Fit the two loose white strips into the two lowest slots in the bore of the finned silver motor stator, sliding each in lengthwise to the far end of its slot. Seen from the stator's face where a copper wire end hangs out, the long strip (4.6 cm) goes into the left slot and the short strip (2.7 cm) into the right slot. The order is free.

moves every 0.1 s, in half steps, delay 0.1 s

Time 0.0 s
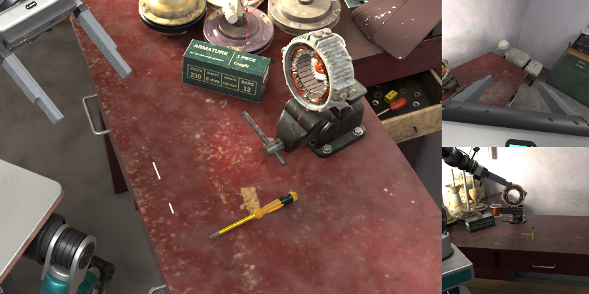C551 R452713440562553441434493425128e335636455

hold
R500496500
R500486500e500486500
R500472500e500470500
R500456500e500456500
R500500500e507486503
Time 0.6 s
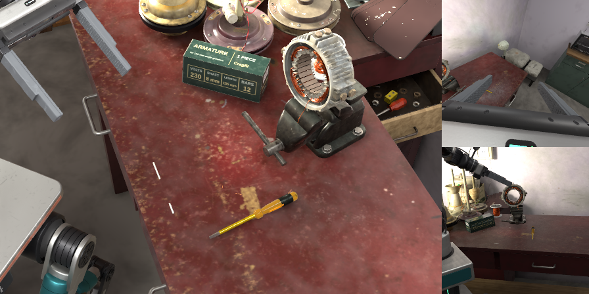C551 R452711440562553441434493425128e335634455

Re500516500
hold
hold
hold
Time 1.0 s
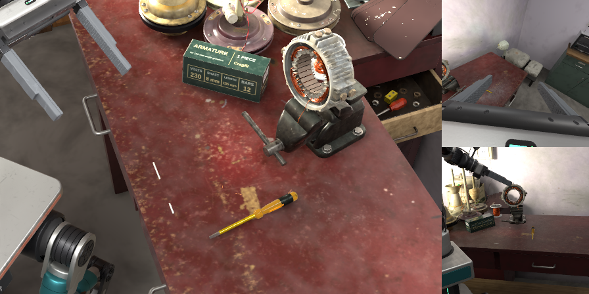C551 R452711440562553441434493425128e335634455

hold
R502502501
R508506501500498500500
R521512502501494503500
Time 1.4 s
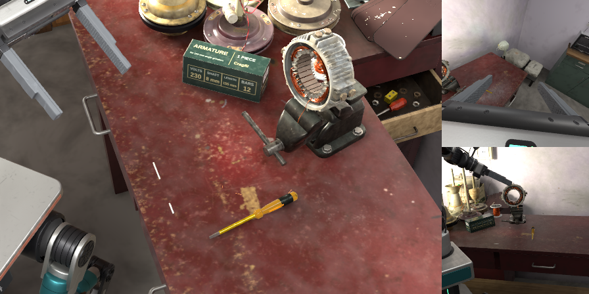C551 R452711440562553441434493425128e335634455

R535522504502490505500
R550530504500484509500
R563540506500480511500
R575550504500476511500
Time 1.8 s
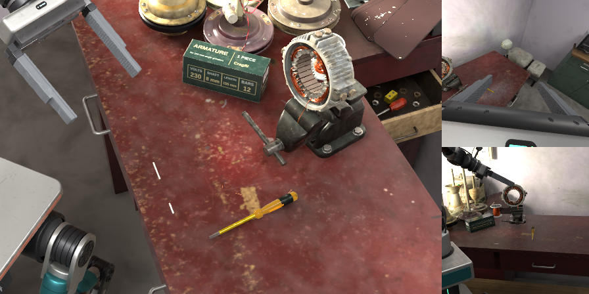C551 R458714440563555445439492421128e339633456

R583560504501472513500
R589570502500468515500
R589576497499464517500
R586584492496460518500e596518535
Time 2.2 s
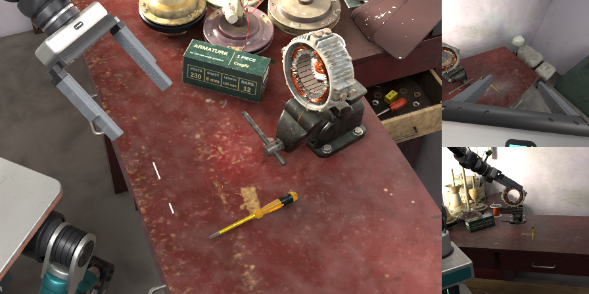C551 R472725441566560456454487412128e352633461

R581590489496456520500e600524541
R572594485493454521500e605532545
R559596480492452523500e607538544
R544598473491450526500e605548544
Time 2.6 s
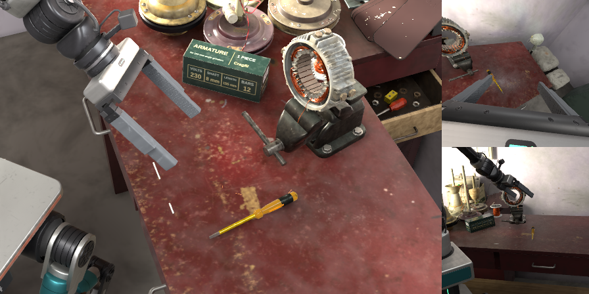C551 R487741439568568471479480404128e371637468

R526598470490448528500e604556543
R508594471486444531500e598562540
R500582491479430532500e590564544
R497572527469406537500e582568553
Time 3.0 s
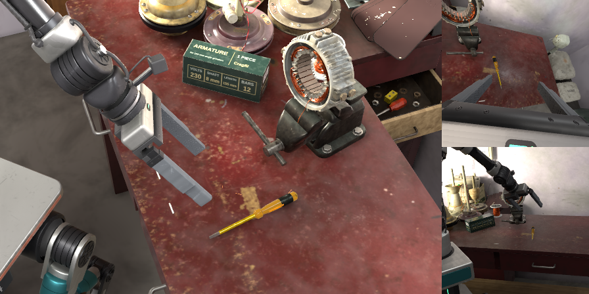C551 R493759434561578488515473405128e390647476

R493570560462388538500e571574563
R483568573459382539500e559578569
R471564568462386538500e548578569
R460556557466394538500e539574565
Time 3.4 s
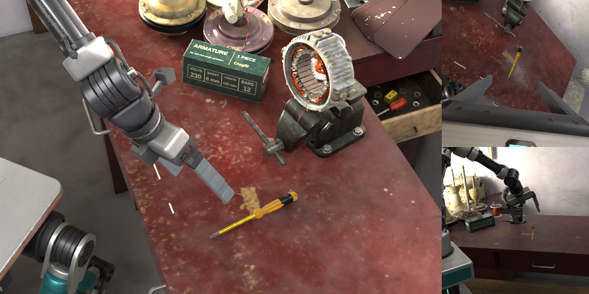C551 R492772442544590503573466441128e403660487

R454548545472406538500e532570557
R452538536478418536500e526564551
R454530526481430533500e518556543
R460522517485442529500e513548536
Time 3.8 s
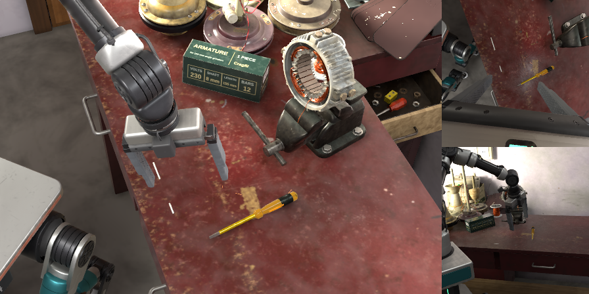C551 R484781451518598505598482502128e409673498

R467516512490456524500e510540528
R475508507493470517500e506528520
R487504505496484509500
hold
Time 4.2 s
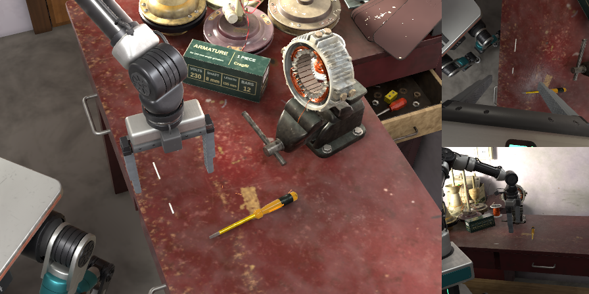C551 R477784453502600501595498532128e411680503

hold
R497516501500500500460
R495532502500500500460
R492554503500500500460
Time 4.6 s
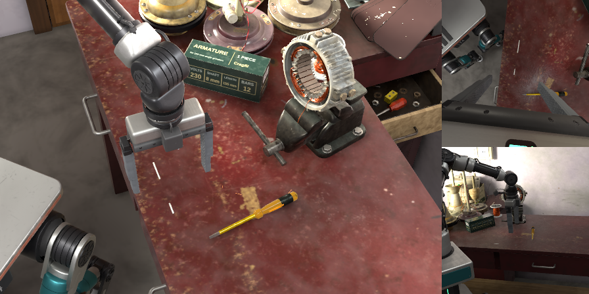C551 R477785454500600500594500535128e412681504

R491566505500500500460
R491572505500500500460
R493572506500502500460
R495562502500502500464e514534504
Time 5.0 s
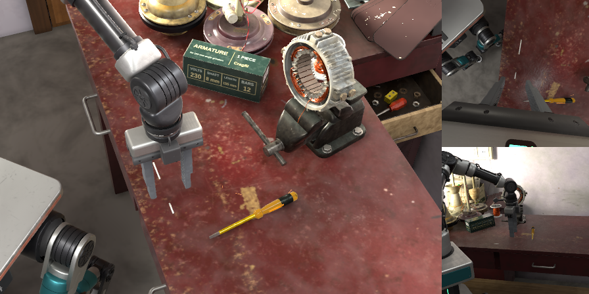C551 R475795454500600500594500535048e414686504

R497548501e512528503
R498526499
R500510500
hold
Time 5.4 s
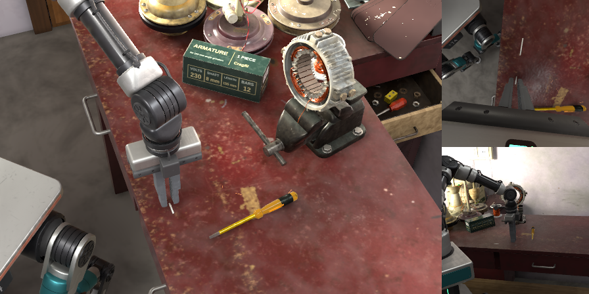C551 R475805455500600500594500534012e416691505

hold
hold
R503506499
R505514498
R505518498
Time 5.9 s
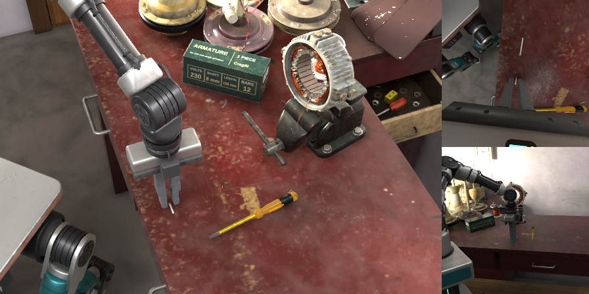C551 R475805454500600500594500534012e416691505

R505518498
R503518499
R500518500
R500516500
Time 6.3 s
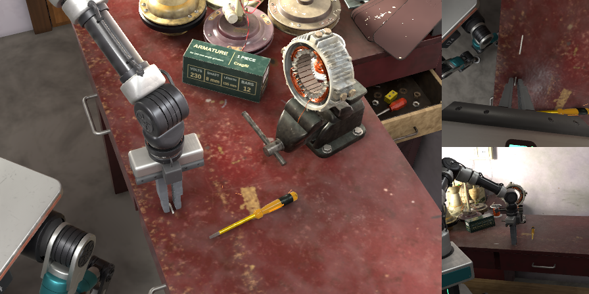C551 R475809454500600500594500534012e418693504

R500512500
R500506500
hold
hold
R490502498500508500500
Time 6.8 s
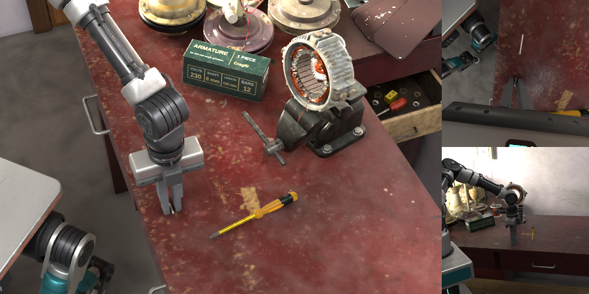C551 R475810454500600500594500534012e418694504

R482502496500516500500
R476502496500528500500
R476502496500536500500
R477502499500542500500
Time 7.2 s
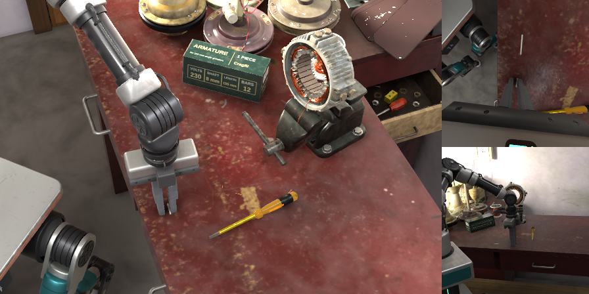C551 R473810453500600500597500523012e417693505

R476502500500544500500
R478502501500544500500e491504516
R479502504500544500500e491506516
R481502505502544501500e490506518
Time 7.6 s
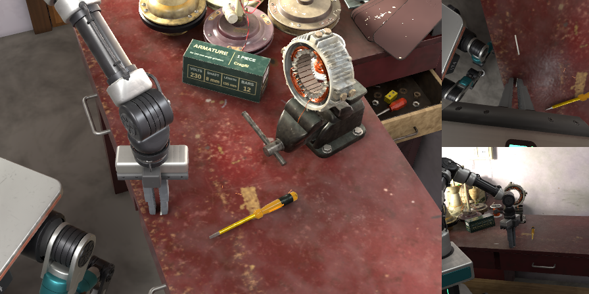C551 R469810453500600500600500496012e416693507

R480502506502544501500
R479502508502544501500
R478502510500542500500
R480502511500542500500
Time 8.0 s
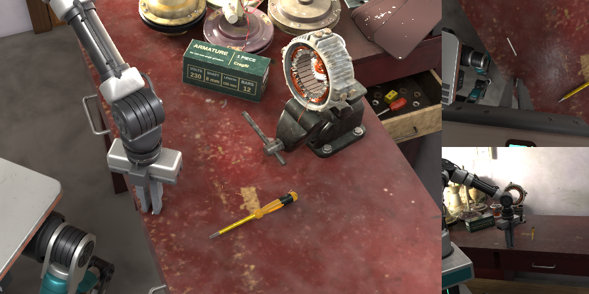C551 R465810454501600500595499469012e414694510

R482502512502544501500
R483502514501544503500
R483502514501544503500
R485502515500542500500
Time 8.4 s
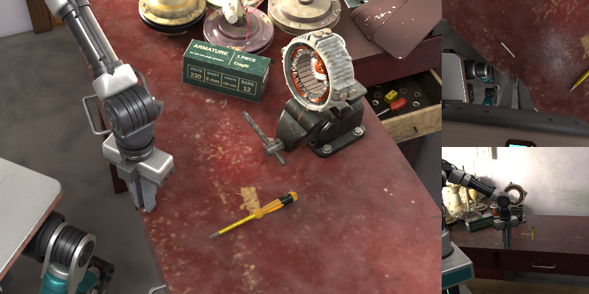C551 R462810456500600500583500445012e412693512

R487502516500544500500
R488502519502544501500e487508520
R489502519502544501500
R489502519502542501500
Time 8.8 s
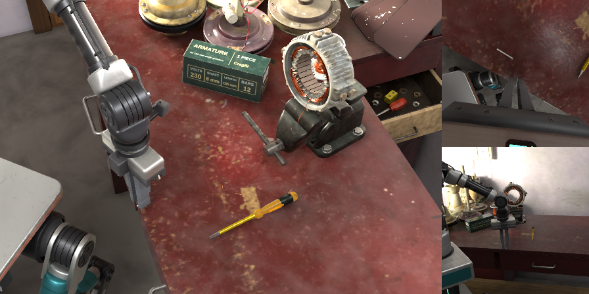C551 R460810459500600500565500424012e410694516

R491502520500542500500
R491502520500544500500
R494502519501542498505
R499500508501528498500
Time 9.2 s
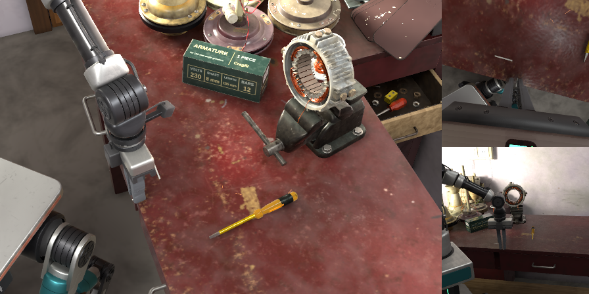C551 R458810462500600499543500410013e407695519

R503498497503514497500
R506498492506504485500
R505496493512500472500
R503496499514498463500e494458484
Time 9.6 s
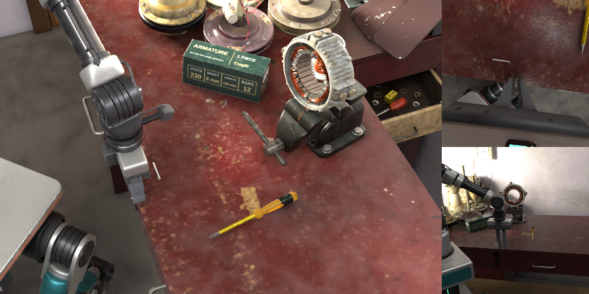C551 R458810462505600502534500406017e407694519

R501496498513500460500
R501496498513500460500
R501496498516500459500
R501498498516500459500
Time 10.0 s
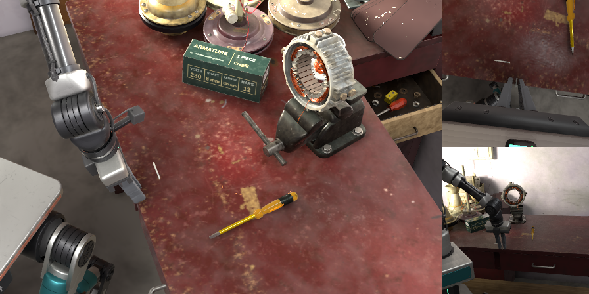C551 R458810462529595511535500406017e406687516

R501496498514500458500
R501496498514500458500
R501496498514500458500
R501498498514500458500
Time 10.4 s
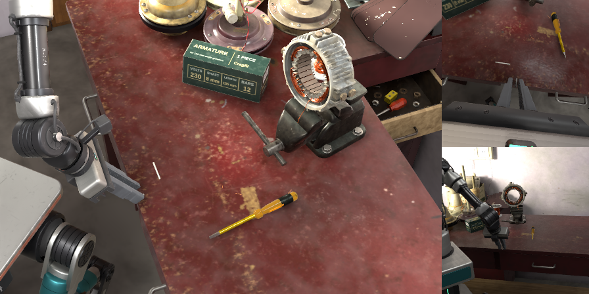C551 R458809462552583520535500406017e409690514

R499498497514500458500
R497500497516500459500
R497500497515500461500
R497500497510500472500
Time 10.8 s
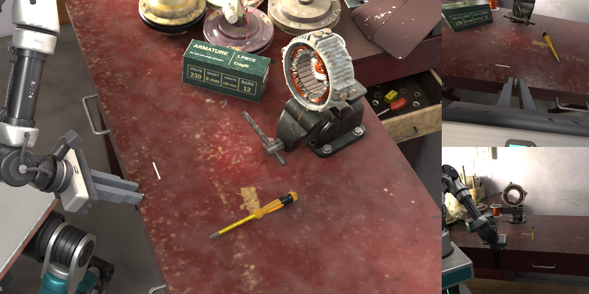C551 R458809462571565526534500406017e418702509

hold
hold
hold
hold
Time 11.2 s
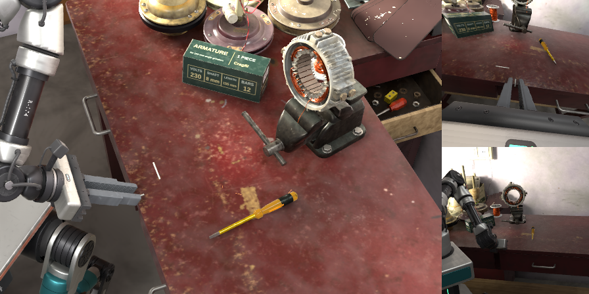C551 R458809462577557528534500406017e422710505

R500500500500500500483
hold
hold
hold
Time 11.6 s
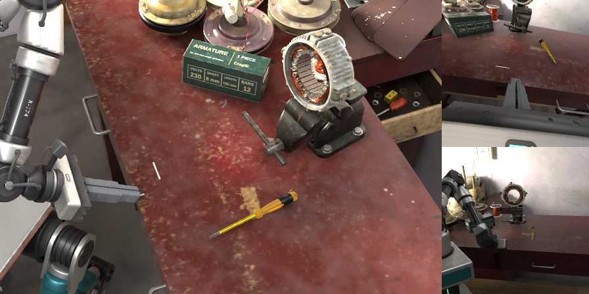C551 R458809462577557528534500406002e422710505

hold
R500496500
R500494500
R500494500
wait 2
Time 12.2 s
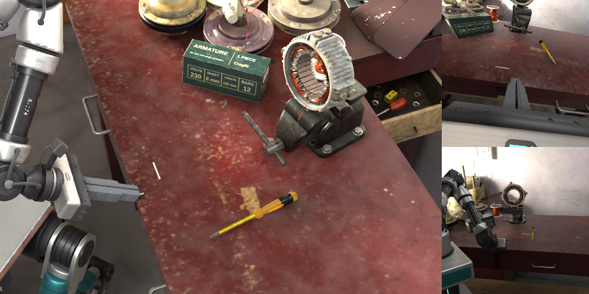C551 R458808462577557528534500406002e422709505

hold
R500496500
R500486500e500486500
R500472500e500470500
R500456500e500454500
R500444500e497444501
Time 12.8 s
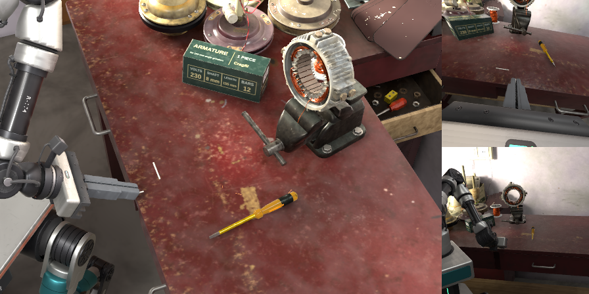C551 R458805462577557528534500406002e422706505

R500442500e497444503
R500448500e497448501
R500458500e500458500
R499458502e500458500
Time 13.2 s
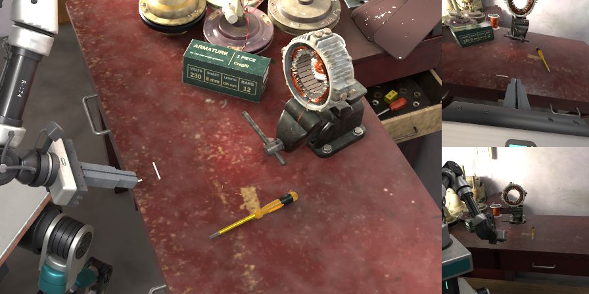C551 R458796462577557528534500406002e421697505

R499456502e500458500
R500454500e500454500
R500456500e500456500
R500456500e500456500
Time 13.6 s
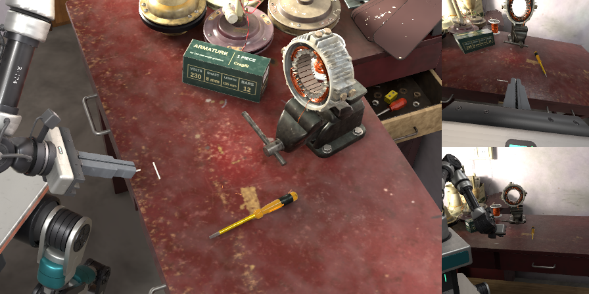C551 R458788462577557528534500406002e421689505

R500456500e500456500
R500458500e500458500
R500464500e503464499
R500476500e505474498
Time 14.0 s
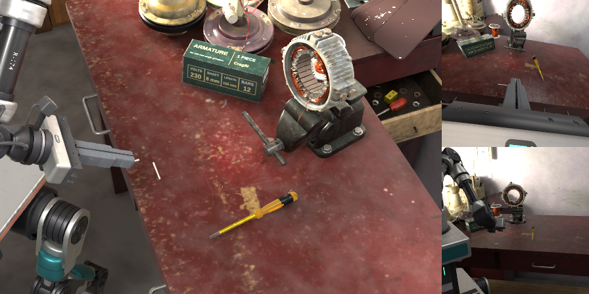C551 R458780462577557528534500406002e421681505

hold
hold
hold
hold
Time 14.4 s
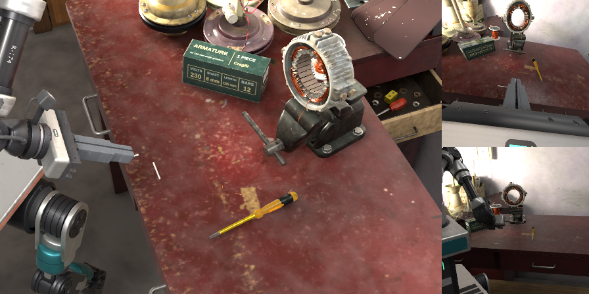C551 R458777462577557528534500406002e422678505

hold
hold
R512490503499496502500
R527480507498494504500
R547470512498490506500
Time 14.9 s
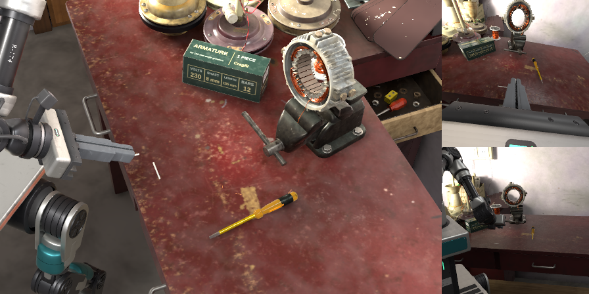C551 R459776462577558529535500406002e422677505

R561468516498490506500
R578466516498490506500
R592468520498492504500
R599470523498492504500
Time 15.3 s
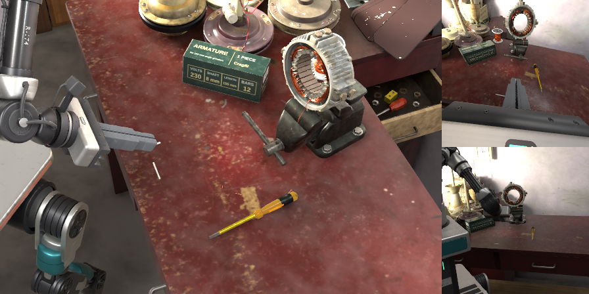C551 R470770465572561533541500409002e419669507

R603476525497492503500
R602480527497490503500
R603484529496490505500
R603488529498492506500
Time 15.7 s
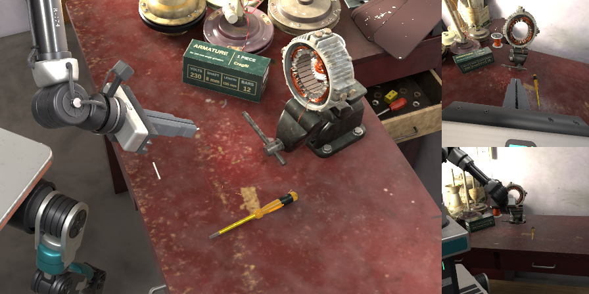C551 R489766469569563536547500412002e417665507

R602492531498492504500
R600496535498492504500
R599500539497490503500
R598502545497490503500
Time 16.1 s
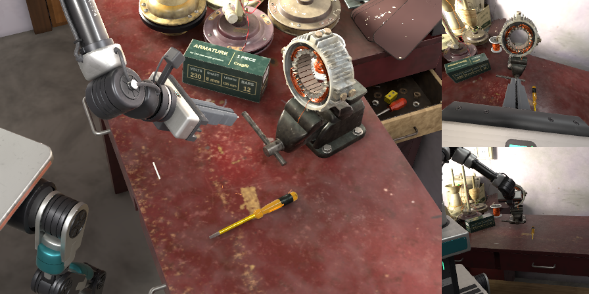C551 R507765475565565539552500414002e419666505

R596506546497490503500
R585508546498492504500
R573510543498492504500
R557510535498492504500
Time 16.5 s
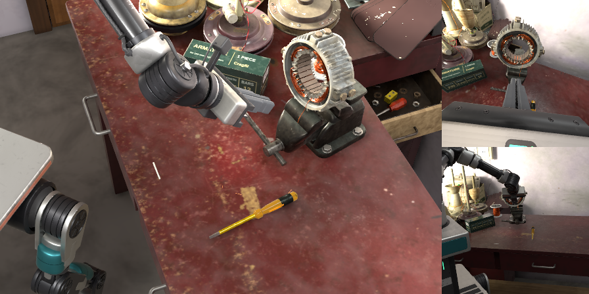C551 R524766483560568542557500418002e422671501

R543508527
R526504516
hold
R501500503500500500500
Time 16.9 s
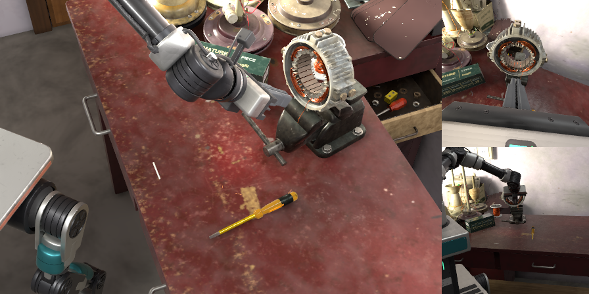C551 R531767488558569543560500420002e425676499

hold
hold
R509504508500504500500
R519508517500508500500
R527510523500508500500
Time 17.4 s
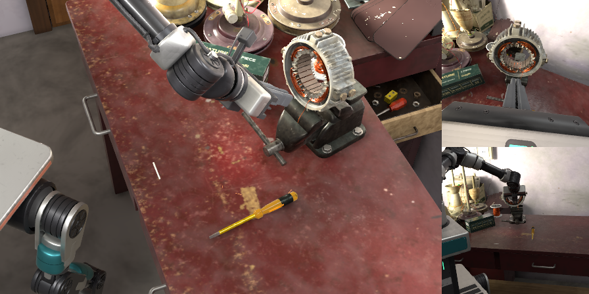C551 R532768489559569543559500419002e425676499

R529508524
R529504519
R523504517
R519504512
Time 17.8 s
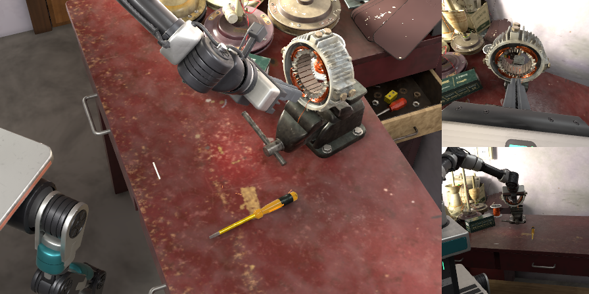C551 R537769493560569541556500417002e425679499

R514504508
R510502507
R508500506
R507500505
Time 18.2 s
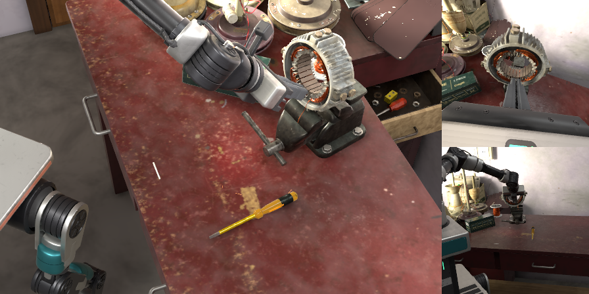C551 R540770494560569541556500417002e426681498

R506500502
hold
hold
R500500500
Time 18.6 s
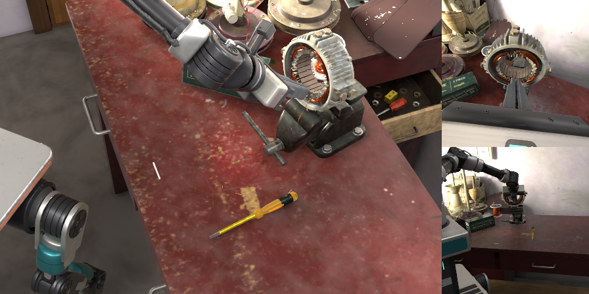C551 R540770495560569541556500417002e426681498

hold
R497500497
hold
R501500498
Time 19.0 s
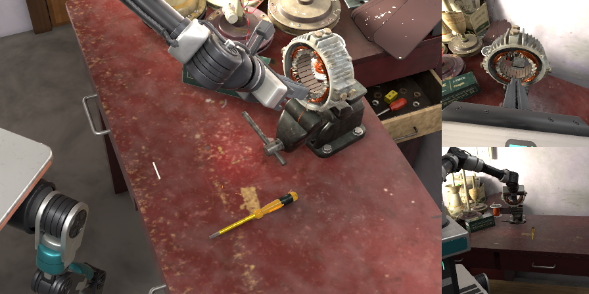C551 R540770495560569541556500417002e426681498

R502500501
R504500502
R504502502
hold
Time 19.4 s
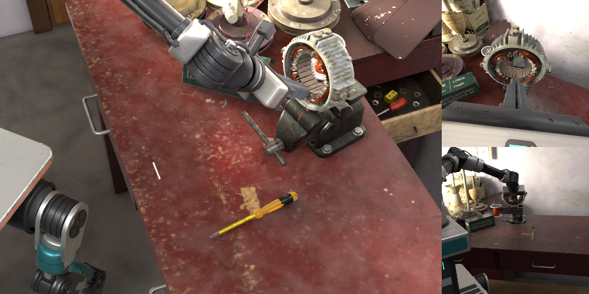C551 R541770495560569541556500417002e426681498

hold
R499500502
hold
hold
R505500504
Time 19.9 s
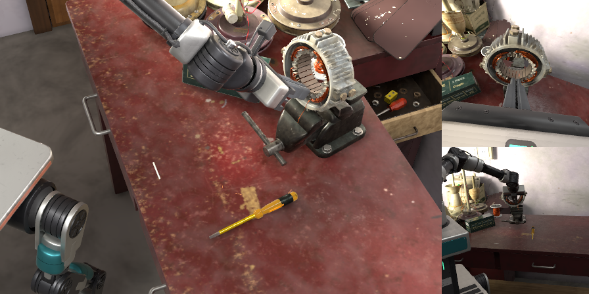C551 R541770495560569541556500417002e426682498

R510502507
hold
R506502502500500500510
R502500501500500500506
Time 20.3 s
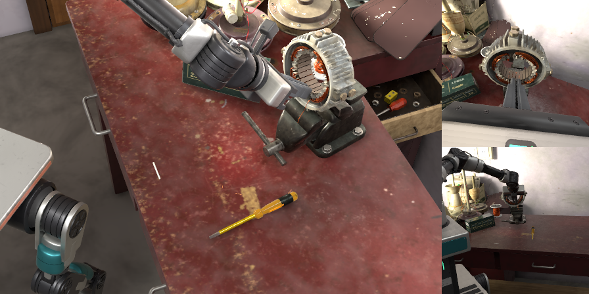C551 R542770496560569541556500417002e426682497

R500500500
hold
hold
R496500498
R493500497
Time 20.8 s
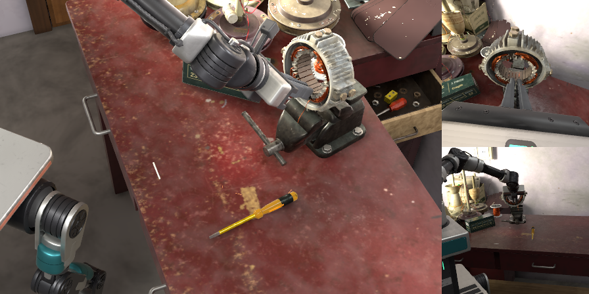C551 R542770496560569541556500417006e426682497

R490498493
R489498495
R491498500
R492498508
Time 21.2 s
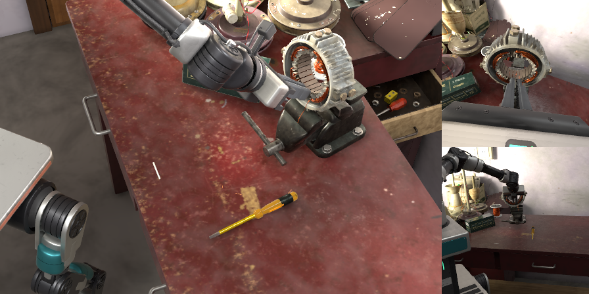C551 R541770495560569541556500417006e426681498

hold
hold
hold
R500500500500500500494
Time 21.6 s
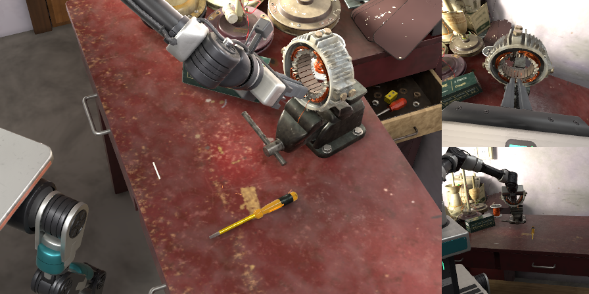C551 R540770496560569541556500417006e425681499

hold
hold
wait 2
R505500504
R508502506
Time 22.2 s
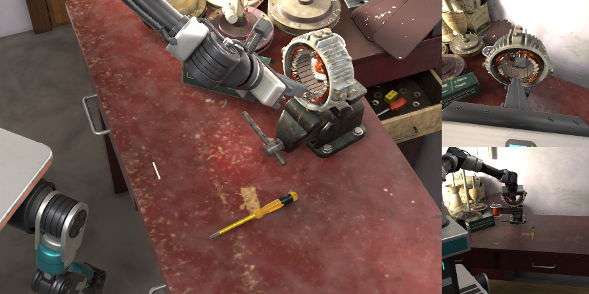C551 R540770496560569541556500417000e425681499

R511502509
R510502507
R508502506
R506502502
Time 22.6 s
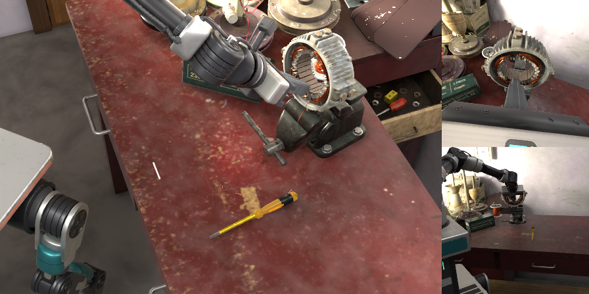C551 R541770497560569541556500417000e426682499

hold
R502500501500502500500
R500500500498510499500
R499496497496520498500
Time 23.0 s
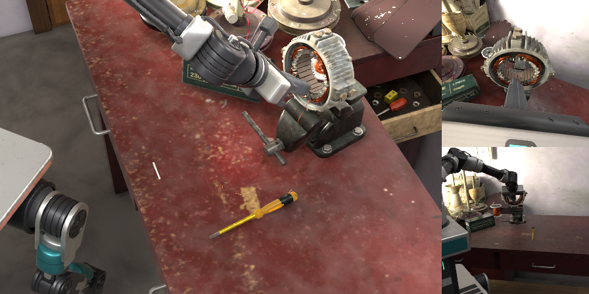C551 R542770497560569540556500417000e426682498

R500494500496528498500
R503492499497534497500
R504496500497532497500
R504498502496526498500
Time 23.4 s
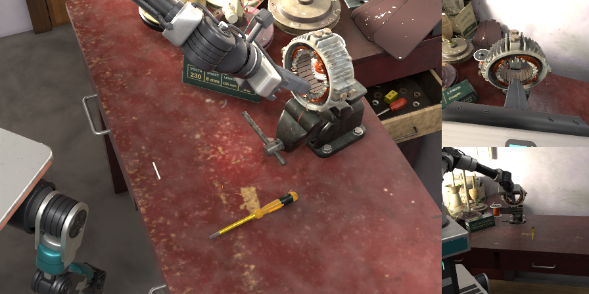C551 R542769497567569528540498409000e422680505

R502502501496516498500
R502504501
R501506498
hold
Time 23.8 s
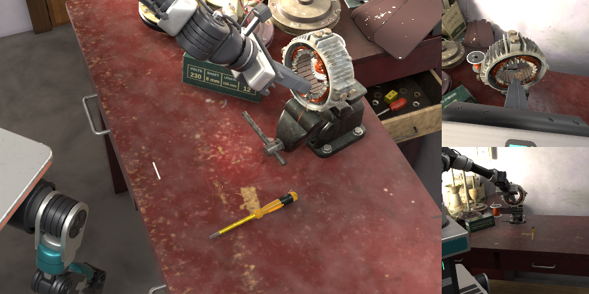C551 R542770497570569520531496405000e419679509

R501504503502490501500
R501502503504480502500
R503504503503472503500
R505504504503470503500
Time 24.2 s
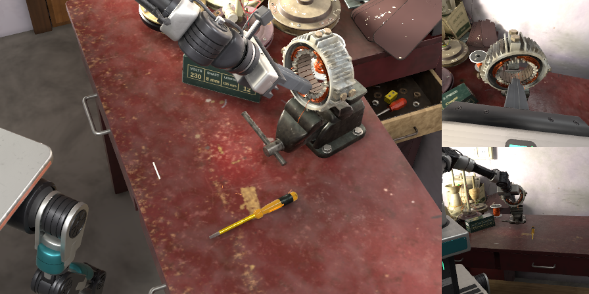C551 R543770497568569526538497408000e421680507

R504504506503470503500
R502504505504472502500
R501504503502480501500
hold
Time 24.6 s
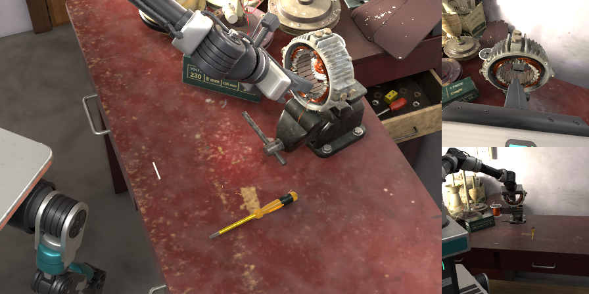C551 R543770498561569539554500416000e425682500

hold
hold
R496500498
R493496495500502500512
R481494488499500502500e493490512
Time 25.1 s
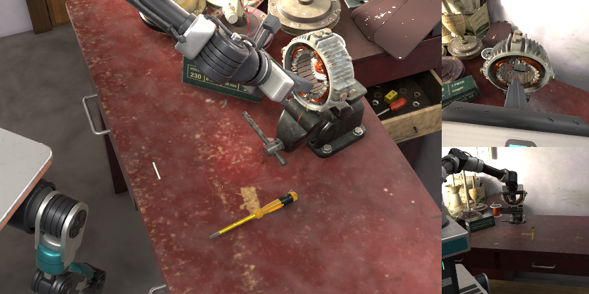C551 R543770498560569541556500417000e426683498

R469494482497498501500
R454494471491486505500
R441490466482474505500
R424490460477466507500
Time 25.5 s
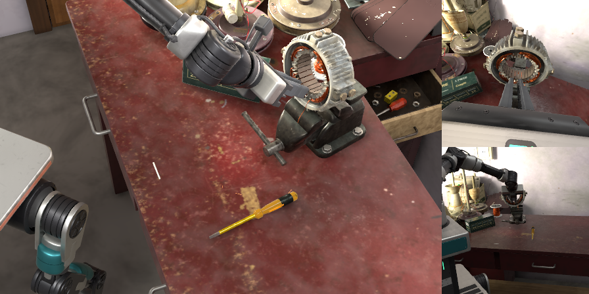C551 R538769495559570541558499419012e425680500

R409494458474462509500
R402496460474462509500
R399498461476462511500
R396504468476462511500
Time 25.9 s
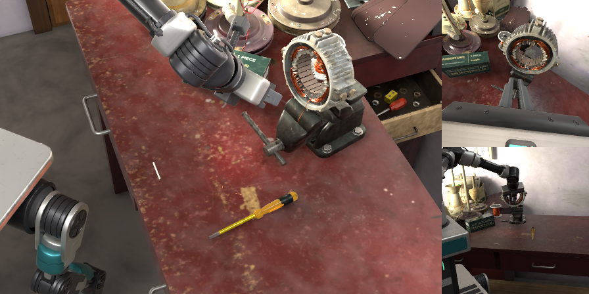C551 R523767488546578541575490434012e423674502

R397508471474462510500
R396514474474462509500
R397520477474462509500e474498539
R398528480476462509500
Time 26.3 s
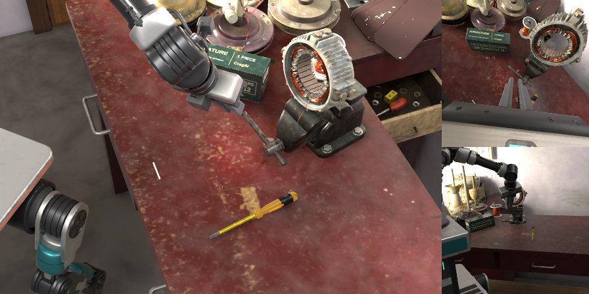C551 R505768482533587538588486455012e419670506

R399536482474462510500
R402544486474462510500
R406552490474462510500
R415564494474462509500
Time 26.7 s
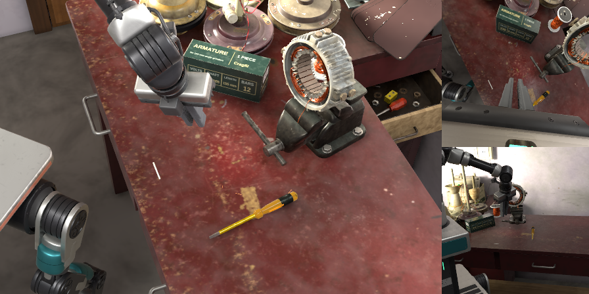C551 R486774479520593530597486479012e414672514

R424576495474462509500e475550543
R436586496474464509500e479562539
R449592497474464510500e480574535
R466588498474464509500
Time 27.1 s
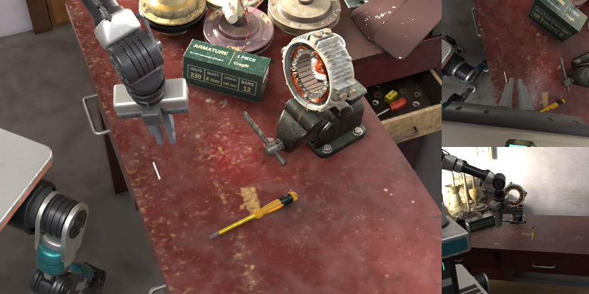C551 R472787478509598518599490505012e410679522

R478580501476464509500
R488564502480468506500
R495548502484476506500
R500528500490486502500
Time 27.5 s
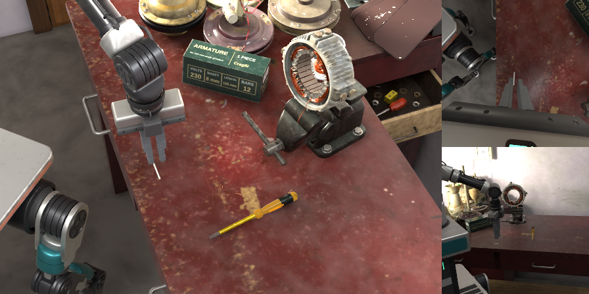C551 R467802478501600504596498527012e407691526

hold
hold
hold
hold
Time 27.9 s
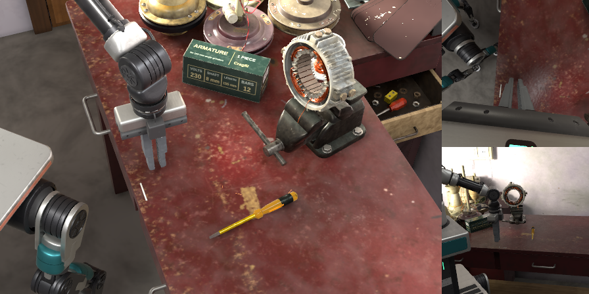C551 R467805478500600500594500534012e406694527

hold
R495498487
R488496473
R480496456
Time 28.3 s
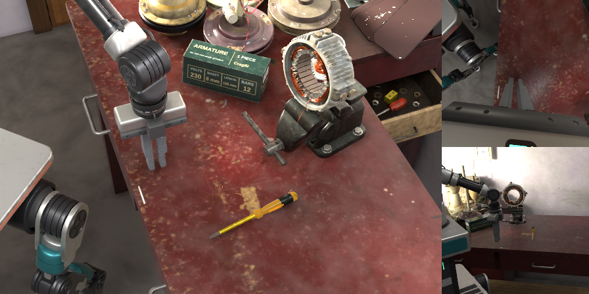C551 R467805477500600500594500534012e406694527

R477498448e511500490
R475502443e515506485
R475506443500502500500e515506485
R481508454e512506488
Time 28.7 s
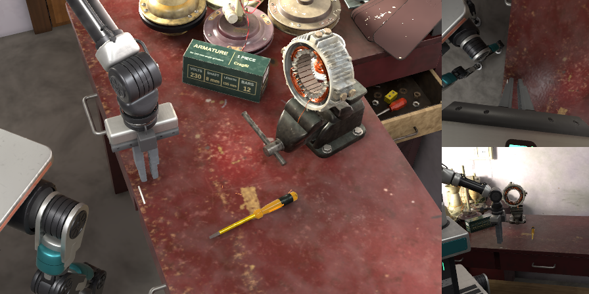C551 R463805469500600500594500533012e408694525

R485512469
R494514484
R496520494
R501520498
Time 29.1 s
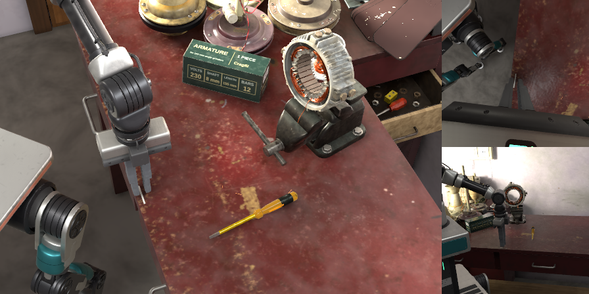C551 R460807462500600500595500533012e410695523

R500518500
R500514500
R500510500
hold
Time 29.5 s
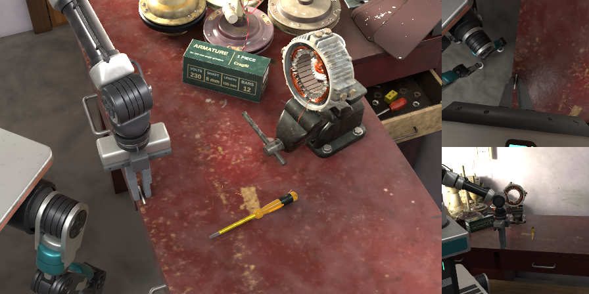C551 R460810462500600500595500533012e411697522

hold
R500502500500510500496
R500500500500518500500
R500500500500522500500
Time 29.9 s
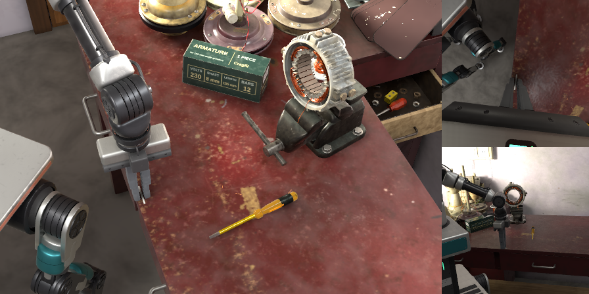C551 R460810462500600500596500530006e411697522

R500500500500524500500
R500500500500530500500
R500500500500538500500
R500500500500542500500
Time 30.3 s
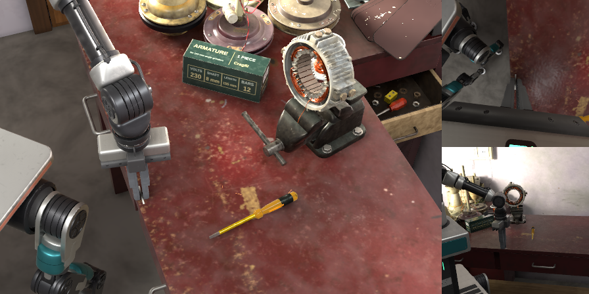C551 R460810462500600500599500513006e411697522

R498502499500544500500e500502500
R498502499500544500500
R497502501500544500500
R497502501500544500500
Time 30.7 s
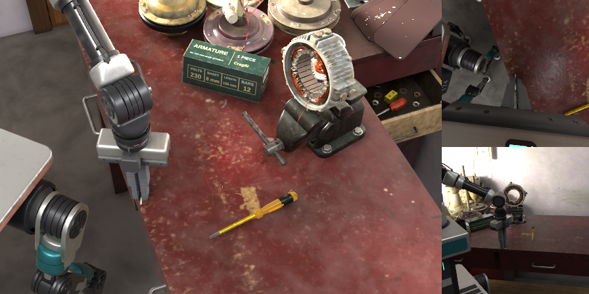C551 R460810462500600500599500486006e411696521

R498500499500544500500
R498502499500544500500
R498502499500544500500
R497502501500544500500
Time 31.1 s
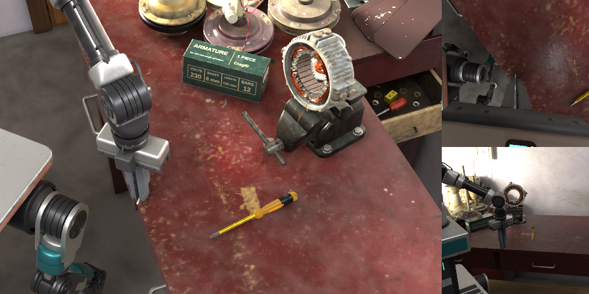C551 R459810462500600500591500459006e411695521

R499500502500542500500e500498500
R499500502500530500500
hold
hold
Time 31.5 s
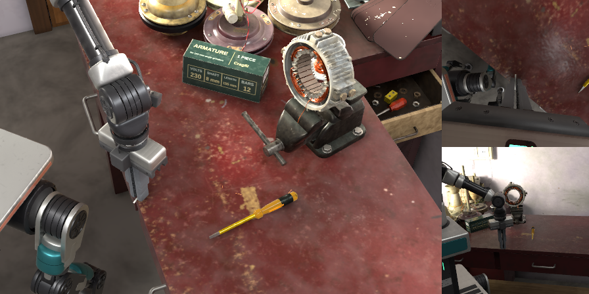C551 R459810462500600500579500439006e411694521

hold
R500500500500514500500
R500500500500528500500
R500500500500538500500
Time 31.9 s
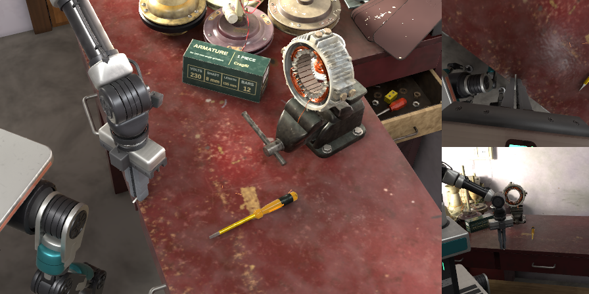C551 R459810462500600500576500435006e411694521

R500502500500540500500
R500502500500542500500e500500500
R500502500500542500500
R500500500500542500500
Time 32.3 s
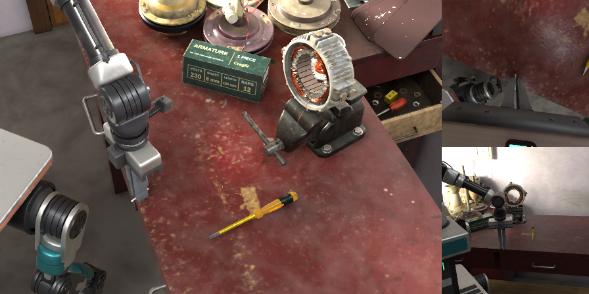C551 R459810462500600500557500418006e412693521

R500500500500540500500
R500500500500540500500
R499502502500540500500
R500502500500534500500
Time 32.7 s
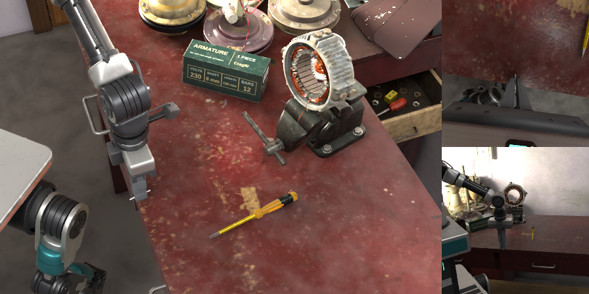C551 R459810462500600500534500406006e412693521

R500500500500522500511
R500498500500496500500e499504502
R500496500502476496500e495502507
R500496500505476485500
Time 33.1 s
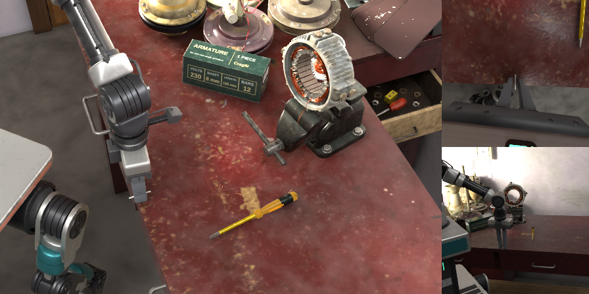C551 R459810462500600500526500403017e412692520

R500496500510486472500
R497496501514496463500
R496496498515500461500
R496498498516500459500
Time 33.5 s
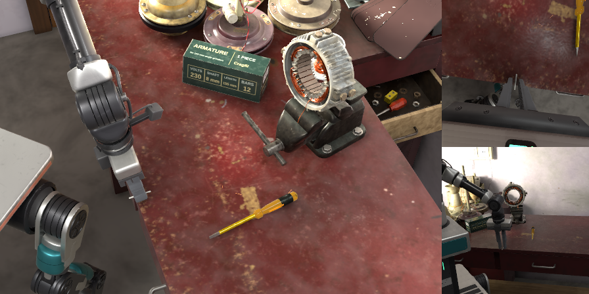C551 R459809463517598507534501406017e411690521

R497498497514500458500
R499496497514500458500
R499496497514500458500
R499498497516500459500
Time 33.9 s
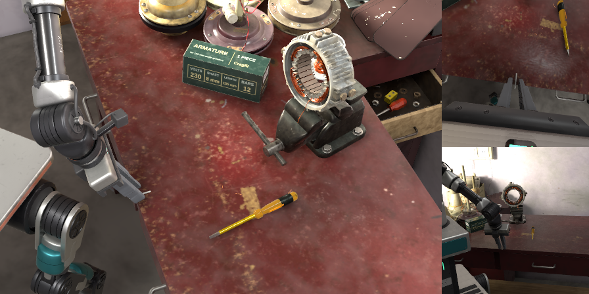C551 R458809462541590515534500406017e411693521

R497498497516500459500
R497500497514500458500
R499500497514500458500
R499500497516500459500
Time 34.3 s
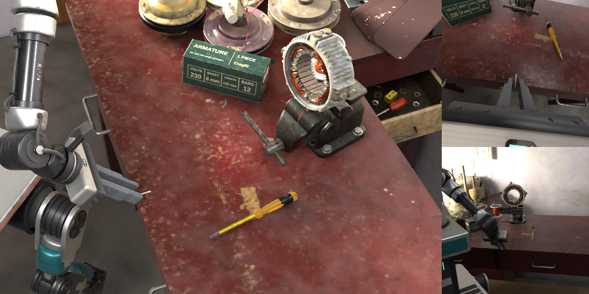C551 R458809462562575523534500406017e413703518

R499500497515500461500
R496500498510500472500
hold
R500500500
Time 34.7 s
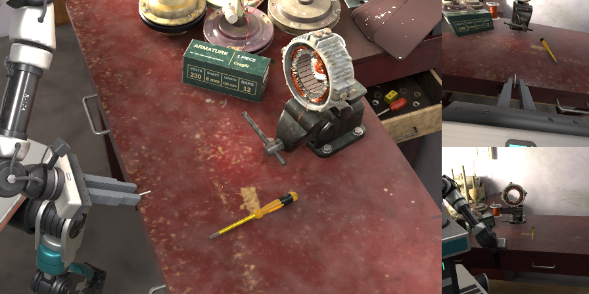C551 R457809462576558528534500406017e415715512

hold
hold
R500500500500500500483
hold
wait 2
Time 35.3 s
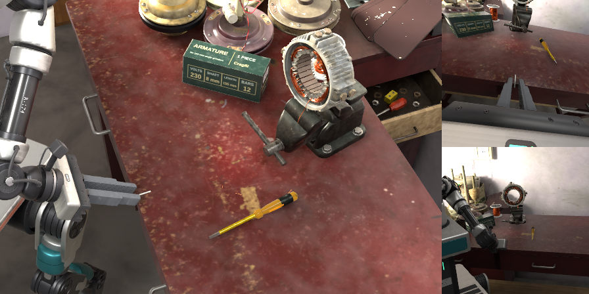C551 R457809462577557528534500406017e415716511

hold
hold
hold
R500496500
R500490500
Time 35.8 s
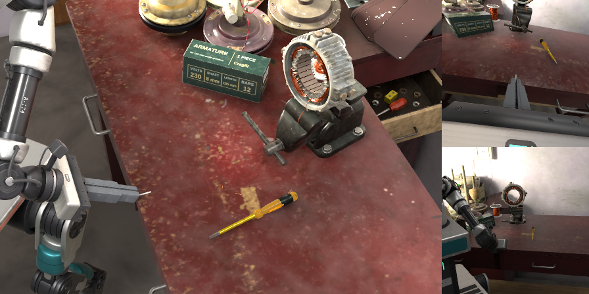C551 R457809462577557528534500406002e415716511

R500480500
R502470501
R508452501499498502500
R518434504499494502500
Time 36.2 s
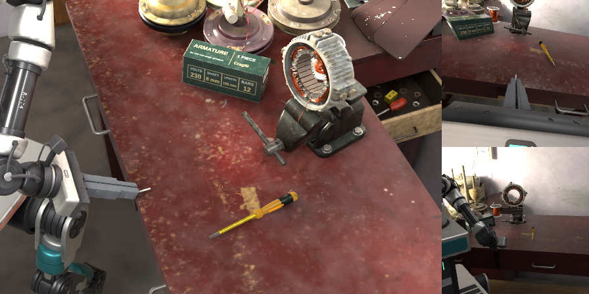C551 R457805462577558528534500406002e415714512

R533418505498492504500
R549410508498492504500e501424518
R562410512498492504500e499420517
R574414515498492504500
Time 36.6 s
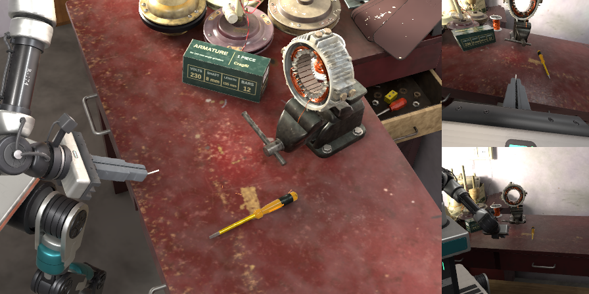C551 R464790463574560531539500408002e415704516

R583424521498492504500
R590430524498492504500
R594440525497492503500
R597446527496492505500
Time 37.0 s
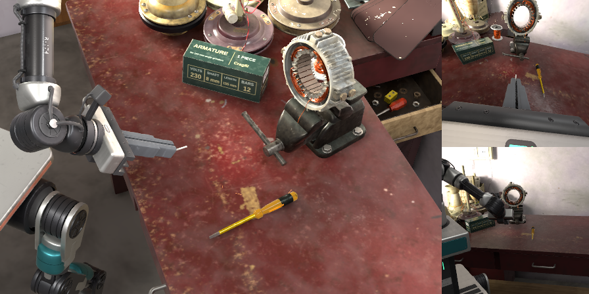C551 R479777466571562534544500410002e414691518

R600456530496492505500
R603460534498492504500
R604470537498494504500
R603476538498492504500
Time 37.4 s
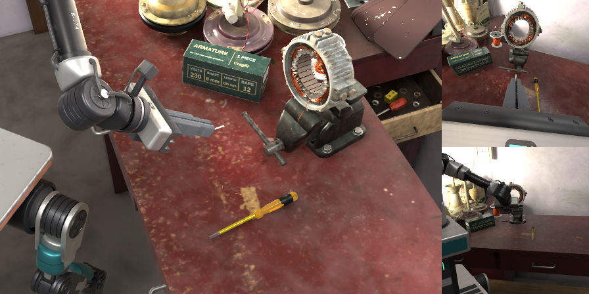C551 R497769472567565537548500412002e414684517

R604484543496492505500
R600490546496492505500
R592498544497492503500
R580502541498492504500
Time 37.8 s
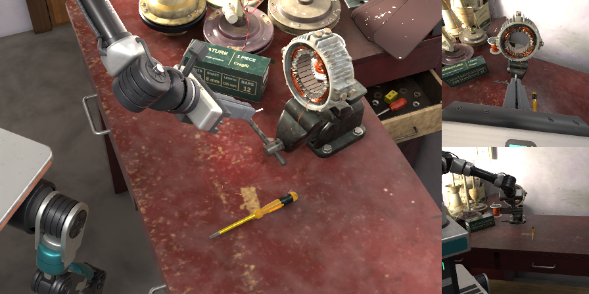C551 R516766480563568539553500415002e417683513

R564506534
R546508529499496502500
R527506518
hold
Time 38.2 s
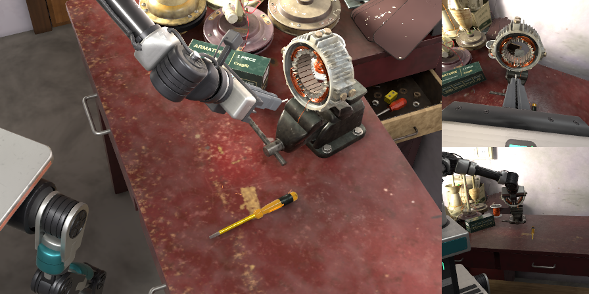C551 R527767486560569540556500417002e420686509

hold
hold
R515502506496500505500
R529502515493500510500
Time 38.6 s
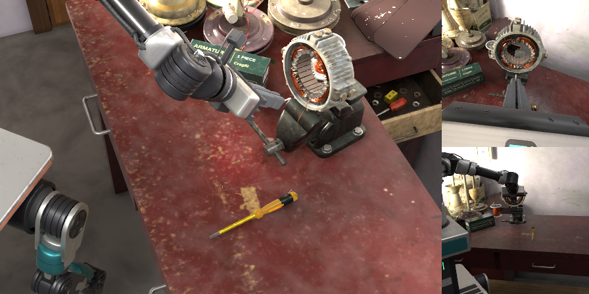C551 R528768486560569540556500417002e421686509

R537502520490500513500
R534502521493502512500
R527500518494502508500
R520502513
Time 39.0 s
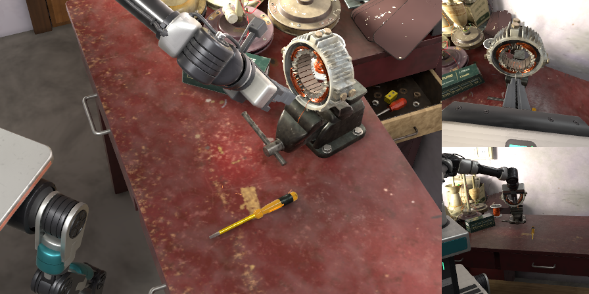C551 R534768490554575537556500417002e422687506

R512504507
hold
R501504503
R500504500
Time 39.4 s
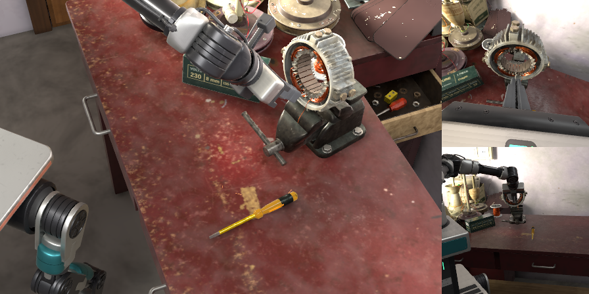C551 R536768491554576536555500417002e423688505

R502504501
R504502502
R506502502
R505502504
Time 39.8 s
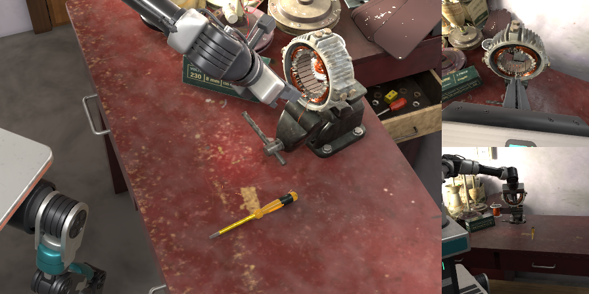C551 R536769492554576536555500417002e423689505

R507502505
R507502505
R507502505
R505502504
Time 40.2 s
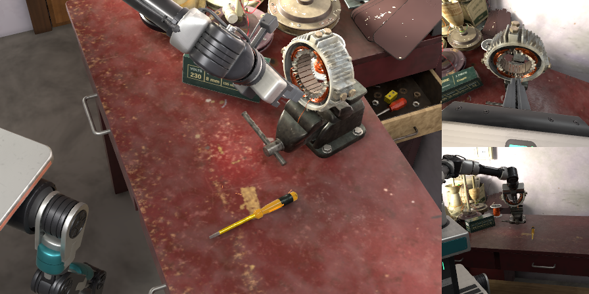C551 R537769492554576536555500417002e423689504

hold
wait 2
R498500499
R496500498500498500500
hold
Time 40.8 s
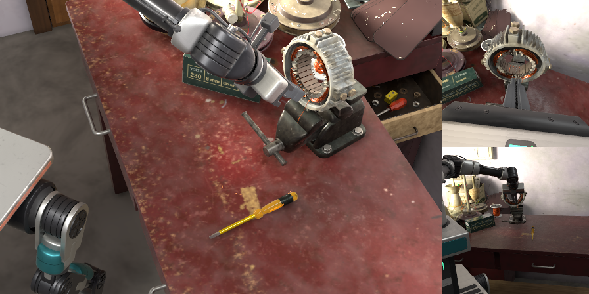C551 R538769493554576536555500417002e424690504

R498502499
R500502500e499508502
R502502501
R504502502
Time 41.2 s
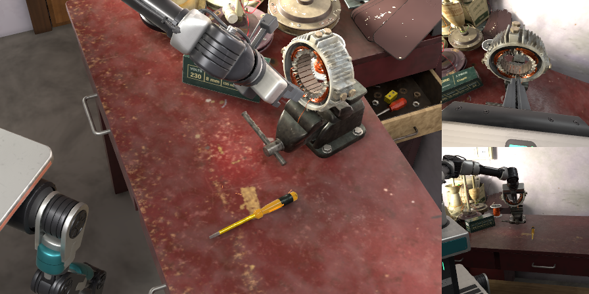C551 R538769493554576537556500417002e424690504

hold
R504502502
hold
hold
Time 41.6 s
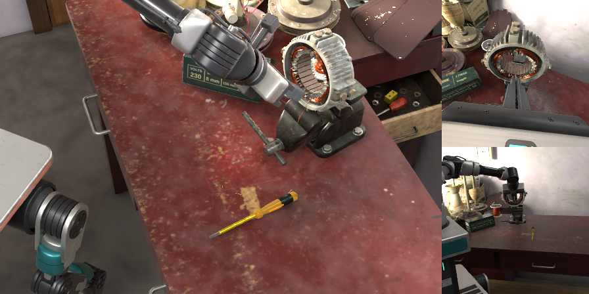C551 R538769493554576536556500417002e424690504

hold
R501502503
R503502503
R505502504
hold
R504502502
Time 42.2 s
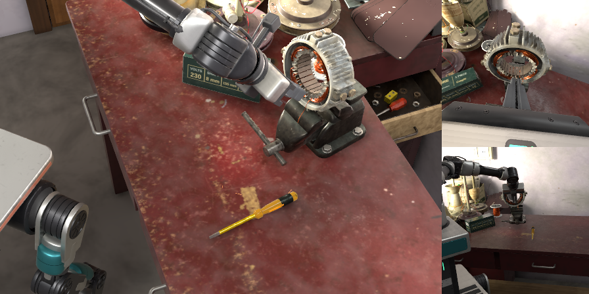C551 R539769493554576536556500417002e424691504

hold
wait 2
R497500497
R493500495501500498500
R489500491502500496500
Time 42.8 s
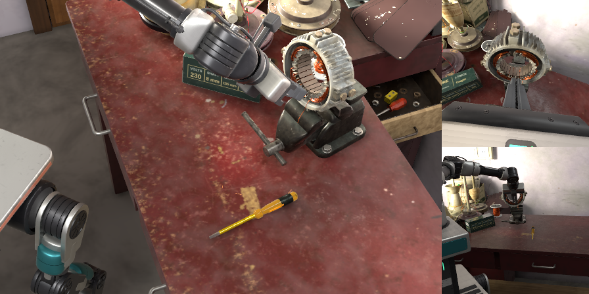C551 R539770493554576536556500417002e424691504

R486498492505500493500
R487498494506500492500
R488498497506500492500
R488500502
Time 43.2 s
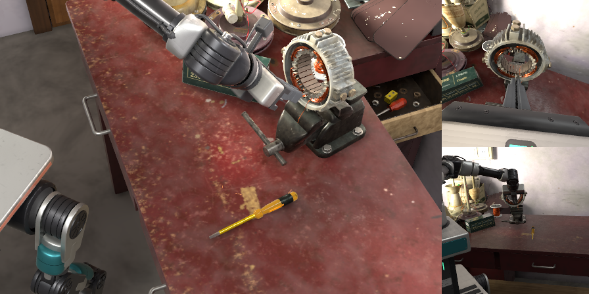C551 R537769492556573538556500417002e423690505

R488500508
R493500512
R497500512
R501502507
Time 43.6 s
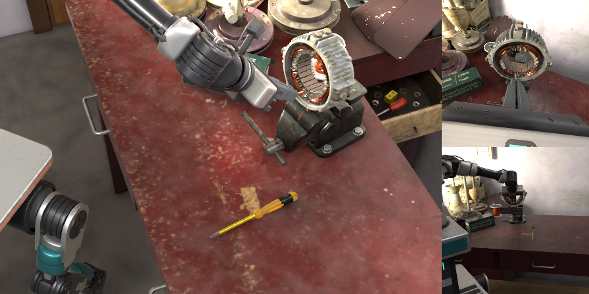C551 R535769493558571539556500417002e422689507

R504502506
R507502505
R507502505
R507500503
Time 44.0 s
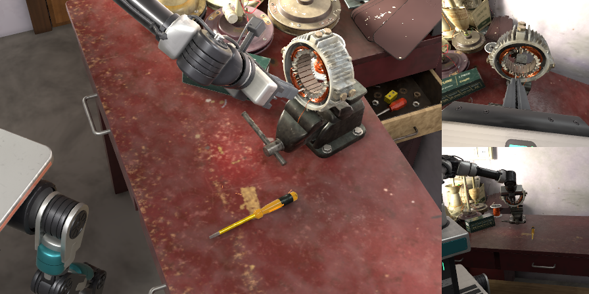C551 R535770494558571539556500417002e422689508

R506500502
R504500502
hold
hold
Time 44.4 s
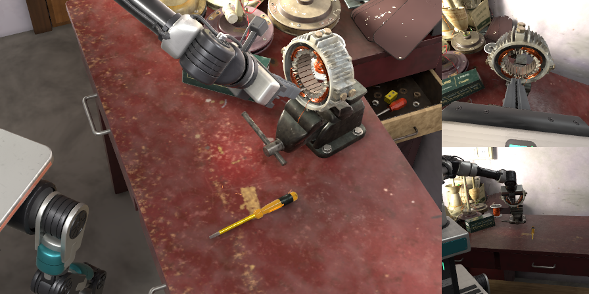C551 R536770495558571539556500417002e422690507

R505500504
R509502508
R513502510
R515502511501500498500
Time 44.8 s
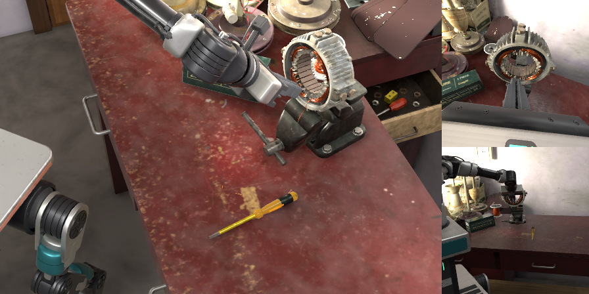C551 R537770496558571539556500417002e422690507

R515502511
R515504511
hold
R506500502500500500510
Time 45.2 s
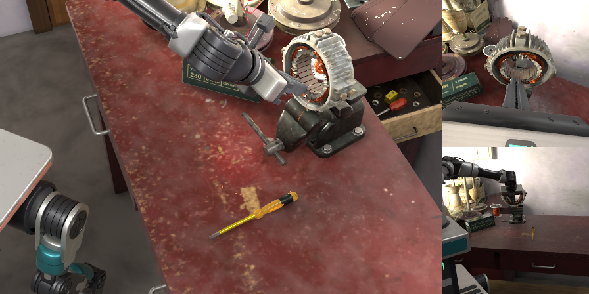C551 R540770498559571539556500417002e423691506

R501500498500500500506
hold
hold
R498500499
R490498493
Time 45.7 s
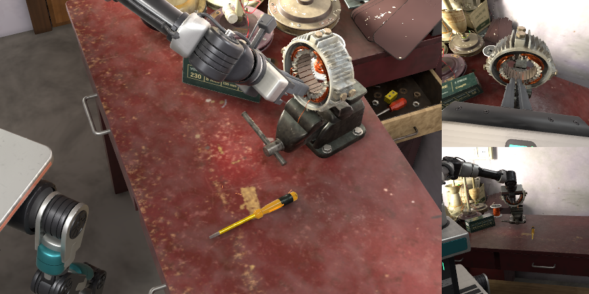C551 R540770498558571540556500417006e423692505

R483496488
R481496488
R487496490
R495496491501500498500
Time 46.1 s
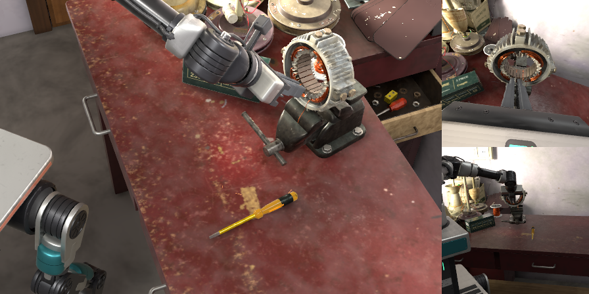C551 R538770496559571539556500417006e422690506

R502496490504500495500
hold
hold
R501500498
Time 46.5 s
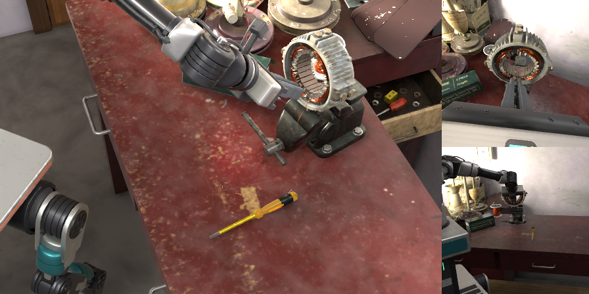C551 R538769494560569541556500417006e422690506

R501500498500500500494
hold
hold
hold
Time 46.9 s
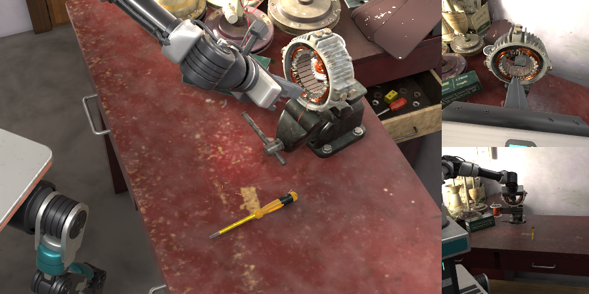C551 R538769494560569541556500417000e423690506

hold
R505502504
R509502508
R511504509
R512502507
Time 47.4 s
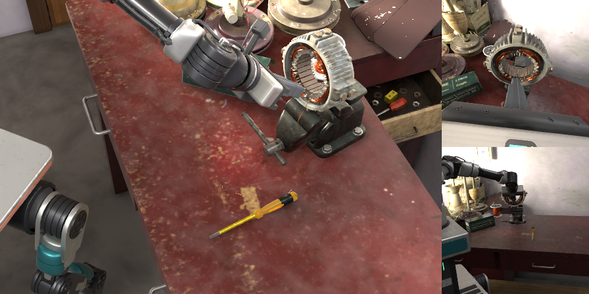C551 R539770495560569541556500417000e423690505

R510502507
R510502507
R508502506
hold
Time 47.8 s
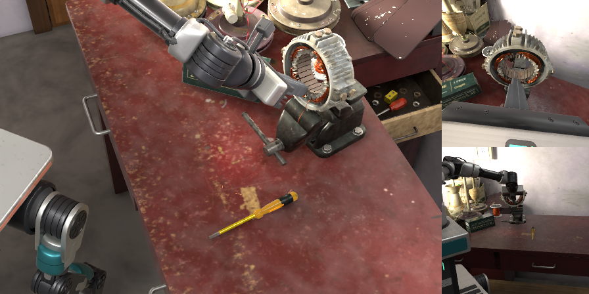C551 R541770496560569541556500417000e423691504

R503500503
R502500501
hold
hold
hold
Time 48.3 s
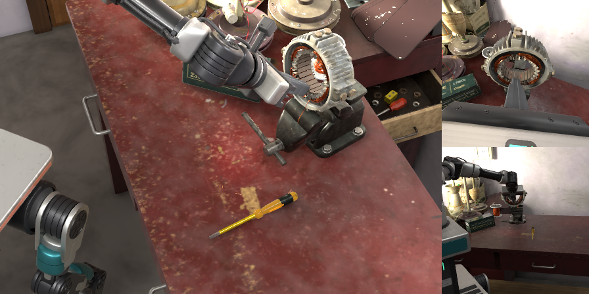C551 R541770497560569541556500417000e424692504

hold
R502500501
hold
R500500500
R494500498
R488498493
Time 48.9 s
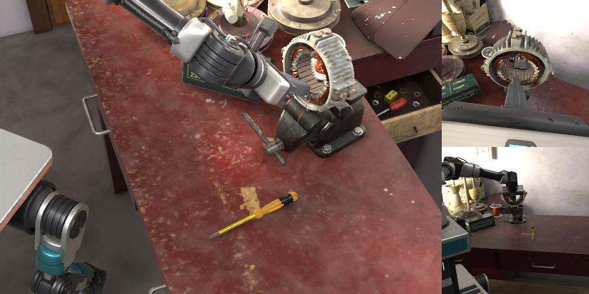C551 R541770497560569541556500417000e424692504

R476492485
R465486476500500500540
R454480469500500500540
R448474464500500500540e486476522
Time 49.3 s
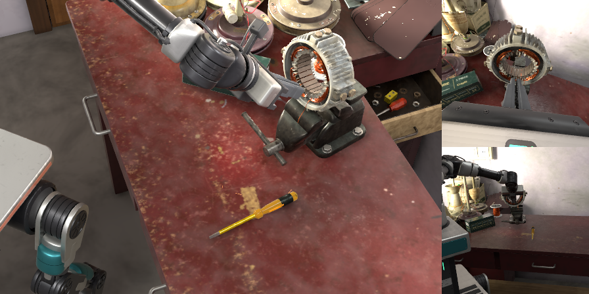C551 R537768494560569541556500417014e423690506

R444472463500500500540
R446468463500500500540
R454474469499500502540
R467480477499500502540
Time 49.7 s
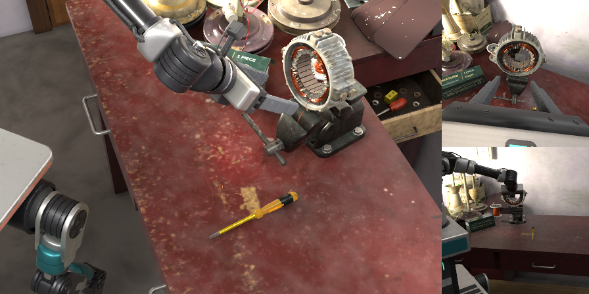C551 R527763487561568541556500417094e420685510

R481490488499500502524
R492496494500500500500
hold
hold
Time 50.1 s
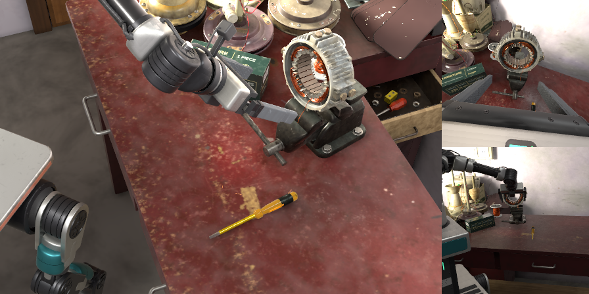C551 R524761485560569540556500417128e419682511

R500500500
hold
hold
hold
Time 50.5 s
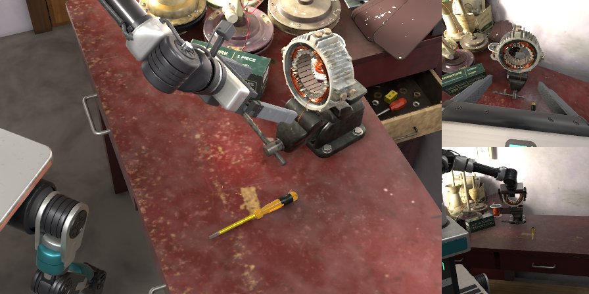C551 R523761485560569541556500417128e419682511

hold
hold
hold
hold
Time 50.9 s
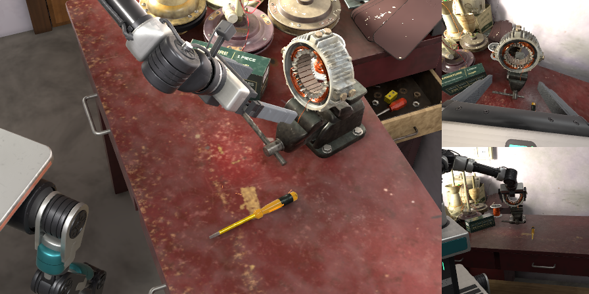C551 R524761485560569541556500417128e419682511

done
